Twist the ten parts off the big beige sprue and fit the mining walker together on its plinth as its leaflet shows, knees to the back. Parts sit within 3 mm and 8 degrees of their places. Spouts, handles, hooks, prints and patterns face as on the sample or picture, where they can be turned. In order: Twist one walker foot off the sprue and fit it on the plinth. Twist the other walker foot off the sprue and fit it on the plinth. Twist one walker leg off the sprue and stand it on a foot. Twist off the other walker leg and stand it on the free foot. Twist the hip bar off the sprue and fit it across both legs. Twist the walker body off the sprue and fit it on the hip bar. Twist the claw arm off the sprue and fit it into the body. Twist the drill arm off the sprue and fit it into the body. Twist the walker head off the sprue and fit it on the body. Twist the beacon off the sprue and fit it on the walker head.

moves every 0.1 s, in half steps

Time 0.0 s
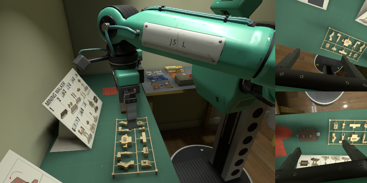C527 R495576441500600500526500404110e498535532 L493562337501600501474500596110e575521298

R502498501 L502498501
B497501495
B490504483
B481509466
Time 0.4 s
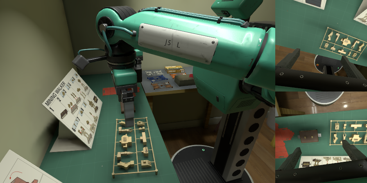C527 R497576444501600500523500403110e502535535 L491562341501600501477500597110e574521298

B473514451
B467517440
B463519433
B462519431
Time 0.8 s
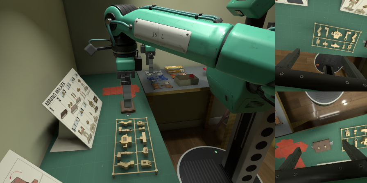C527 R516575463500600500505500400110e534535550 L492561362501600500495500600110e565521304

B464518434
B467517439
B475513453
B482509466
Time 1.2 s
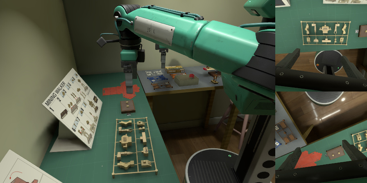C527 R535575476500600499489499401110e569535560 L495561381501600500511500599110e557521313

B492504484
hold
hold
hold
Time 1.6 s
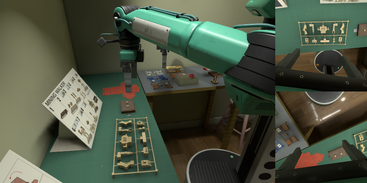C527 R536576477500600500487500401110e574535561 L494562382501600500513500599110e555521314

hold
hold
hold
hold
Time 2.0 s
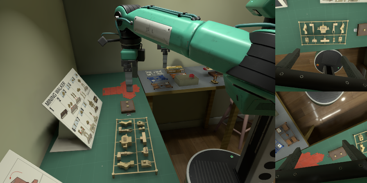C527 R536575477500600500487500401110e574535561 L495562382501600500513500599110e556521314

L502510507500498500494
L505524516500498500476
L508546532500496500500
L509564543499494502477
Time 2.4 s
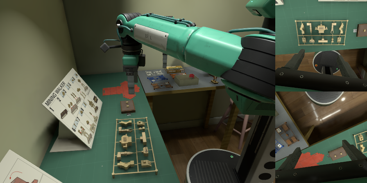C527 R536576477500600500487500401110e574535561 L495569387501600500510500599076e554523315

L510576552499492502500e474518523
L511584556500492500479e472518529
L511584556502492501500e469522530
L513586557502490501488e466526533
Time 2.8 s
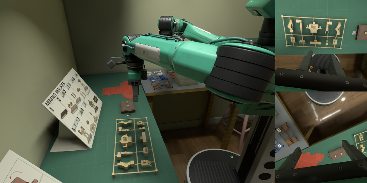C527 R536575477500600500487500401110e574535561 L497587399501600500504500600036e549527320

L511584556502490501500e467524537
L511586556500492500500
L511584556499492502500
L511586556499492502500
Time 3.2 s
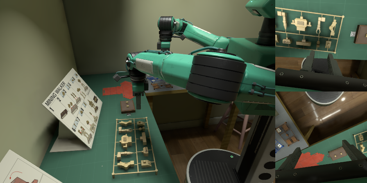C527 R536576477500600500487500401110e574535561 L499605410500600499497501600034e542532328

L510586552502492501500
L510584546502492501500e471534543
L508570528
L504552512
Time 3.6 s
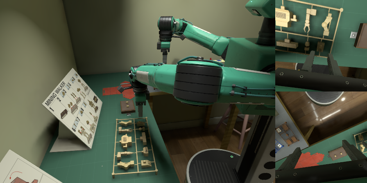C527 R536576478500600500487500401110e574535561 L501622418500600500493500600034e536539337

L502528501
hold
hold
hold
hold
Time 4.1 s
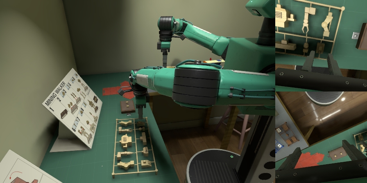C527 R536576477500600500487500401110e574535561 L501625418500600500493500600034e535541337

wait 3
L503498499
hold
hold
L501506498
L499516497
L497528495
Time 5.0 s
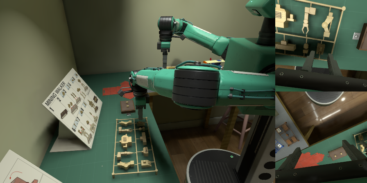C527 R536576477500600500487500401110e574535561 L501626418500600500493500600034e535542337

L497534495
L499534496
L501530498e494512511
L502524501
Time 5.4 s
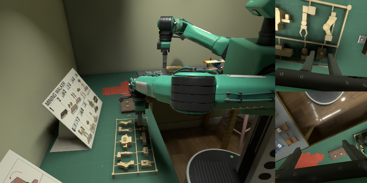C527 R536576477500600500487500401110e574535561 L500634417500600500493500600034e534545337

L502518501
L503510499
R503498499
hold
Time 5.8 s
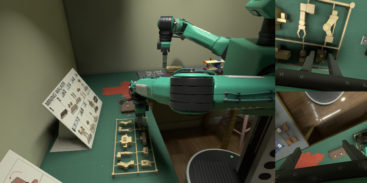C527 R536576477500600500487500401110e574535561 L500636417500600500493500600034e534547338

L502498501500500500466
hold
hold
hold
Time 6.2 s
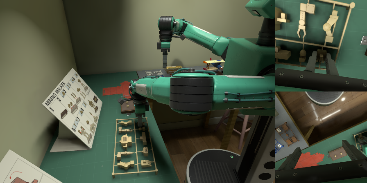C527 R536575477500600500487500401110e574535561 L500636418500600500493500600023e534547338

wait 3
L503502499502500501500
L503506499506500500500
L501508498508500501500
L501512498510500501500
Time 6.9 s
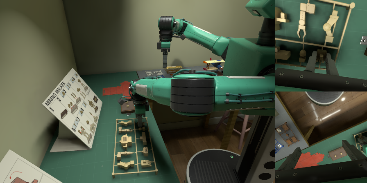C527 R536575477500600499487500401110e574535561 L500636418500600502493498600023e534547337

L500514500510500501500
L500510500513500500500
L502494501523500501500
L502488501530500504500
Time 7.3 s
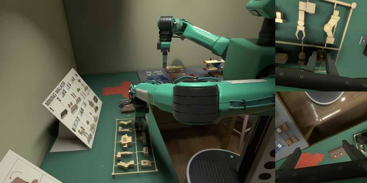C527 R536576477500600499487499401110e574535561 L500638418499599513493487599023e536551331

L501488498522500503500
L503492499510500501500
hold
L501500503
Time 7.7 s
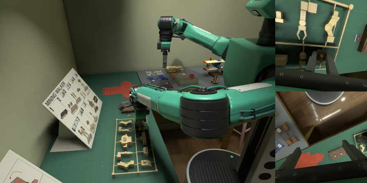C527 R536575477500600500487500401110e574535561 L500637418498597523493476597023e538553325

hold
L503496505510500501500
L503494511520500502500
L501492517523500501500
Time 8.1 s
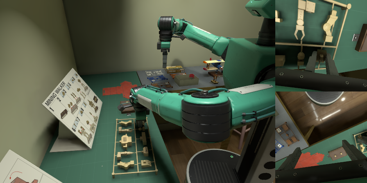C527 R536576477500600499487500401110e574535561 L500636419498596528493472596023e539555323

L500488519521500501500e503516491
L501482517512500502500
L500476513
L503474505492500499500
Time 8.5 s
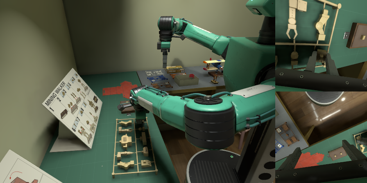C527 R536575477500600500487500401110e574534561 L500634422497592539493461592023e540556321

L503468499485500499500
L502470494485500499500
L503476491486500498500
L501470485482500498500
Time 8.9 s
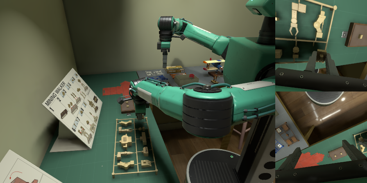C527 R536576477500600500487500401110e574534561 L500628422498596529493471595023e539550324

L499460489475500498500e489460539
L488466523477498499500e477462568
L477480564484496499500e466478596
L469492589488496498500e463492612
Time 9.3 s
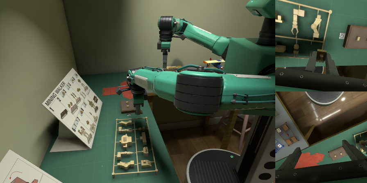C527 R536575477500600500487500401110e574535561 L497621426499599515491485599023e535543337

L469500593492496499500
L469502593493496502500
L469498593493496502500
L469498593493496502500
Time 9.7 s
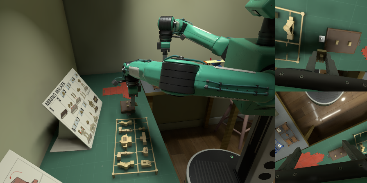C527 R536576477500600500487500401110e574535561 L490622444499600509489491599023e529545360

L470500591494496500500e493518618
L471502589494496500500e500520620
L473506582493496502500e507528614
L482520553e505534580
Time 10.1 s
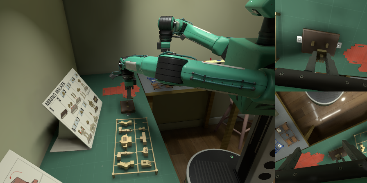C527 R536576478500600500487500401110e574535561 L484622463499600503486497599023e529549385

L491528522499498502500e503526541
L497522501
L501508498
hold
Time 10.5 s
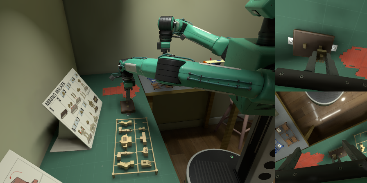C527 R536575477500600500487500401110e574535561 L482627468498600502484498599023e530552390

hold
hold
hold
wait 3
L503498497
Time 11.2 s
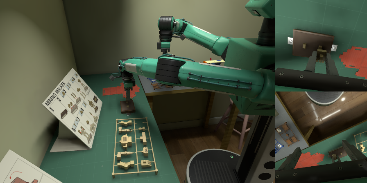C527 R536576478500600499487499401110e574535561 L482627469498600502484498599023e530552390

hold
L501498496
hold
hold
L497504495
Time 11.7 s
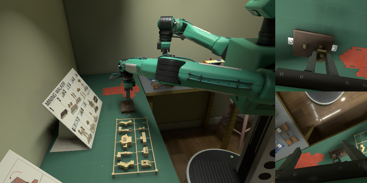C527 R536576478500600499487499401110e574535561 L482627468498600502484498599023e530552389

L494510492
L492510491
L494508492
L499506496
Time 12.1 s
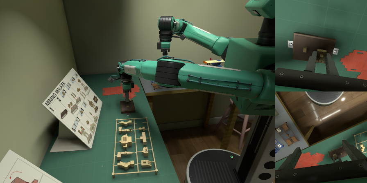C527 R536576478500600499487499401110e574535561 L480630467499600502484498599023e529554389

L501506496
L503506499
L503508499
L503510499
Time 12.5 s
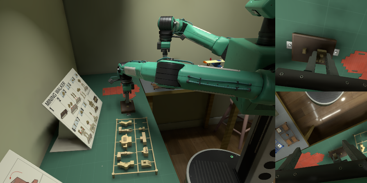C527 R536576478500600499487499401110e574535561 L480632467498600502484498599023e529555389

L501510496
L501506496
L503504499
hold
hold
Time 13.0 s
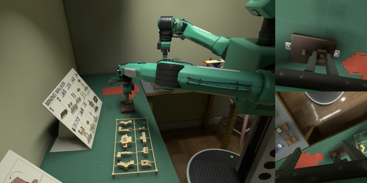C527 R536575478500600499487499401110e574535561 L480633467498600502485498599023e529556389

L503502499500500500511
hold
hold
hold
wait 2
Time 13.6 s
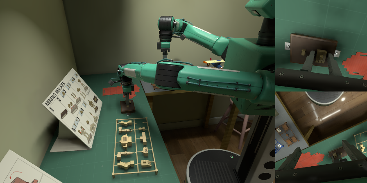C527 R536576478500600499487499401110e574535561 L480634467499600502485498599034e529556390

hold
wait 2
L501484496
L501466496
L504444495
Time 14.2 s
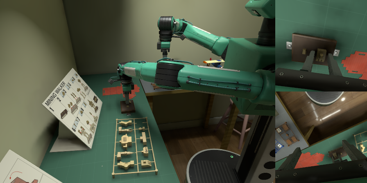C527 R536576478500600499487499401110e574535561 L480631467498600502484498599034e529555389

L506432487e502464486
L511444455e499460453
L518466420500502500500e496466417
L523486398e498474398
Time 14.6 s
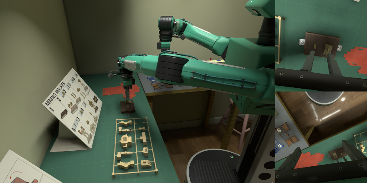C527 R536576478500600499487499401110e574535561 L482620459498600502485498599034e529546378

L524492394501502498500e502482398
L525494392498502499500e508484398
L526496395498502499500e511492403
L524496396498502499500e516492406
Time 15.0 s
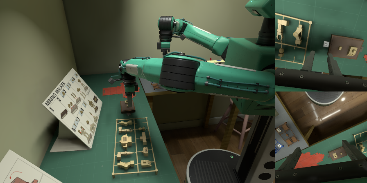C527 R536576477500600499487499401110e574535561 L486619439498600502486498599034e531541356

L524498394e522492406
L524498394498504499500e528492408
L524496396e531496411
L524496394499502497500e535500413
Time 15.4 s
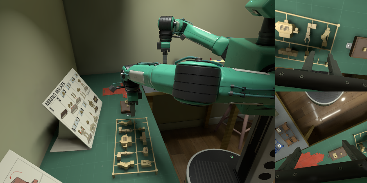C527 R536576477500600499487500401110e574535561 L491619417498600501489498599034e537539335

L524494394e539502414
L524496394498502499500e545502414
L526498395e548506419
L526496397498502499500e551508422
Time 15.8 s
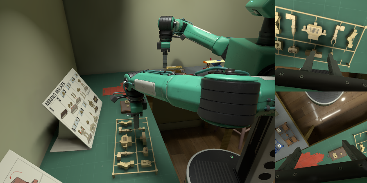C527 R536576477500600500487500401110e574535561 L496618394499600501490499599034e546540316

L524494394e554510425
L524496394498502499500e557512430
L526498397498502499500e560516433
L524502401498502499500e560520438
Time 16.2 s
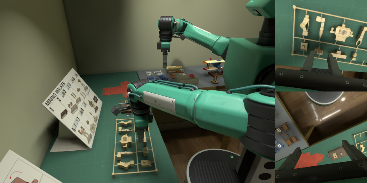C527 R536576477500600500487500401110e574535561 L501618372499600501491499600034e560542299

L522508406498502499500e555520447
L516524438
L508534475
L503528497
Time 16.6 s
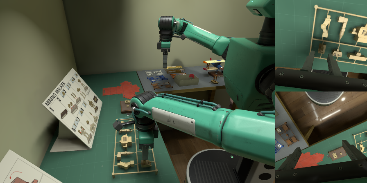C527 R536575477500600500487500401110e574535561 L505623356500600501492499600034e568546291

L499510502
hold
hold
hold
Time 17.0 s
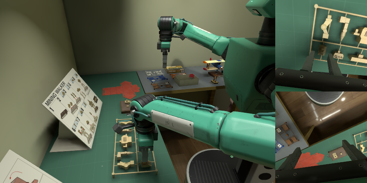C527 R536575477500600500487500401110e574535561 L505624356500600500492500600034e568547291

hold
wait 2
L503498503
L503498505
hold
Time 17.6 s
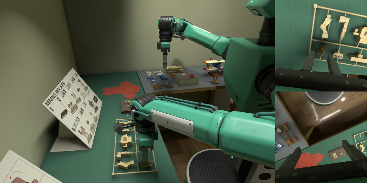C527 R536575477500600500487500401110e574535561 L505624356500600500492500600034e567547291

hold
hold
L502508501
L503518503
L503530505
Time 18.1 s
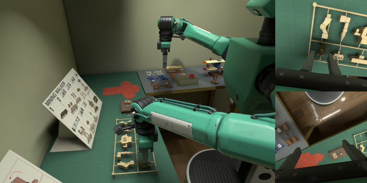C527 R536575477500600500487500401110e574535561 L505627357500600500492500600034e567547291

L503534505
L503534503
L504530501500502500500
L504524501
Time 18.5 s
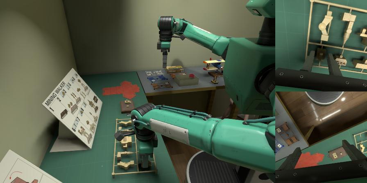C527 R536575477500600500487500401110e574535561 L505634357500600500493500600034e565550292

L502518501500500500500e491500508
hold
L502500501
hold
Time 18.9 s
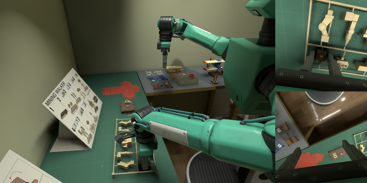C527 R536575477500600500487500401110e574535561 L505636357500600500493500600034e565550293

L502498501500500500466
hold
hold
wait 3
L501500503
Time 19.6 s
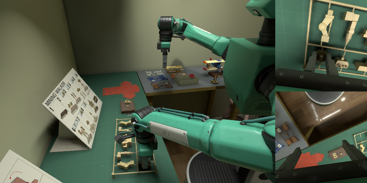C527 R536575477500600500487500401110e574535561 L505636357500600500493500600023e565550293

L501504503496500501500
L502508501494500500500
L502510501492500499500
L502512501490500499500
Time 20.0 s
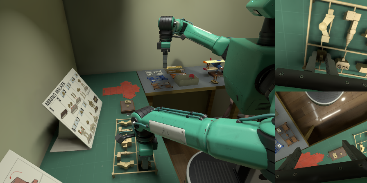C527 R536576477500600500487500401110e574535561 L505638357500600496493504600023e563550294

L500508500489500501500
L503498499484500499500
L503492499472500497500e463496534
L503488499472500497500e467506529
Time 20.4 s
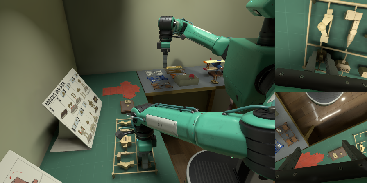C527 R536575477500600500487500401110e574535561 L505637357502598481493519598023e558549299

L502490501484500499500e482506515
Le491502510
hold
hold
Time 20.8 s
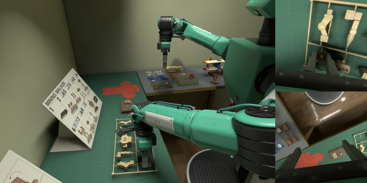C527 R536575477500600500487500401110e574535561 L505637357502597477493523597023e556549301

L502496494489500501500
L502494488479500499500
L503492484477500499500
L504488482480500498500
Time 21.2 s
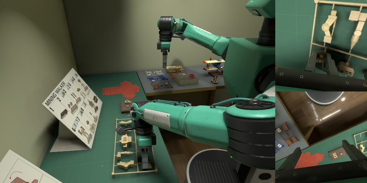C527 R536576477500600500487500401110e574535561 L505636354503593464494536593023e554548303

L503482484
L504478489
L504472495506500502500
L501468503514500502500
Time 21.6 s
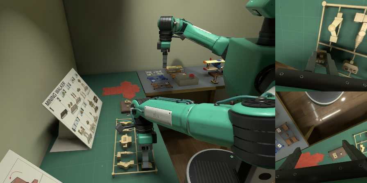C527 R536575477500600500487500401110e574535561 L505631352503593464493536593023e555547303

L500468506516500501500
L502472513516500501500e515492488
L498464531520498502500
L493456554527498502500
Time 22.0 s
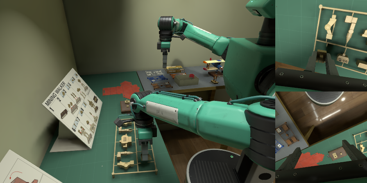C527 R536575477500600500487500401110e574535561 L504624357502598478492522597023e559545299

L486470582521500501500
L479488603512498502500e447490558
L475500614506498502500e434490577
L474500616506498502500e438492581
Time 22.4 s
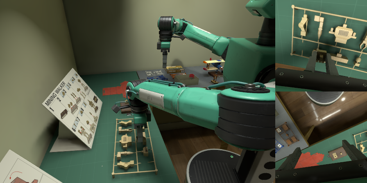C527 R536576477500600500487500401110e574535561 L500622378501599486491514599023e551543309

L476502612506498502500
L476500610506498502500
L476502610506498502500
L476502612506498502500e452508594
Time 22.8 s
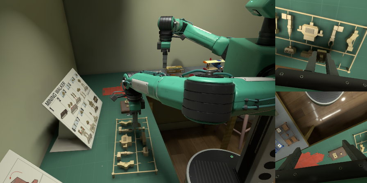C527 R536575477500600500487500401110e574535561 L495622399501599490490511599023e539544326

L476500610506496502500e458506596
L478500611506496502500e464508596
L477500608506498502500e468516597
L476500610506498502500e474516597
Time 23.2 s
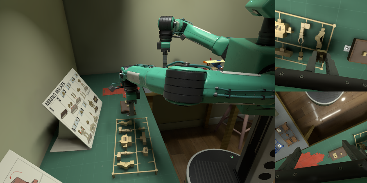C527 R536576477500600500487500401110e574535561 L489623425501600493487507599023e532545347

L476502610506498502500e479516601
L476502610506498502500
L476502610506498502500
L478504598506498502500
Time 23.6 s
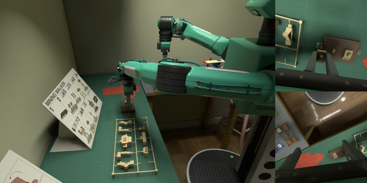C527 R536576478500600500487500401110e574535561 L484624446500600496485504599023e528549368

L484518568
L493530535
L497524509
L500508500
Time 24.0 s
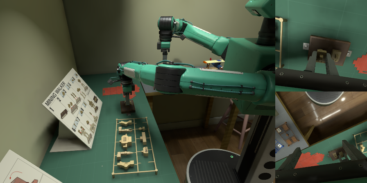C527 R536576478500600499487500401110e574535561 L481629456500600498485502599023e528555379

L501500496
Le501500504
hold
hold
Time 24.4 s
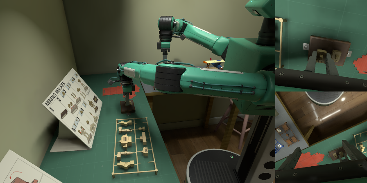C527 R536576478500600499487499401110e574535561 L481629456499600498485502599023e528554379

hold
hold
L501498496
L502498494
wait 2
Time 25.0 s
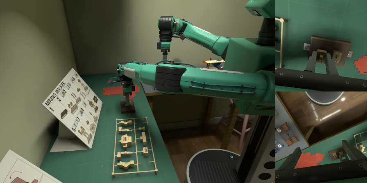C527 R536576478500600499487499401110e574535561 L481629456499600498485502599023e528554378

hold
L503500499
L505502497
L505506497
L503506499
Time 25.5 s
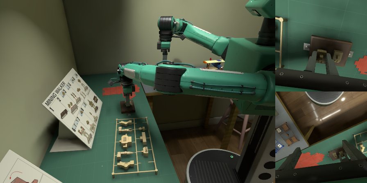C527 R536576478500600499487499401110e574535561 L482630456499600498485502599023e528554378

L501508498
L501508498
L501510498502500501500
L503510499
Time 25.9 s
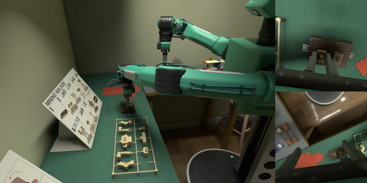C527 R536576478500600499487499401110e574535561 L482632456499600499485501599023e528556378

L503508499
L503504499
hold
hold
L503500497500500500511
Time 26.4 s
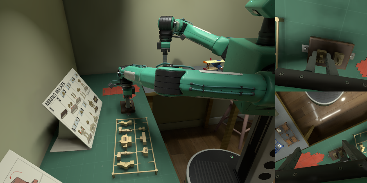C527 R536576478500600499487499401110e574535561 L482633456499600499485501599023e528557378

hold
hold
L501498498
hold
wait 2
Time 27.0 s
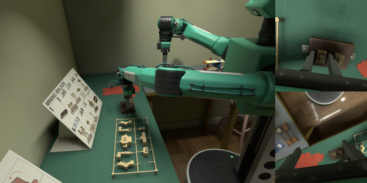C527 R536576478500600499487499401110e574535561 L482634456499600498485501599034e528557378

L503482499
L503464499
L501440496e502470501
L502428486501500498500e503464491
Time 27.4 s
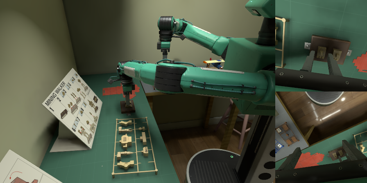C527 R536576478500600499487499401110e574535561 L482627456499600498485501599034e528553377

L506442449501502490500e501478458
L509470410502506482497e500494429
L507488389504506476500e502504417
L508494385504506476500
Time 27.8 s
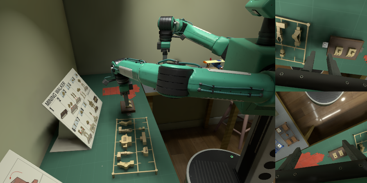C527 R536576477500600499487500401110e574535561 L483619437513599500489501599031e528549364

L510498387504506476500
L510504398503506478496
L512522432503504484500
L514536469e502520480
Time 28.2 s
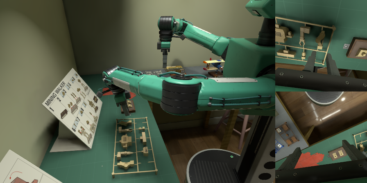C527 R536575477500600500487500401110e574535561 L484621420525597502492500600027e530554348

L511528491
L504510499
hold
hold
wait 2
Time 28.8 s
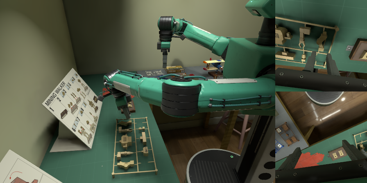C527 R536576477500600500487500401110e574535561 L485625419526597502492500600027e530555347

hold
L502498501
hold
L502498501
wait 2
L504506499
L505516497
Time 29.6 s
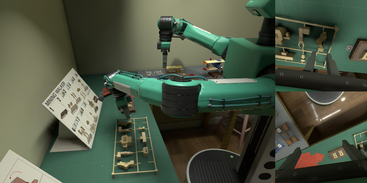C527 R536575477500600500487500401110e574535561 L486626420526597502492500600027e530555348

L507528498
L509536499
L509534499
L509528499
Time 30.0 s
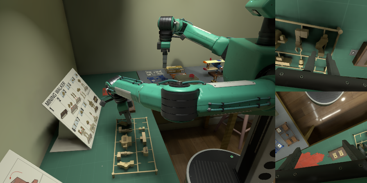C527 R536576477500600500487500401110e574535561 L487633419526597502492500600027e530559347

L508522501
L508518501
L504508499
hold
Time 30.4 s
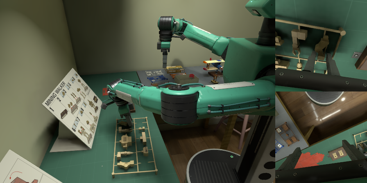C527 R536576477500600500487500401110e574535561 L488636419526597502492500600027e530561347

hold
L502498501500502500473
hold
L503498499500500500500
L503498499
hold
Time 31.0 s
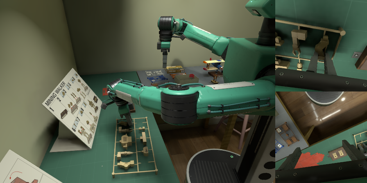C527 R536576477500600500487500401110e574535561 L488636419526597502493500600016e530561347

hold
L503500499502500501500
L503504499504500499500
L502506501506500500500
L504510501508500501500e503508492
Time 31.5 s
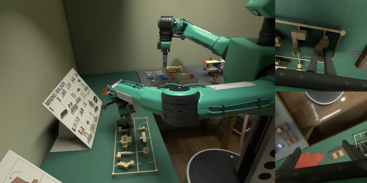C527 R537575477500600500487500401110e574535561 L488636419526597503493498600017e530561346

L504512501511500499500e504508489
L504512501513500500500
L501498498518500502500
L501488498528500503500
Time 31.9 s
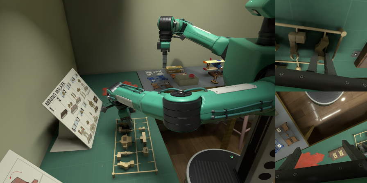C527 R536576477500600499487500401110e574535561 L488638420525596512493490599017e531563342

L500484500528500503500
hold
hold
hold
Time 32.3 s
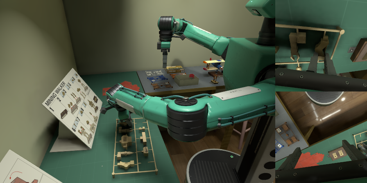C527 R536575477500600500487500401110e574535561 L488636420524594524493477597017e533565336

hold
R496500494499512497494 L503486499494500500500
R487502487496530494478 L503470499485500499500
R473506480491554489500 L504442499475504500500
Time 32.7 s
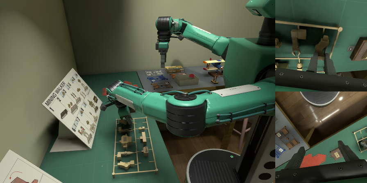C527 R534576476503600497473498404088e573535560 L488632420525595517493484598017e532563338

R460510474489574484482 L506422502476510503500e491440539
R454510468488588479500 L515426511504534518500
R452510465490594473482e474502470 L527444520537560533500
R451510463493594470500e475500468 L541454524553574545500
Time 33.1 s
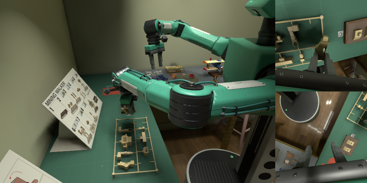C527 R524579470515598484420502440052e569536555 L492619423513597521526476594017e533554336

R448508460496594467482e470502463 L551452531553576551500
R449510464499594464500e469506460 L558454547546572557500
R450510467502592461494e469506458 L558456559541566560500
R449510469506590458500e467508453 L550462559533552553500
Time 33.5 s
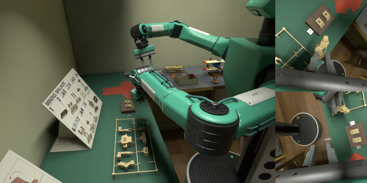C527 R512581462526592470404528503027e563536547 L504610433493586551578473557017e541558320

R450508467507586454500e464510448 L536470545522536541500
R450510467510584451500e464512444 L520486523511520523500
R450510467513582447500e466516443 L508494509
R451510465516580446500e464516436
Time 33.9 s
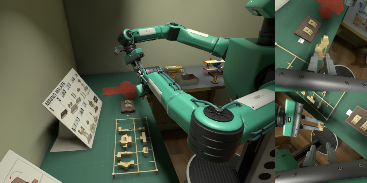C527 R501583455537582457440556557027e556538536 L507607437488580558588481544017e542560317

R459516463515572448500e468520439
R482524465512548464500 L504498501499500502500
R505530472506522483500
R511520485
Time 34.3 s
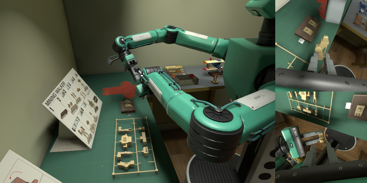C527 R497589448542576451475562574027e552541528 L507607437487580558588482544017e542560317

R508508496500502500500
hold
hold
R502498501
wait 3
R504498501
R506496502
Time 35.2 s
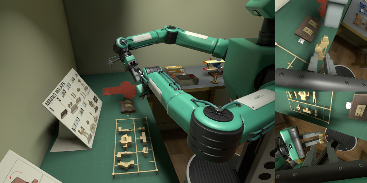C527 R498589448541577451474562574027e552542528 L507607437487580558588482544017e542560317

hold
hold
hold
R505506497
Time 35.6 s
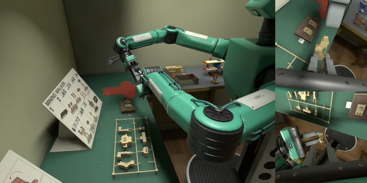C527 R498589448541577451474562574027e552542529 L507607437487580558588482544017e542560317

R509516492498500499500
R512526489496500499500
R515528486496500501500
R516526484
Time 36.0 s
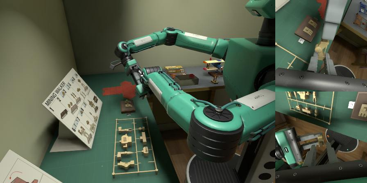C527 R500595445541575449474563573027e551545530 L507607437487580558588482544017e542560317

R515522486
R513518487
R509512490
R508506496
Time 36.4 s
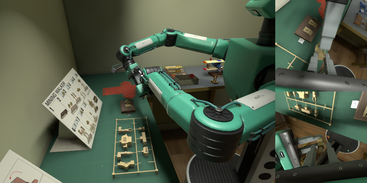C527 R502598442541575449474563573027e551546530 L507607437487580558588482544017e542560317

hold
hold
R502498501500500500473
hold
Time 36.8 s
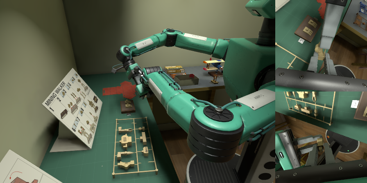C527 R502599442541575449474563573014e551547530 L507607437487580558588482544017e542560317

hold
hold
L503498503
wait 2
L502498501500500500500
hold
L502498501500500500511
hold
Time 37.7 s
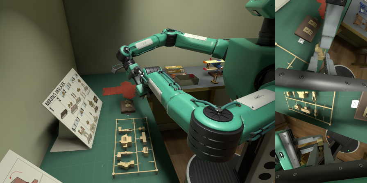C527 R502599442541575449474563573014e551547530 L507607438487580558588482545017e542560317

hold
hold
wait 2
R501508509 L505486491
R497518516502500501500 L507472479
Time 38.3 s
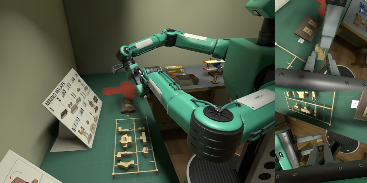C527 R502599443541575449474563573014e551547530 L507606437487580558588482545028e542560317

R489522526509502505500 L509458461499496497500
R478522535518506510500 L507454441496492492500
R462520544530512516500 L496478417489480484500
R451518553543516523500 L483510398483468475500e531486462
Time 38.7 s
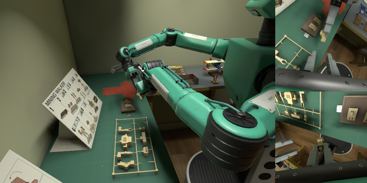C527 R497605450534584457474552581014e551545530 L507599425488583554583479552028e548557309

R443514557548518528500 L478530387480460470500e530488466
R440512560547518530500 L477530385478456472500
R442512561544518531500 L478530387475454473500
R447514558542518531500e500462462 L477530389477454475500
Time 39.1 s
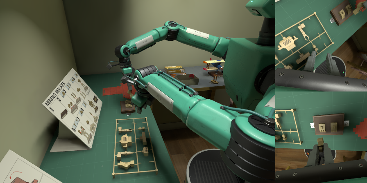C527 R486608461515597482478521595014e552534525 L503605404491591540561474575028e555555301

R463524541530514523500e496480467 L477530389475454479500
R480530521517508512500e494502479 L478530387475454481500
R492524510e494510487 L478528387474452483500
R499510504501500503500e496508494 L477528391475452487500
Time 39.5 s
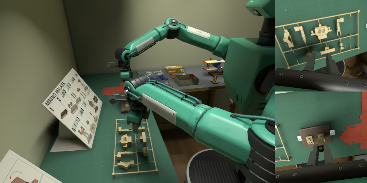C527 R479613468501600501485499599014e552532520 L497612377496598518524483596028e560554296

R504500501 L479530392474454489500
L483534399475458492500
L490542436483472494500e497506501
L495544471492486497500e494506504
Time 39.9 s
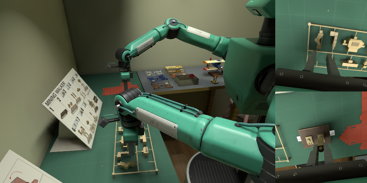C527 R479614468500600501485499599014e552532521 L493620357500600502494498600028e562555294

L499528496496496501500
L502510501
hold
hold
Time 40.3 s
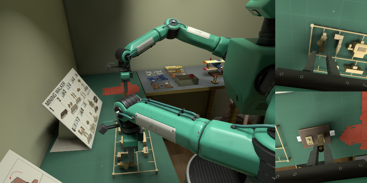C527 R479614468500600500485500599014e552532521 L492624356500600500492500600028e561556295

hold
R504510501 L503506503
R506520502498500499500 L505518504
R506520502 L505530504
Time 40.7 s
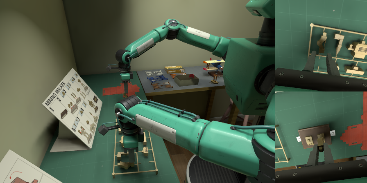C527 R479616468500600500485500599014e552533521 L493626356500600500493500600028e561557295

R504512501 L505536504500498500500
R502508501 L505534504
R502508501 L503528503
R501510503 L501522503
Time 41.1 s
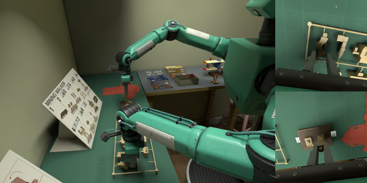C527 R479618468500600500485500599014e551534521 L493634356500600500492500600028e560559295

R503510503500500500500 L502518501500500500472
R503508503
R502504501
R502502501
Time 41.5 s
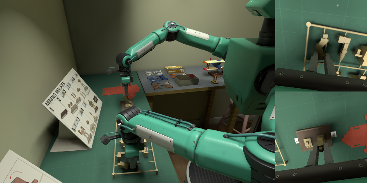C527 R479620468501600500485500599014e551535521 L493636356501600500492500600017e560560295

L501502503
L501504503497500501500
L502508501494500500500
L502512501492500499500
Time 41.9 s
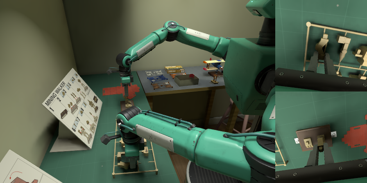C527 R479620468500600500485500599014e551535521 L493636356501600499492501600017e560560296

L502514501492500499500
L501504503491500501500
L502498501489500501500
L502492501477500499500e472486529
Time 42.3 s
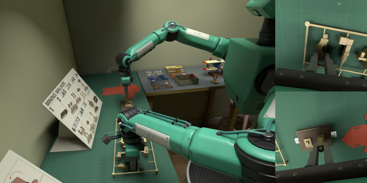C527 R479620468501600500485500599014e551535521 L493639356501600493492507599016e557561298

L500486500469500498500e461478542
L501488503477500499500
hold
hold
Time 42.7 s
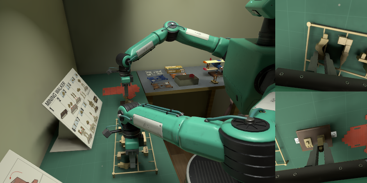C527 R479620468501600500485501599014e551535521 L493637356502597477492523597016e553557303

hold
R501500503500500500511
hold
hold
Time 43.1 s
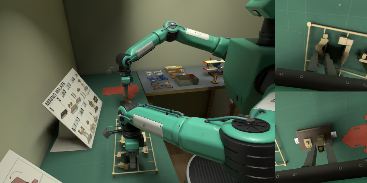C527 R479621468501600500485500599024e551536521 L493637356502597477492523597016e553557303

hold
hold
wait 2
R502484501 L502486501506500500500
R502468501 L501470503515500501500
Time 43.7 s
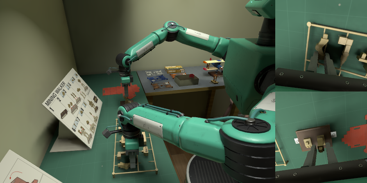C527 R479620468501600500485500599025e551535521 L493637356502598479492521597016e553557302

R504442499 L503446503525502502500
R507428492494498498500 L503430509532508504500
R512432456478496495500 L503432537541530509500
R519446418461492491500e496512501 L502446570546556515500
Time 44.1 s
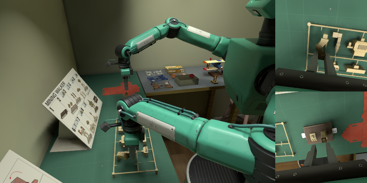C527 R480607464502600493483507598025e553531522 L493624359498600502501498600016e561557295

R522458396451488490500 L502466591542574525500
R522460387447488489500 L501474599539582536500e509518490
R526462389446490491500 L503476600536582544500e509522490
R526462389446490493503 L503474600534578549500e506522494
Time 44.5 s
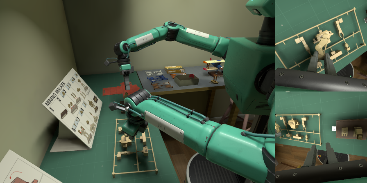C527 R484599444510592463478538590025e551537522 L493619376487594531550479584016e564560292

R526464389446490493500 L505474601532576557500
R524470394449492494500 L504474596529568560500
R519494422468496496500 L503480575521552551500
R515516448486498498500 L503484556515536539500
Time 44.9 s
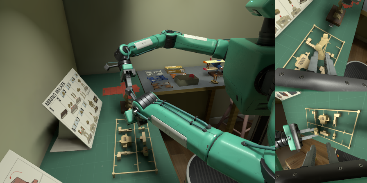C527 R489594420517572433475569568028e548548520 L494613397476575562592496539016e565566291

R508516475 L504490533509520524500
R505508491497500501500 L503494516504508512500
hold
hold
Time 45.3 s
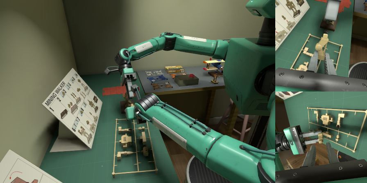C527 R489596416517571431475571566028e547550519 L494612401474569568595506531016e565568291

hold
hold
R504504495
R506510489502500501500
R509520480
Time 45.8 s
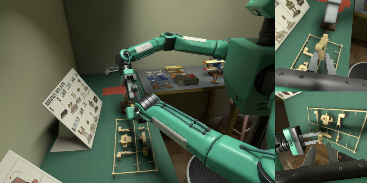C527 R490597415517571432475570567028e546551518 L494612402474569568595505531016e565568291

R508524475
R508524475
R508518482
R507514485500502500500 L503498503
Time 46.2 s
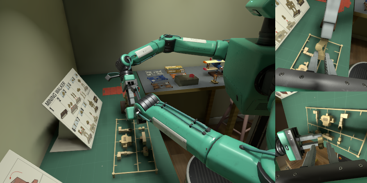C527 R491602410517571432475570567028e545553514 L494612401474569568595505531016e565568291

R506512489
R506506494
hold
hold
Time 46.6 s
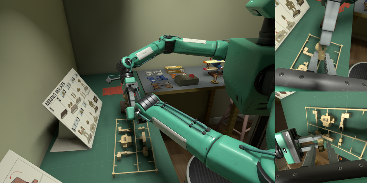C527 R491604408517571432476570567028e545554513 L494612402474569568595505531016e565568291

R501498503500500500472
hold
hold
hold
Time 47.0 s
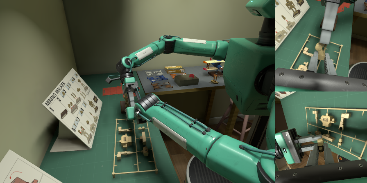C527 R491604408517571432476570567014e545554513 L494612402474569568595505531016e565568291

hold
hold
L502498501500500500511
hold
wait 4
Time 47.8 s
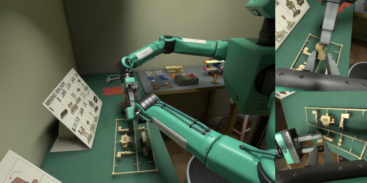C527 R491604408517571432476570567014e545554513 L494612401474569568595505531027e565568291

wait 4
R499506510 L507486492
R496514520502500501500 L511474480499500497500
R493518534506500502500 L518464466496494488500
R491516546514502502500 L520466458492484474500
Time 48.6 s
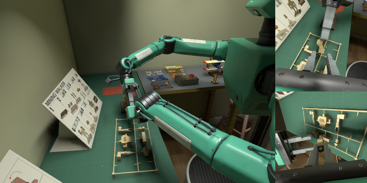C527 R490606410517572433476569568014e545555515 L495609398475570567595504531027e568566289

R488512561524504504500 L517486468485466451500
R488506570532506504500e506450500 L511512485476450431513e454462537
R487504578539506504500 L508528496468438424500e433458556
R487502578538506506500 L506530496462434429530e430460565
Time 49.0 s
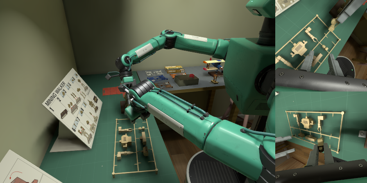C527 R487609425513586450477552582014e547545516 L498609392492588548572472563040e561559295

R488502576538508506500 L508528494458430436500
R488502576538508506500 L508526494452426442515
R488500576537506508500 L510528495447426451500
R487502578535506507500 L510534495445432461500e441476582
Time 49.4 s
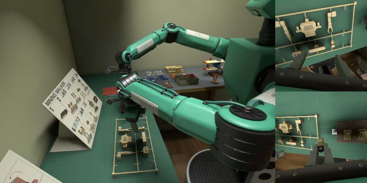C527 R484610441506596474480526594014e549536516 L499616391516597517517480596074e548552309

R487502578537508508500 L511540497460450474500
R489506572535508507500 L515542501478474489500
R492516550525506506500 L513530498491490495500
R497528528513502504500
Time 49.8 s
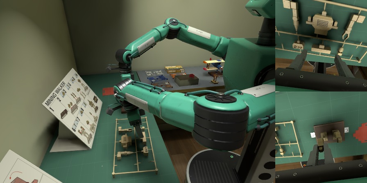C527 R481612455501600497484503599014e551531514 L501624390526597502492500600074e543552317

R500524513 L501500503
R503508505
hold
hold
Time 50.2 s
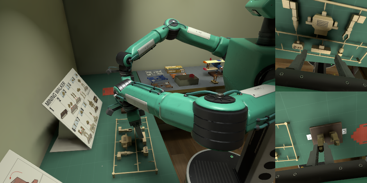C527 R481616457500600500484500599014e550531514 L501624390526596502492500600074e543552317

R502498501
hold
R502500501500502500500
R503502499 L504506501
R503504499498502499500 L506516502
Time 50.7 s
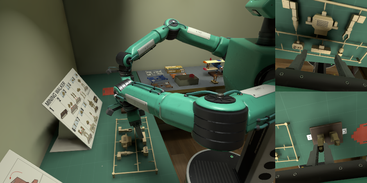C527 R481616457500600500485500599014e550532513 L501625390526597502492500600074e543552317

R502506501498502499500 L509528503
R501506503 L509534503
R501508503 L510532501
R504508501 L510526501
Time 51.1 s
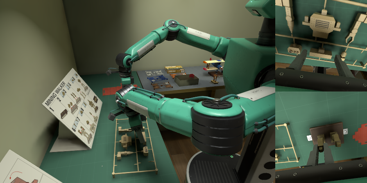C527 R481618457501600499486501599014e550533514 L503631390526596502492500600074e543556317

R504510501 L510522501
R501510503 L508518503500500500460e496506505
R501510503 L504508501500500500460e496500507
L501500503499500502460
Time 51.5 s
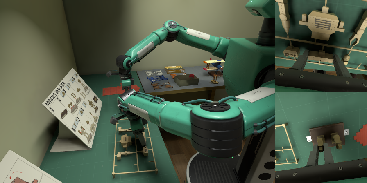C527 R481620457501600499486501599014e549534513 L504635390526596502492500600063e542557317

R504500501 L501498503499500502490
L502498501500500500490
L502502501502500501490
L502506501504500501500
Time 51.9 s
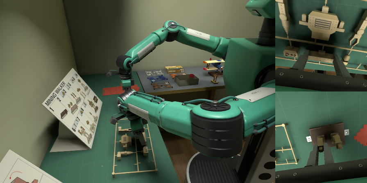C527 R481620457500600499486501599014e549534513 L504635390526596502492500600063e542557317

L504508501506500502500
L504510501508500503500
L504512501
L502508501510500501500
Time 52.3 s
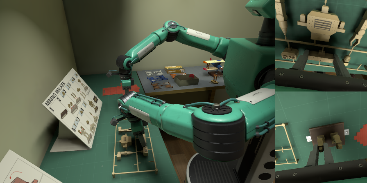C527 R481620457501600499486501599014e549534513 L504637390526597506492496600063e543558315

L501494503515500501500
L499488502520500502500
L500488500516500503500
hold
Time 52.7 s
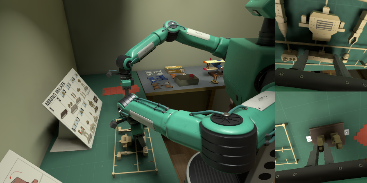C527 R481620457501600499486501599014e549534513 L504636390524596517492485599063e546560311

R501500503
hold
R501500503500500500511
hold
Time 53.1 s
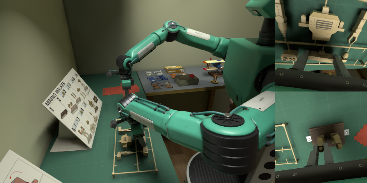C527 R481620457501600499486501599019e549534513 L504636390524595517492485598063e547560310

hold
hold
hold
hold
R502484501 L504486501496500499500
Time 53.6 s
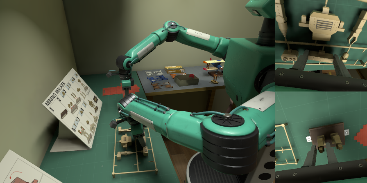C527 R481620457501600499486501599025e549534513 L504636390524596517492485599063e547560310

R501466503 L501470503490500499500
R503442505e509474499 L501444504483500501500
R499430515e510470501 L499428508478500503500
R485450546e508488515 L491432535479498518500
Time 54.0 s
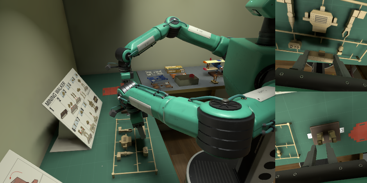C527 R480609459500600499486501599025e551529514 L503624391522597504492497600063e545554314

R467480580 L479444563484496537500
R461502601 L472458579489498547500e479450552
R457508604 L468464584491498552500
R461508601 L470466585493498553500
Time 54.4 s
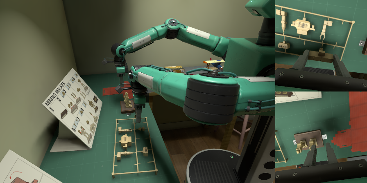C527 R471609479501600499486501599025e552532521 L497616408488599496490503599063e540543325

R462506595 L471466587493498553500
R471506577 L472468592493498553500
R480504554 L473470596493498553500e474470599
R490502530 L473474594495498553500e478474606
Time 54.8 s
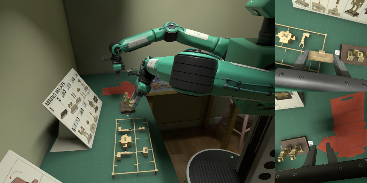C527 R465611494501600499486501599025e552537526 L490610427452587490487504599063e535536343

R496498511 L474476592495500553500e481484609
L476480587493500553500e484494613
R503498499 L477484583493498553500e488502614
L479490577495498553500e493512611
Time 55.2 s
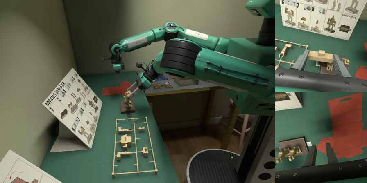C527 R465611495501600499486501599025e552538526 L485606446423562486485503599063e532533366

L478494573495500553500e497520611
L482496568495500553500e501528606
L486500561494500549500e505534601
L492516544497500535500e504538577
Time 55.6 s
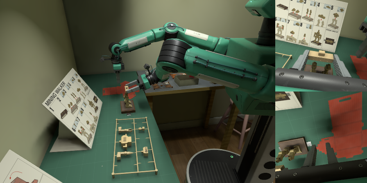C527 R465611495501600499486501599025e552538526 L480606460406530485484501599063e533537389

L494526523498500518500
L498522506
hold
R503496497 L503500497
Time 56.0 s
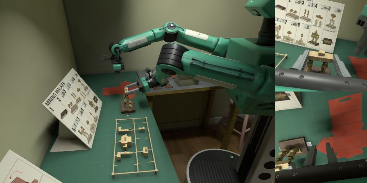C527 R465611495501600499486501599025e552538526 L480610462405525484484500599063e533542395

hold
hold
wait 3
R503498497 L501498496
L502498494
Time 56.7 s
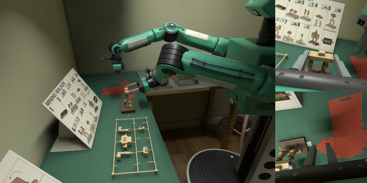C527 R465611495501600499486501599025e552538526 L480610462405526484484500599063e533542395

R501498496
hold
hold
L503502497
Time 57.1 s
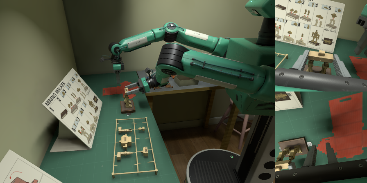C527 R465611495501600499486501599025e552538526 L480610461405526484484500599063e533542394

L504508495499500497500
L504510495
L503508497
L503508499
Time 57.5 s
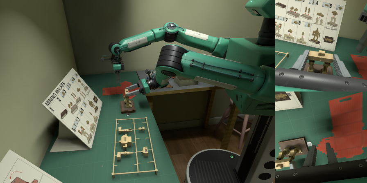C527 R465611495501600499486501599025e552538526 L480613461405527484484501599063e532543394

L501508498
L501510498
R503498499 L503514499
L503516499501500496500
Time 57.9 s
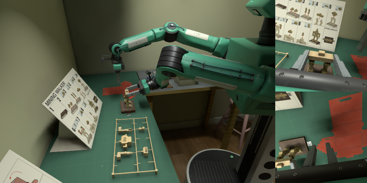C527 R465610495500600499486501599025e552538526 L480613461404525484484502599063e532544395

L501518498
hold
hold
L501512498
L501504498e500494494
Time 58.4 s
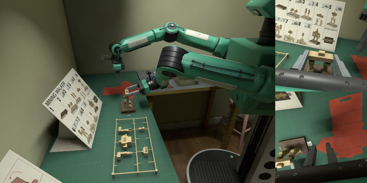C527 R465611495501600499486501599025e551538525 L480613461404524484484502599063e532545395

L501494496
L503486497
L503484499
L503488499
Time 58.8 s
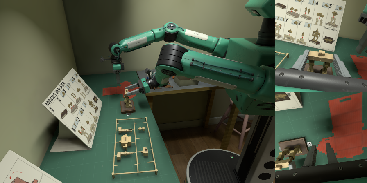C527 R465611495501600499486501599025e552538526 L480611461405527484484501599063e532542394

hold
hold
hold
L503502499
L503504499
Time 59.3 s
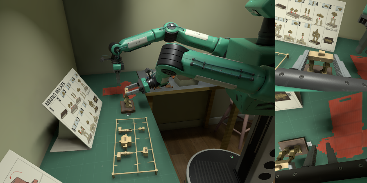C527 R465611495501600499486501599025e552538526 L480611461405527484484501599063e532542394

L503506499500502500500
L503506499
L503506499
L501508498
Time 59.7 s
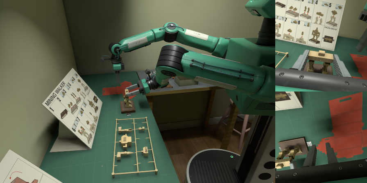C527 R465611495501600499486501599025e552538526 L480613461405527485485501599063e532543394

L501510498
L503514497
L503516497
L503518499
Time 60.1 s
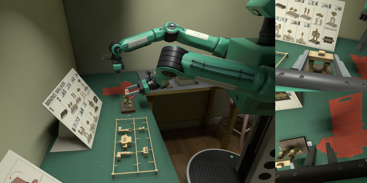C527 R465610495500600499486501599025e552538526 L480613461404525485485501599063e532544395

hold
hold
L503512499
L503504497
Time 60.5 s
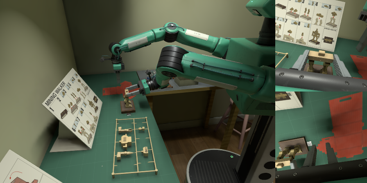C527 R465611495501600499486501599025e552538526 L480613461404525485484501599063e532545395

L501494496e500492494
L501486496e501488496
L503484499e501490496
L504488499e501496503
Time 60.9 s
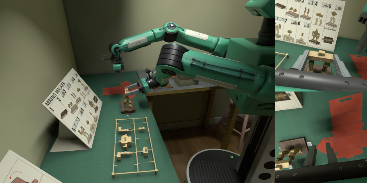C527 R465611495501600499486501599025e552538526 L480611461405527485485501599063e532542394

Le499504502
hold
hold
hold
L501500498
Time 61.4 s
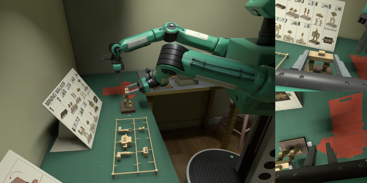C527 R465611495501600499486501599025e552538526 L480611461405527485485501599063e532542394

L501504498500498500500
L501506498
L503506499
L503506499
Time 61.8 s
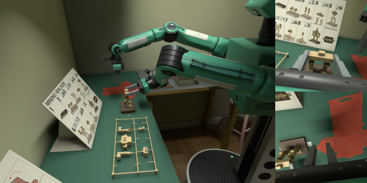C527 R465611495501600499486501599025e552538526 L480612461405527484484501599063e532543394

L503508499
L503510499
L503510499
L501508498
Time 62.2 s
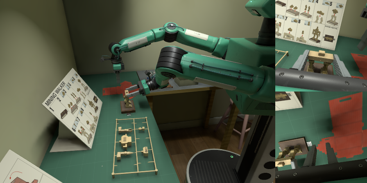C527 R465611495501600499486501599025e552538526 L480614461405527484484501599063e532545395

L501506498
hold
hold
L503500497501500498511
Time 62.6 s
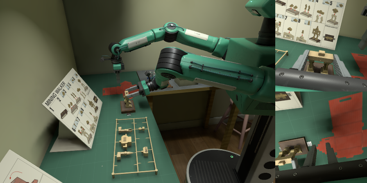C527 R465611495501600499486501599025e552538526 L480615461405527484484501599063e532546395

hold
hold
hold
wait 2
L515494501e503494505
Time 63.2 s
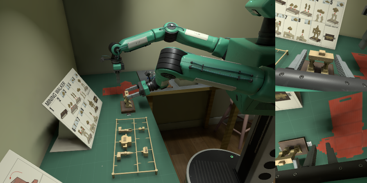C527 R465611495501600499486501599025e552538526 L480616461405528484484501599074e532546394

L532488504e505488510
L554482507e505488510
L566482499501500496500e503488499
L549490459503500478500e493478449
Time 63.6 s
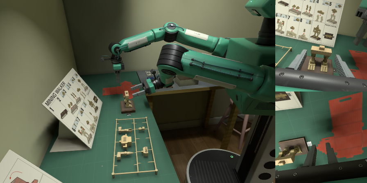C527 R465611495501600499486501599025e552538526 L490613462405529485484501599074e533542396

L525500418503500459503e486472394
L507508395504500449500e487476361
L502512393506500445505e496484353
L496514398506498445500e504492360
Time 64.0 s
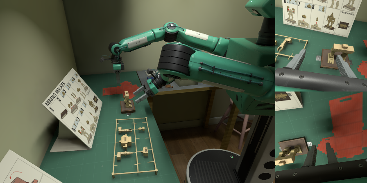C527 R465611495501600499486501599025e552538526 L493614443421559486485504599081e531537370

L491512405507498447508e512500369
L486512409507500447500e516508381
L481514412506500445500e519514399
L476514418506500445500
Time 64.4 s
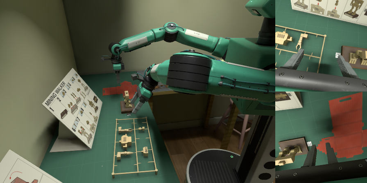C527 R465611495501600499486501599025e552538526 L490617423450586489486505599089e534537344

L474512424507500447500
L476510427507502447500
L476508427507502446503
L479506430507500446500
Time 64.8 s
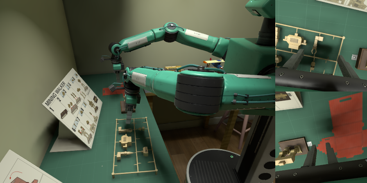C527 R465611495501600499486501599025e552538526 L485620410482598493489505599090e536544332

L480504432507500447500
L480502434507502447500e489536513
L481498437509502448500e481534532
L483500437509502446500
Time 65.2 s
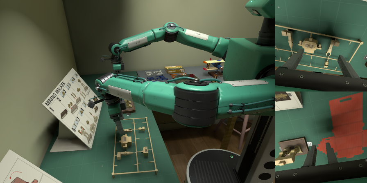C527 R465611495501600499486501599025e552538526 L479620394526597500491502600092e535551333

L487506443508502450500
L502520463504500468500
L516530484502500486500
L516522495499500496500
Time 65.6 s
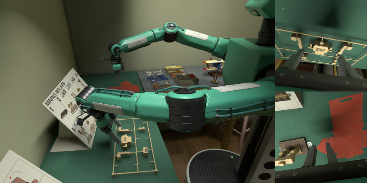C527 R465611495501600499486501599025e552538526 L478624385549587505492499600092e532559338

hold
hold
hold
hold
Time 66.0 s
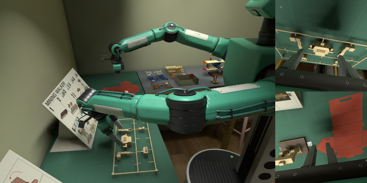C527 R465611495501600499486501599025e552538526 L479625385550586504492500600092e532560338

hold
hold
hold
L504498501
L503498503
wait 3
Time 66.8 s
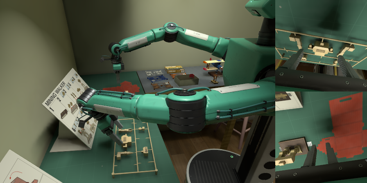C527 R465611495501600499486501599025e552538526 L479625386550587504492500600092e532560338

L506506500
L513514500
L517524499
L518528502
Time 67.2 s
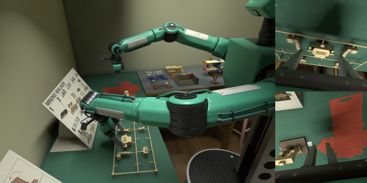C527 R465611495501600499486501599025e552538526 L481629385550587504492500600092e533562337

L518528502e500512500
L516524501e500510500
L515520501e500510500
L512516502
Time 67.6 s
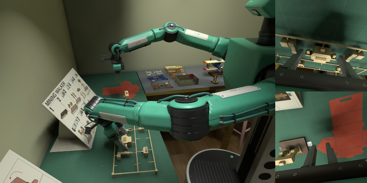C527 R465611495501600499486501599025e552537526 L484635386550586504492500600092e533563335

L508508501
hold
hold
L502496501500502500460
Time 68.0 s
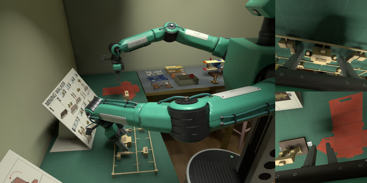C527 R465611495501600499486501599025e552537526 L485636386550586504492500600092e533564334

L502496501500502500460
L502498501500500500460
L502498501500500500490
L502498501500500500490
L504498501500500500490
hold
L504500501
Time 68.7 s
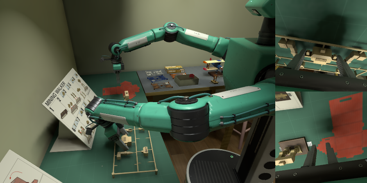C527 R465611495501600499486501599025e552537526 L485636386550586504492500600081e533564335

L504504501497500501500
L504508501496500501500
L504510499494500500500
L504512499492500499500
L504512499489500501500
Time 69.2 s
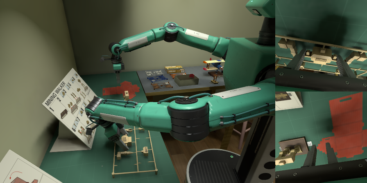C527 R465611495501600499486501599025e552538526 L485637385550586502492502600081e533564336

L502498501485500499500
L502494501484500499500
L502494501487500500500
hold
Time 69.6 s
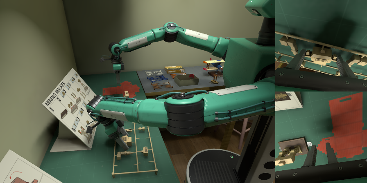C527 R465611495501600499486501599025e552538526 L485636386551586493493512599081e532563339

hold
hold
L502484501506500500500
L502468501510500501500
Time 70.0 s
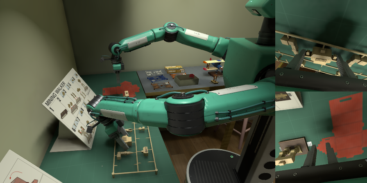C527 R465611495501600499486501599025e552537526 L485635386551586494493511599081e532563338

L501444503514500502500e504476487
L499428508515500507500
L498422533508500521500
L496432558500498538500
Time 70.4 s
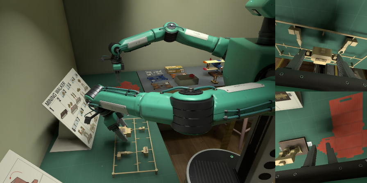C527 R465611495501600499486501599025e552537526 L484622388544590502492502600081e534555333

L492442575495498547500
L490448581492498550500e503446518
L488452587491498552500e498446533
L488454587491498552500e498448539
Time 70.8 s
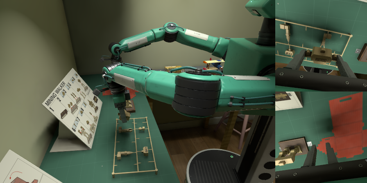C527 R465611495501600499486501599025e552538526 L482611405510599497490504599081e535544335

L491454592493498554500e496448549
L492456594493498553500e496452558
L492460594493498553500e495458568
L494466595493500553500e493462578
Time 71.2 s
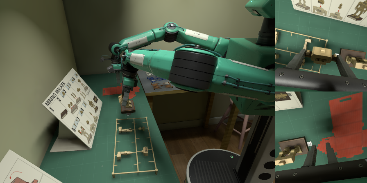C527 R465611495501600499486501599025e552538526 L480603424471595491486505599081e535533347

L497476594495500553500e495468585
L499482592495498553500e495476591
L502490589495498553500e497486600
L503494587495500553500e499494605
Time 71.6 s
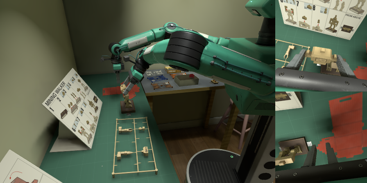C527 R465611495501600499486501599025e552538526 L479599444437577487484504599081e534526366

L503498585496500551500e502504610
L506502578497500547500e503514606
L505516554497500535500e501522580
L504526527500500519500
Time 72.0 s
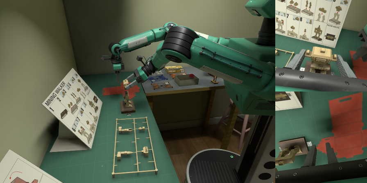C527 R465611495501600499486501599025e552538526 L479600459417554485483501599081e535528387

L502520507500500506500
L503508499499500502500
hold
hold
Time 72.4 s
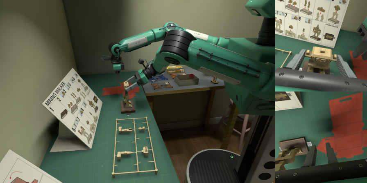C527 R465611495501600499486501599025e552538526 L479604461414549485483501599081e535530389

hold
hold
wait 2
L501498496
hold
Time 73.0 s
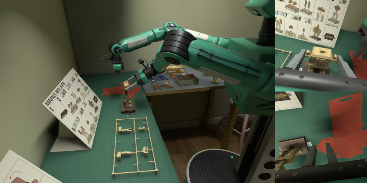C527 R465611495501600499486501599025e552538526 L479604461414549485483501599081e535530389

hold
hold
L503502499
L504506499499502497500
L503508499
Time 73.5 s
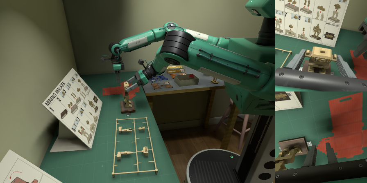C527 R465611495501600499486501599025e552538526 L480605461415550485484501599081e535530389

L503506497
L503506499
L503508499
L503510499
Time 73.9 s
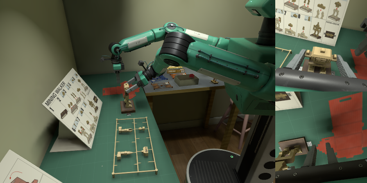C527 R465611495501600499486501599025e552538526 L480607461415550485484501599081e534532389

L501510498
L501508498
L503506499
hold
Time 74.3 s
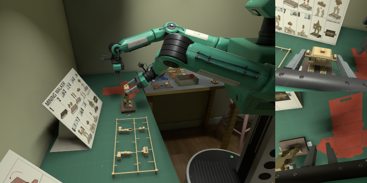C527 R465611495501600499486501599025e552538526 L480609461415550485484501599081e534533390

hold
hold
L501498496500500500511
hold
hold
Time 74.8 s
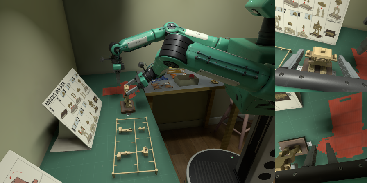C527 R465611495501600499486501599025e552538526 L480609461415550485484501599092e534533389

hold
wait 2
L515490501e503496505
L528482503e506486506
L546472507e509478505
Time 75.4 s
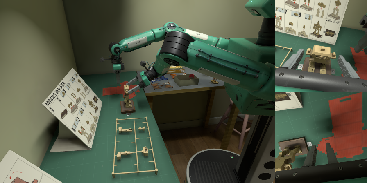C527 R465611495501600499486501599025e552538526 L482607461415550485484502599092e535531390

L559466500501500496500e508476496
L557474466502500480500e502474450
L545490426504500461485e495478401
L529504400507502452500e493490369
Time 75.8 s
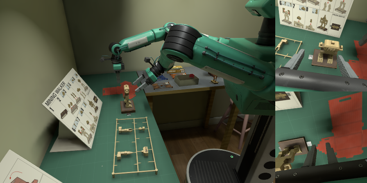C527 R465611495501600499486501599025e552538526 L493603455422561486484502599087e535525380

L516510394506502449461e496504360
L502518393506504449500e501520363
L490522398506504449468e505530375
L480526401506502451500e508538391
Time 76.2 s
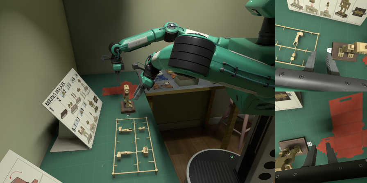C527 R465611495501600499486501599025e552538526 L493607431453588492488503599024e536528352

L473530403507502452500e508548406
L469532408507504454500e506552424
L467534409506504456500e505552441
L468538418506504458500e500554460
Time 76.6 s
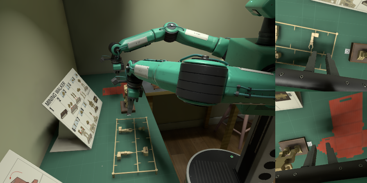C527 R465611495501600499486501599025e552538526 L487614412485599498491501600024e537537334

L469542427506502462500e495556475
L482546452504502476500e492544493
L494544479
L501526496498500499500
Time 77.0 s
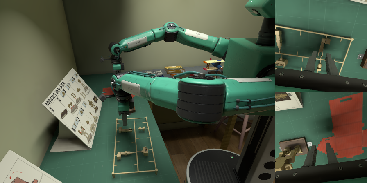C527 R465611494501600499486501599025e552538526 L483623403500600501492499600024e537546330

L502510501
hold
hold
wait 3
L503498503
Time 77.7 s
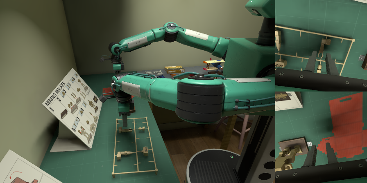C527 R465611495501600499486501599025e552538526 L483624403500600500492500600024e537547330

hold
L503498503
hold
hold
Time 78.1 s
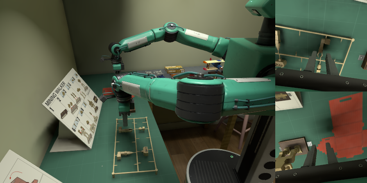C527 R465611495501600499486501599025e552538526 L483624404500600500492500600024e537547331

L502508501
L504518501
L504530501
L504536501500502500500
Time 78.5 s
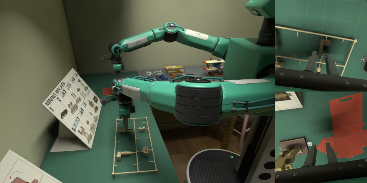C527 R465611495501600499486501599025e552538526 L483628404500600500492500600024e536549331

L504536499
L503530499
L502522501e495510509
L502518501
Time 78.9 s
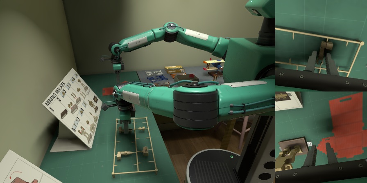C527 R465611495501600499486501599025e552538526 L483635404500600500493500600024e535552332

L502510501
hold
hold
L502496501500500500476
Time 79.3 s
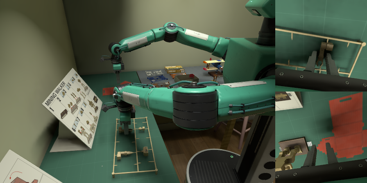C527 R465611495501600499486501599025e552537526 L484637404500600500493500600024e535553332

hold
hold
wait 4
L502502501504500501500
L502506501506500502500
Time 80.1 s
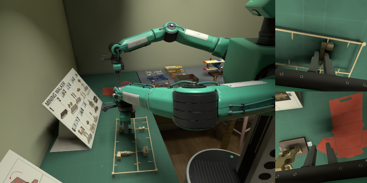C527 R465611495501600499486501599025e552537526 L483637404500600500493500600013e535553332

L503508499508500501500
L503512499508500501500
L503514499510500501500
L500510500513500500500
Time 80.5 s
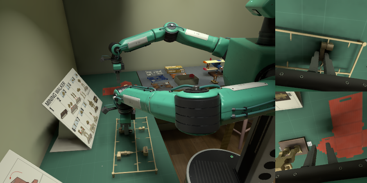C527 R465611495501600499486501599025e552538526 L484638404500600505493495600013e536555329

L502494501523500501500
L503486503530500504500
L502488501522500503500
hold
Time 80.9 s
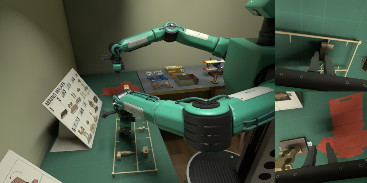C527 R465610494501600499486501599025e552537526 L483637404498597523493477597013e540558321

hold
hold
R505490491496498499500 L504488501494500500500
R508478475492496497500 L504474499487500500500
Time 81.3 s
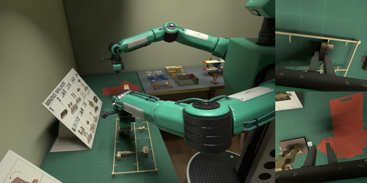C527 R465610494501600498485502599025e552538526 L483637404498598522493478597013e540558321

R512462456487492494500 L503452499477500499500e486456535
R514450437484490491503 L504436501473504499500
R519442424479486487500 L509420511489522509500
R524440413475484486500 L517416518508544521500
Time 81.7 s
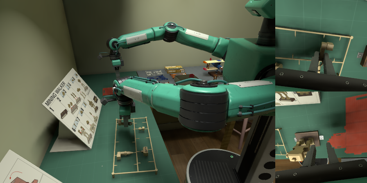C527 R467602484506599489480512597028e551537521 L484627404498600508496492600013e538548326

R532448409475484487500 L521428520524558531500e533488444
R534454408473484487500 L522438524532564538500
R538462411471486486500e489510469 L522442528532566544500
R536468415470486488500e490512473 L522444528529564547500
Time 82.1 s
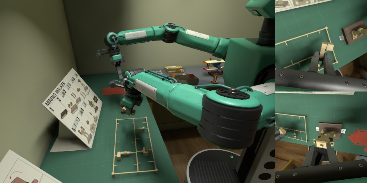C527 R473591462520593470470535589028e549537516 L488611410480592533547479586013e546548313

R535468419470484488500e492516472 L522444528525560552500
R534468423470484488500 L521446526522552554500
R533468425470486490500 L518456521517540544500
R532468428469488492500 L515468513513526532500
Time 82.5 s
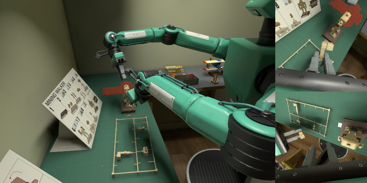C527 R480584445531583453465556575028e547540511 L492600415467575557581491558013e554553302

R532472428469488492500 L510480509506514519500
R533480431473488493500 L504490506503506509500
R529498444483492494500
R525516464492498497500
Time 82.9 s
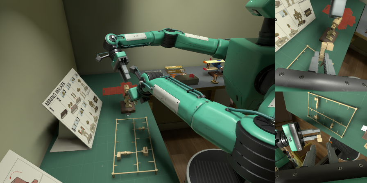C527 R486581430539572442462570561028e546544508 L493598416464569562585497552013e556554300

R516516482496500499500
R507504498
hold
hold
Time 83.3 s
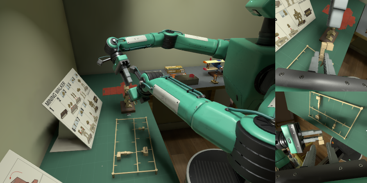C527 R487583428539570441463571560028e546545509 L493598416464570562585496553013e556554300

hold
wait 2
R504498506
hold
R503498505
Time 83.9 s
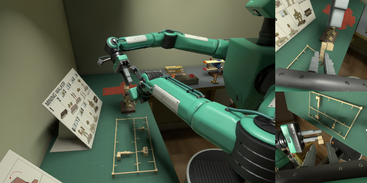C527 R488583428539570441463571560028e546545510 L493598416464570562585496553013e556554300

hold
hold
R508504496502500501500
R512512489504498501500
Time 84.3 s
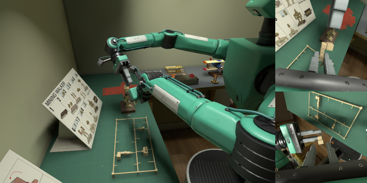C527 R488584428539571441463571560028e546545510 L493598416464570562585496553013e556554300

R514518482
R518524478503498503500
R516524482
R515520486
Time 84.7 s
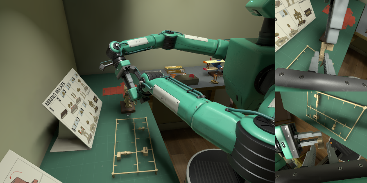C527 R491589423539573444461569561028e545546509 L493598416464570562585496553013e556554300

R512516489
R511512491
R508506496
hold
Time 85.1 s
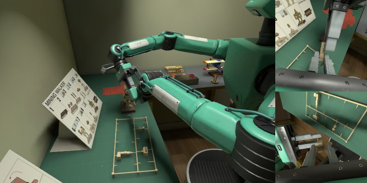C527 R492592421539573444461569561028e545547509 L493598416464570562585496553013e556554300

hold
R502498501500500500472
hold
hold
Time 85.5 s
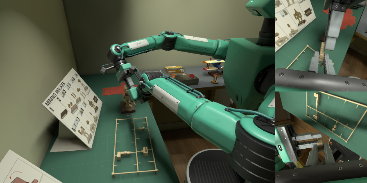C527 R492591421539573444461569561017e545547509 L493598416464570562585496553013e556554300

R503498503
hold
hold
hold
L504498501500502500511
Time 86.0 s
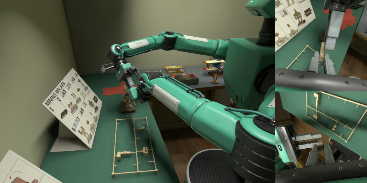C527 R492591421539573444461569561017e545547509 L493598416464570562585496553013e556554300

hold
hold
hold
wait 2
R499506508 L506488494
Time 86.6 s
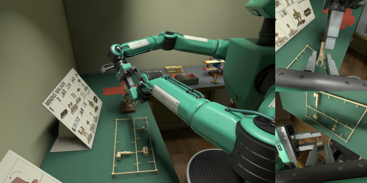C527 R492592421539573444461569561017e545547509 L493598416465570563585496552024e556554300

R495512515499498502500 L513476481
R494518525501492509500 L520464465499496497500
R497518535503484518500 L522464446495490490500
R503516547507468536500e508478521 L507500429489474469500e522482484
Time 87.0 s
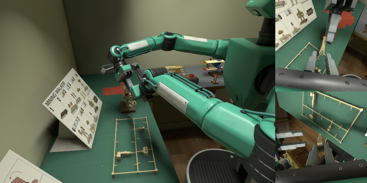C527 R491595426538576447453565559017e545548511 L496592408465572560583494555024e562553295

R508512559512452552500 L490540417481456448500e498480506
R508508566517440558500 L478562413476442439500e481484519
R509508568520434555500 L477568410471436442500e472486529
R509508568525430551500 L478568408468432450500e468484534
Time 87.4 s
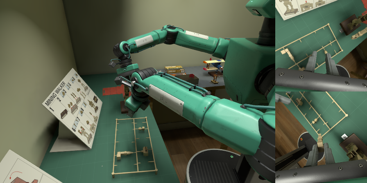C527 R492598439522592469413533536017e549539519 L492603390479591536551478583024e561549296

R507508568529428545500 L478566408464430455500
R502506564530430537500 L478566413462432462500
R492508556528440530500 L481566422464438469500
R479512533520462517500 L488560452477460482500
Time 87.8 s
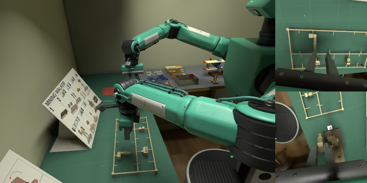C527 R492600452502600496400502492017e553532523 L488617371497600505500495600024e554548303

R472514510508484507500 L496550480489484494500
R481508500 L499532496496496499500
R494500500
L503498503
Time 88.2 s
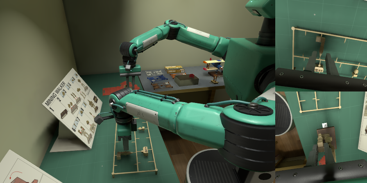C527 R487602453500600500401500484017e551533521 L486625369501600501493500600024e552550305

R504498501500500500500
hold
hold
R501498503
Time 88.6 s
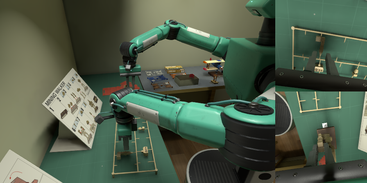C527 R487602453500600500401500484017e551533520 L487625369500600500493500600024e552550305

hold
R497498503 L503502503
R489500503499500502500 L503510503e493500508
R482500503501498503500 L503522503
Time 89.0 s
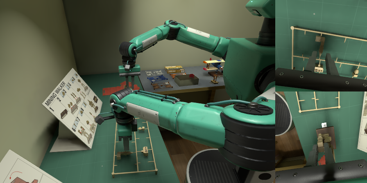C527 R486602453500600500401499484017e551534520 L487626369500600500493500600024e552550305

R480502504501498504500 L501532503
R482502503 L502536501
R488500504 L504532501
R495500503 L504524501
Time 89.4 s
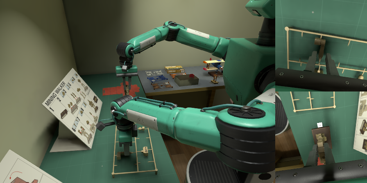C527 R482603454498600500401498484017e550535518 L487633369500600500493500600024e551553306

R499502502 L504520501
R502504501 L501514503499500502476
R503506503
R503510503
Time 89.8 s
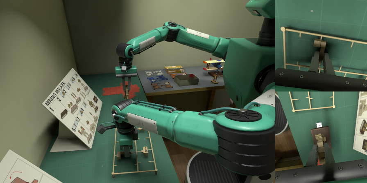C527 R482604454498600500401498484017e550536518 L487636369500600500493500600012e550555306

R501512503
R501510503 L502500501498500499500
R501506503 L502504501496500501500
L502508501492500499500
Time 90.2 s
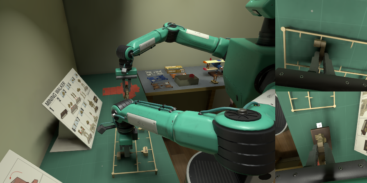C527 R482606454498600500401498484017e550537518 L487636369500600500493500600012e550554306

R501502503 L502512501490500499500
Re498498493 L502514501490500499500
R502502501500498500500 L501508503492500499500
L502498501485500499500
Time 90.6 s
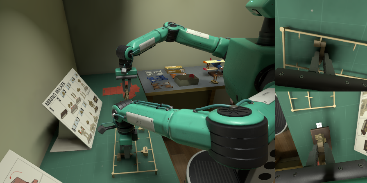C527 R481606454498600500401498483017e550536517 L487639369501600493493507599012e548554309

L502490501471500499500e470480545
L502486501471500499500
L501488503484500499500
hold
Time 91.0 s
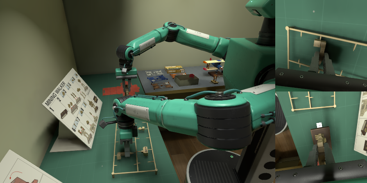C527 R482606454498600500402498483017e550536517 L487637369502597477493523597012e544551316

R502502501
hold
L501498503
R501502503500500500511
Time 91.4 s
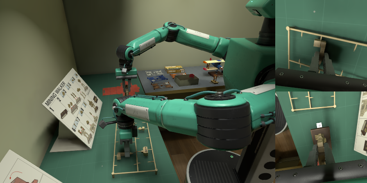C527 R482606454498600500402498483017e550536517 L487637368502597477493523597012e544551316

hold
hold
hold
hold
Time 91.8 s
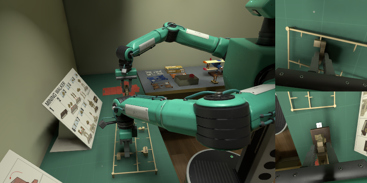C527 R481607454498600500402498483028e550536517 L487637368502597477493523597012e544551316

R504496501
hold
hold
R504486501 L502488501506500502500
R504470501 L501474503512500502500
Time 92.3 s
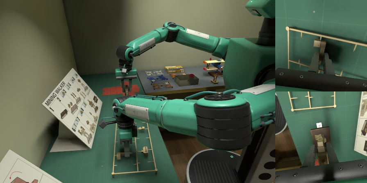C527 R481606454498600500402498483028e550536517 L487637369502598478493522597012e544551315

R504448501 L504452501523500501500
R505436497496506499500 L504436506530504504500
R509432480486528491500 L506426525536518512500e538492454
R514434458474552483500 L511428550535534520500e537492459
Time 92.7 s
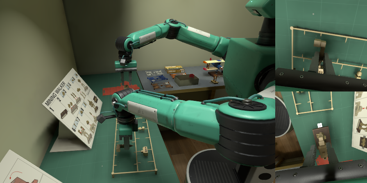C527 R482594452500600496400500491028e551531517 L487625370497600499498501600012e552549306

R514444444467570472500 L515436570534546530500e533500464
R514452439465576465500 L515448581532554538500e530508468
R515456435468576458500 L517452583527556545500
R515454435471574453500 L518450586524554548500
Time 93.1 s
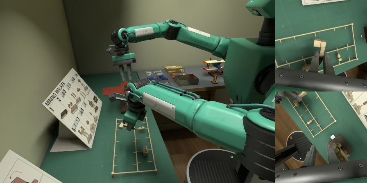C527 R485583439514594468413527540028e550533515 L490613387476593527537483591012e559550298

R517458436475568449500 L519450584519550551500
R517468436478560451500 L519450582517548556500
R516494451486538466500 L519448582514546559500
R516514465494516485500 L521450576511540556500e501508498
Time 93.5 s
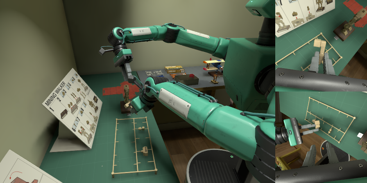C527 R487577427525581447447557563028e548537511 L493604402458577548568492573012e562553295

R511518485 L518460561508530545500e497506501
R506508496500502500500 L513472544506520534500e494508504
L506484525504512520500
L504492512501504511500
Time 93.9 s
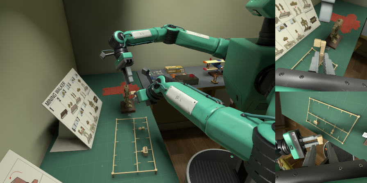C527 R488580423525580445452559564028e548538511 L496597413448559562581512557012e561554295

hold
L501498503500500500500
hold
hold
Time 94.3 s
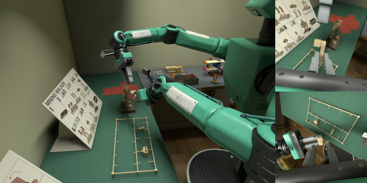C527 R488580423525580445452559564028e548538511 L496596414447558562581513557012e561554295

R505504497498498499500
R509512490497496501500
R512522483497494501500e494510485
R513528479 L504498501
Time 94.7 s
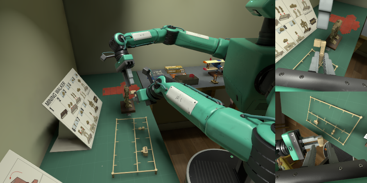C527 R489583421527579445450560562028e547539511 L496596414447558562581513557012e561554295

R513528481
R511524485500498500500
R510518489
R507514492
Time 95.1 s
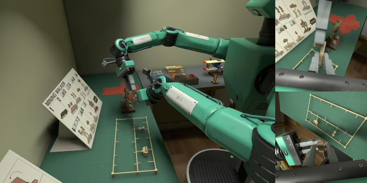C527 R491588417528579445449560561028e546542509 L496596414447558562581513557012e561554295

R505506497
R504500501
hold
R503498503500500500472
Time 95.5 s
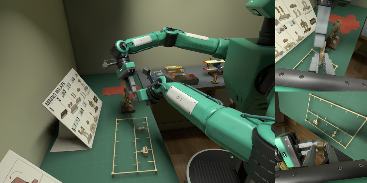C527 R492589416527579445449560562028e546542509 L496596414447558562581513557012e561554295

hold
hold
R501498503
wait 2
L502498501499500502511
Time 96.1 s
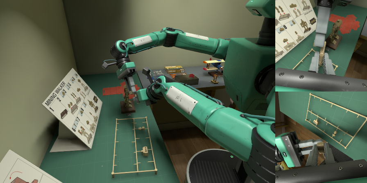C527 R492589416528579445449560561017e546542509 L496597414448559562581513557012e561554295

hold
hold
hold
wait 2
R497504508 L510490495
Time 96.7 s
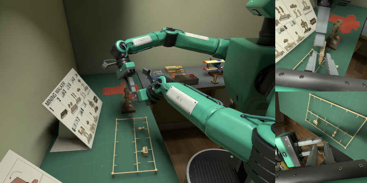C527 R492589416528579446449560562017e546542509 L496597414447558562581513557023e561554295

R492510516499500502500 L518482485
R492514531502494507500 L529470470501498498500
R499510548504486514500 L536468455499496491500
R512502571510470527500 L530494442495482469500
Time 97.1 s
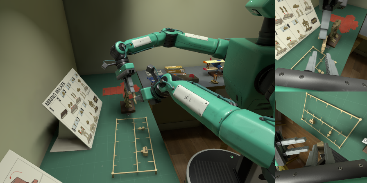C527 R490592422526581448443557560017e547543512 L501592407448560561581511558023e568553290

R524496592515458537500 L516530438492468447505
R531492605518450540500 L509550435489458437500e497486503
R529494609521448539500 L506554437487454439514e488482511
R524498607523446533500e532464555 L506554437483452442500
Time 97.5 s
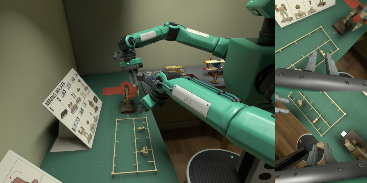C527 R495591443516593466414530541017e553535527 L503600394463582543561487578033e569550289

R514504610526444530500 L507554435480448445511
R495518606527444526500 L507552435476446450500
R477530602526444523500 L507552435471444453500
R462536589523450518500 L507554439469444458500
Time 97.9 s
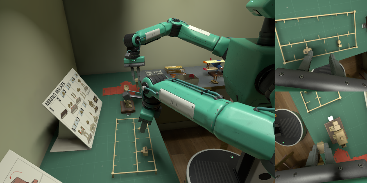C527 R495595465506599489400507504017e558532536 L505612379485597517520486597044e564548293

R455536574522458516500 L507558446469448467500e461494536
R455530540514474509500 L506554464479466480500e474500523
R463518511505490504500 L503544484492486493500
R477508499 L503526497
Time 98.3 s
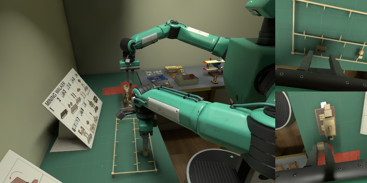C527 R485602475501600500401501484017e556535534 L505623371500600500493500600044e559549298

L504508501
hold
R504498501 L501498503
hold
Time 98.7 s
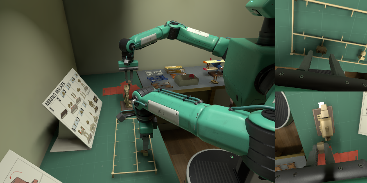C527 R484602475500600500401500484017e556535534 L505625371500600500493500600044e559549298

hold
hold
hold
R494498498 L503506503
R485500493 L503516503
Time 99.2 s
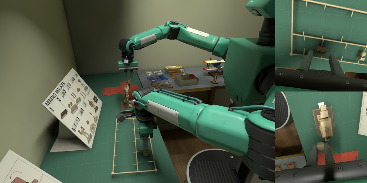C527 R483602474500600500401500484017e555536533 L505625371500600500493500600044e559550298

R482502490 L501528503
R484500491 L501536503
R487498494 L503534503
R492498497 L502528501
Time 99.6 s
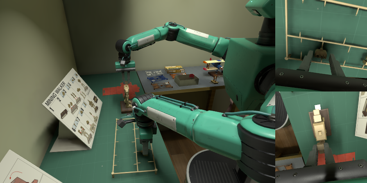C527 R479602472500600500401500484017e553537529 L505632372500600500493500600044e558552299

R498500499 L502522501
R502504501 L502518501500500500460
R501506503 L501508503500500500460
R501508503 L502500501498500499462
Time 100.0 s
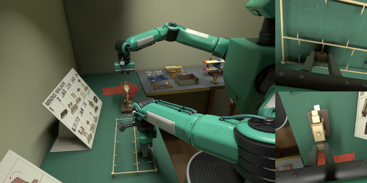C527 R479603472500600500401500484017e553538528 L505636371500600500493500600033e557554299

R502510501 Le493492508
R502512501 L502500501
R502508501 L502504501
R501506503 L502508501496500501500
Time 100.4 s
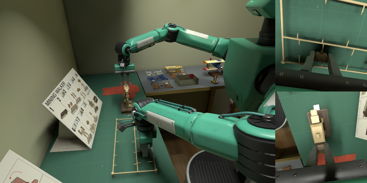C527 R479606472500600500401500484017e552539528 L505636371500600500493500600033e557553299

L502510501494500500500
R501500503 L502514501492500499500
L501506503492500499500
L504502501490500499500
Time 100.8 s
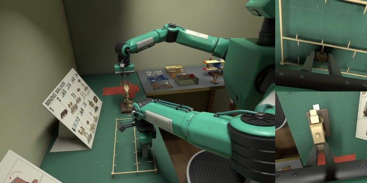C527 R479606472500600500401500484017e552539528 L505638371500600496493504600033e555553301

L504498499480500498500
L503492499469500498500
L502492501477500499500
hold
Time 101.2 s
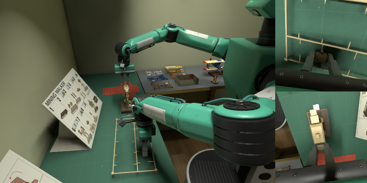C527 R479606472500600500401500484017e552539528 L505637371501598480493520598033e550551308

hold
hold
hold
hold
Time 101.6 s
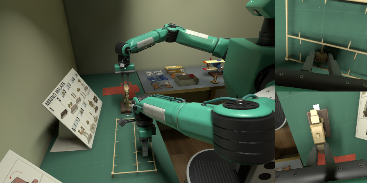C527 R479606472500600500401500484017e552539528 L505637371501598480493520598033e550550308

R502500501500500500511 L502498501
Re498500493
R504498501
hold
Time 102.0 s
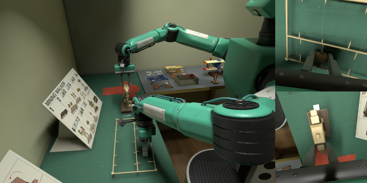C527 R479606472500600500401500484028e552538528 L505637371501598480493520598033e550550308

hold
hold
R502484501 L502484501506500500500
R501466503 L503466503515500501500
R503440505 L503440505524500504500
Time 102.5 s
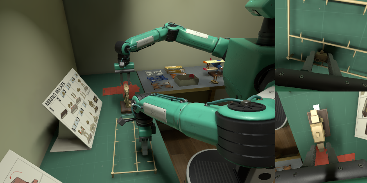C527 R479604472500600500401500484028e553537528 L505635371501599483493517598033e552550305

R502430513 L498420514527500509500e538486462
R496450549 L482420542518500523500e513474492
R490486589 L469432576505500535500e479466531
R483508615498500499500 L459440600496498543500e458462556
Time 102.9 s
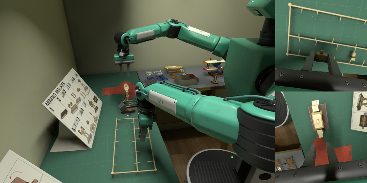C527 R478594481500600501401500484028e556534533 L502619379486599498492501600033e555545303

R483512608 L457444604494498544500e452462568
R490508583 L459446598495498547500
R494504557 L462444595494498551500
R498502531 L462444595493498553500
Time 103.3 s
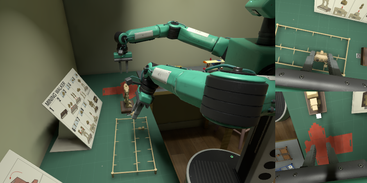C527 R474596500500600500401500484028e559536541 L492607400454588492489503599033e545537319

R500500513 L463444599493498553500e456468601
L464446602494498555500e459470613
L469448601494498555500e462482616
L474456603494500557500e465492625
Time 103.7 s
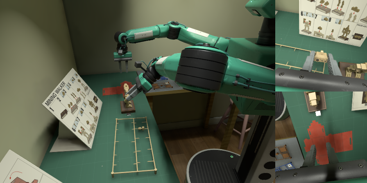C527 R474596502500600500401500484028e559537541 L484596422424563488486503599033e537531341

L480466605492500556500e470500635
L485474609494498557500e475512646
R502498501 L491482611494498555500e483524648
L495490610494500555500e493534649
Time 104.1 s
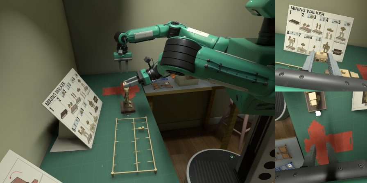C527 R474596502500600500401500484028e559537541 L480591445405527484484502599033e532533372

L500498601494500551500e501542637
L502514570496500537500e504544602
L503528535498500520500
L501524509
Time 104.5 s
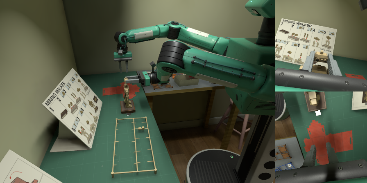C527 R474596502500600500401500484028e559537541 L480593461401500484484501599033e533541394

L501508498
L501500496
hold
hold
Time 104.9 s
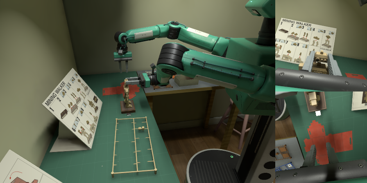C527 R474596502500600500401500484028e559537541 L480595461401498484484501599033e533542394

hold
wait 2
R502498494 L502498494
R503498492
L502498494
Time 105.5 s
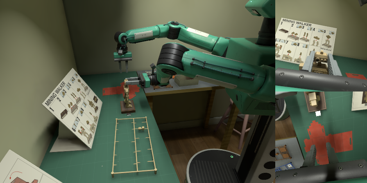C527 R474596502500600500401500484028e559537541 L480595461401499484484501599033e533542394

hold
hold
L501504498
L501508498499500497500
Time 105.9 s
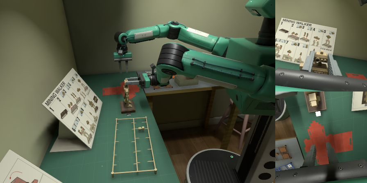C527 R474596501500600500401500484028e559537541 L480595461401499484484501599033e532542394

L501510498
L501506498
L501506498
L503506499
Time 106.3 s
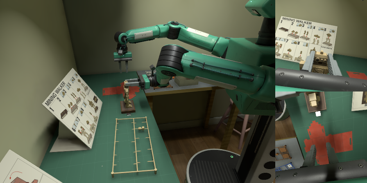C527 R474596501500600500401500484028e559537541 L479597461401500484484502599033e532543394

L503508499
L503508497
L503506497
L503504499
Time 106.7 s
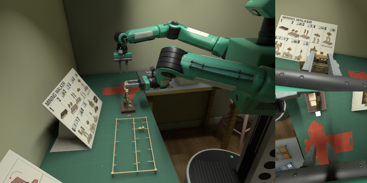C527 R474596501500600500401500484028e559537541 L479599461401500484484502599033e532545394

hold
hold
hold
L501498496501500498511
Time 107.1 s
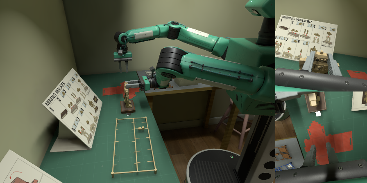C527 R474596501500600500401500484028e559537541 L479600461401500484484502599034e532545395

hold
L501498496500500500500
L503498499
hold
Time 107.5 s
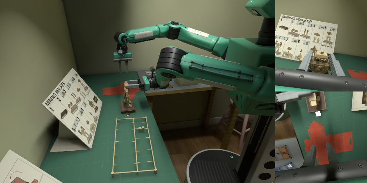C527 R474596501500600500401500484028e559537541 L479600461401500484484502599044e532545394

hold
hold
L515498499
L533498502e503498509
L555498506501500498500e504494512
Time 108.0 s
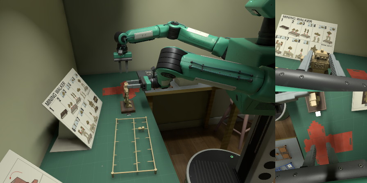C527 R474596501500600500401500484028e559537541 L481600461401500484484502599044e532545395

L569500502502500494500e502498507
L551510479504500476500e493496470
L524518453506498458497e486490428
L505522439506498449500e484494406
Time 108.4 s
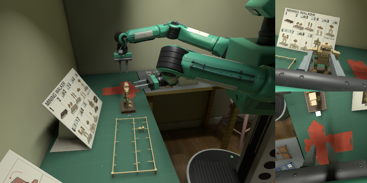C527 R474596502500600500401500484028e559537541 L493602458403517484484502599042e531543389

L502524437506500445495e488496397
L501522439506500445500e493496399
R503496499 L503520440505500447494e498498403
L505520441507500447500
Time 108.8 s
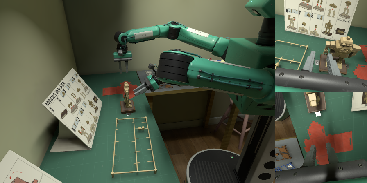C527 R474596501500600500401500484028e559537541 L493607447415550485485504599031e530542368

L505520439507500446497
L505520439507500446500
L507518441507502447497e512514420
L509516442507502447500e514516427
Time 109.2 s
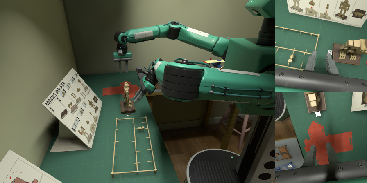C527 R474596501500600500401500484028e559537541 L494612433445583489488505599025e531544349

L509516442507502447500e513524435
L511516441507500446500e513528441
L511514442509500446500e512528451
L511514442507502446500
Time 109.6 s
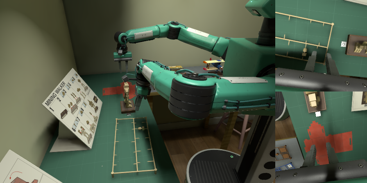C527 R474596501500600500401500484028e559537541 L496615420481598495490503599025e534549335

L512512443507502447500
L514516444509502448500
L516520446508502450500
L516530463505500466500
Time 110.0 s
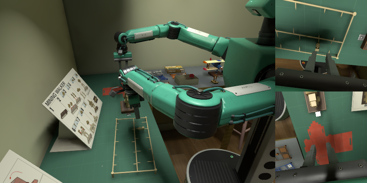C527 R474596501500600500401500484028e559537541 L498618410514599500493501600025e536557329

L516538484501500484500
L511528497
L504510499
hold
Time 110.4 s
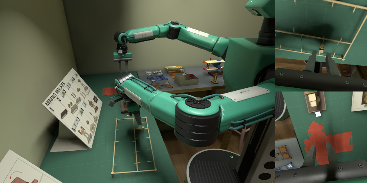C527 R474596501500600500401500484028e559537541 L500624407526597502493500600025e536561328

hold
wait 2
L504498501
L503498503
hold
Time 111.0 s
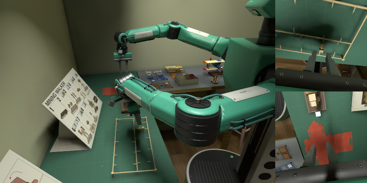C527 R474596501500600500401500484028e559537541 L500624407526597502493500600025e536561328

L501498503
hold
hold
L504508501e499498504
L504518499
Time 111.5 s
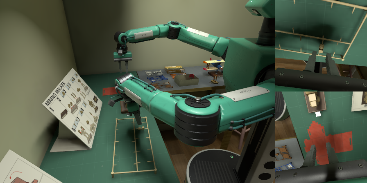C527 R474596501500600500401500484028e559537541 L500625407526597502493500600025e536560328

L506526500
L508532501
L510534501
L510528501
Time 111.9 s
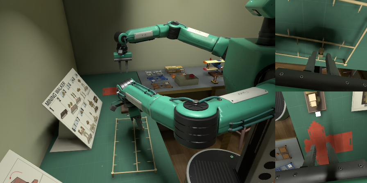C527 R474596501500600500401500484028e559537541 L501632407526597502493500600025e536563328

L508522501
L506518500
hold
hold
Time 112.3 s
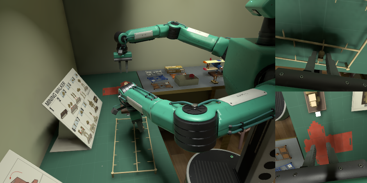C527 R474596501500600500401500484028e559537541 L502636407526597502493500600025e536565328

L502498501500500500475
hold
hold
hold
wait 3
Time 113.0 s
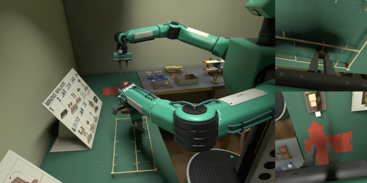C527 R474596501500600500401500484028e559537541 L502636407526597502493500600014e536565328

L502502501504500501500
L502506501506500500500
L504508499508500501500
L504512499508500501500
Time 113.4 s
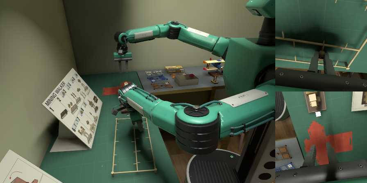C527 R474596501500600500401500484028e559537541 L502636407525597505493497600014e537566327

L504514499510500501500
L503510499513500500500
L502492501523500501500
L501484503530500504500
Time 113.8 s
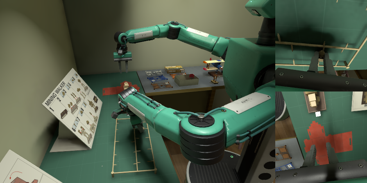C527 R474596501500600500401500484028e559537541 L503637408525595518493484598014e539569322

L500488500522500503500
hold
hold
hold
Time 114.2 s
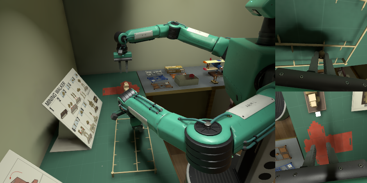C527 R474596501500600500401500484028e559537541 L502636408524594524493477597014e541571319

L503486499494500500500e492486512
L503472499485500499500e487472521
L502448501475500498500e477458537
L501430504468500502500e473444550
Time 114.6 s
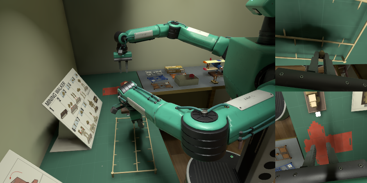C527 R474596501500600500401500484028e559536541 L502631407525596515493486599014e539565322

L491420520471498518500
L484422537479496537500
L480432548486498548500
L477442549491498552500
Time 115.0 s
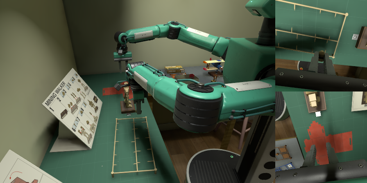C527 R474596501500600500401500484028e559537541 L498614415498600498492502600014e536552330

L474444553493498553500
L474444553493498553500e491452546
L474444554493498553500e492452550
L475440557494498555500e493456554
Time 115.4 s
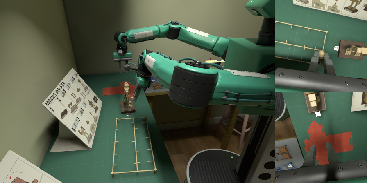C527 R474596501500600500401500484028e559537541 L493604425465593493489503599014e534542339

L475440557495498553500e493460561
L475442557495500553500e493466565
L474448561495500553500e494470576
L474456565495498553500
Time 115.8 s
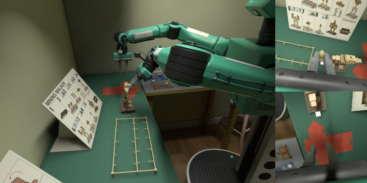C527 R474596501500600500401500484028e559537541 L486591439428569489487502599014e533533353

L475464570493498553500
L476474574495500553500
L476484579495500553500e497506606
L479492575496500549500e500514608
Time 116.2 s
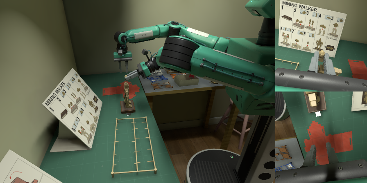C527 R474596501500600500401500484028e559537541 L480587455408537486486501599014e532532374

L489508553497500535500e500522578
L496524526498500518500
L498520506
L501510498
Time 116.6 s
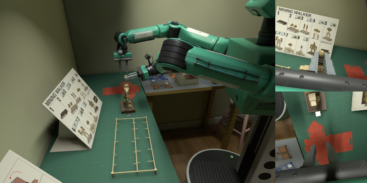C527 R474596501500600500401500484028e559537541 L479590461404525486486500599014e532536385

hold
hold
hold
hold
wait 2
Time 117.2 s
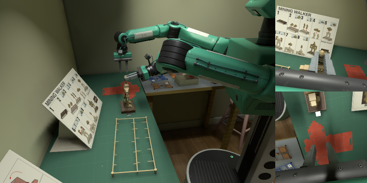C527 R474596501500600500401500484028e559537541 L479591461404525486486500599014e532536385

L502498494
hold
hold
hold
L503502497
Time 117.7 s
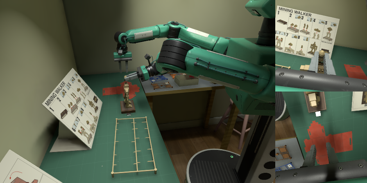C527 R474596501500600500401500484028e559537541 L479591461404525486486500599014e532536385

L503506497498498499500
L503508497
L503508499
L503508499
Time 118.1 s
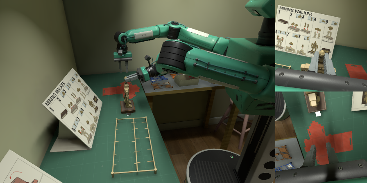C527 R474596501500600500401500484028e559537541 L479592461404525485485502599014e532537386

L503508499
L503506499
L501504496
L501502496
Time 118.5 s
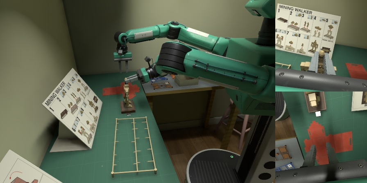C527 R474596501500600500401500484028e559537541 L479594461404525485485501599014e532539386

L503502499
L503500499
hold
hold
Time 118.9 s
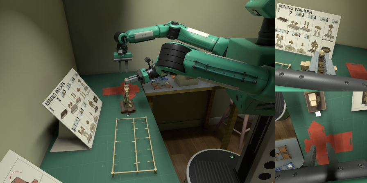C527 R474596501500600500401500484028e559537541 L479595461404525485485501599014e532539386

L501498498500500500511
hold
hold
L503498497
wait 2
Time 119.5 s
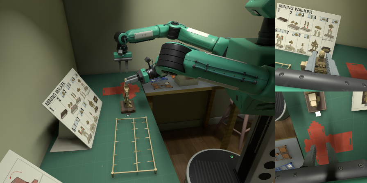C527 R474596501500600500401500484028e559537541 L479595461404525485485502599025e531539386

hold
L515494501e502496507
L530490504e504490508
L551486506e504490508
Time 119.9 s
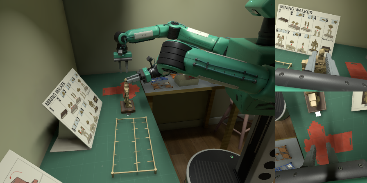C527 R474596501500600500401500484028e559537541 L482594461404525485485502599025e532538387

L567484507501500496500e504492508
L568490510502502486500e502494501
L562500510504502474513e500496494
L553508507505500466500
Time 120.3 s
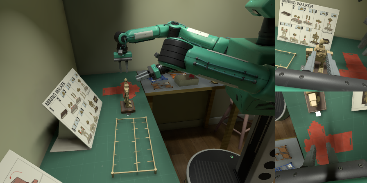C527 R474596501500600500401500484028e559537541 L497593464408538487486501599037e533536387

L546510507504500463534
L542512506503502465500
L542512506505502466522
L542512506505502466500
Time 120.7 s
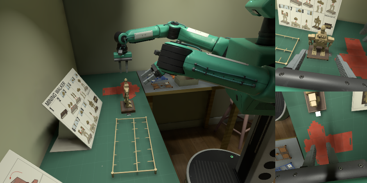C527 R474596501500600500401500484028e559537541 L506595465421560489488502599080e531538384

L540510505504502468500e496512488
L532506504504502474500
L524504504502502482500
L515502501501500490500
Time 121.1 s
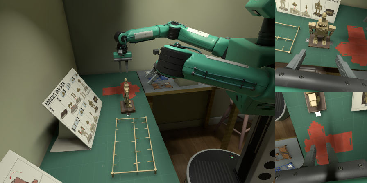C527 R474596501500600500401500484028e559537541 L512597467433573491489502599080e531540382

L506500500501500496500
L503498499
hold
hold
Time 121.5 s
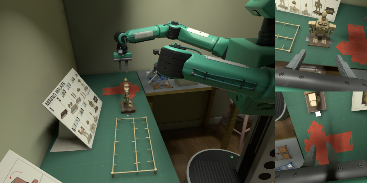C527 R474596501500600500401500484028e559537541 L512597467433574491489502599080e531541382

hold
hold
hold
hold
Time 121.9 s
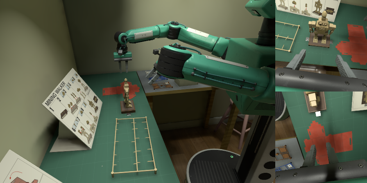C527 R474596501500600500401500484028e559537541 L512597467433574491489502599080e531541382

done
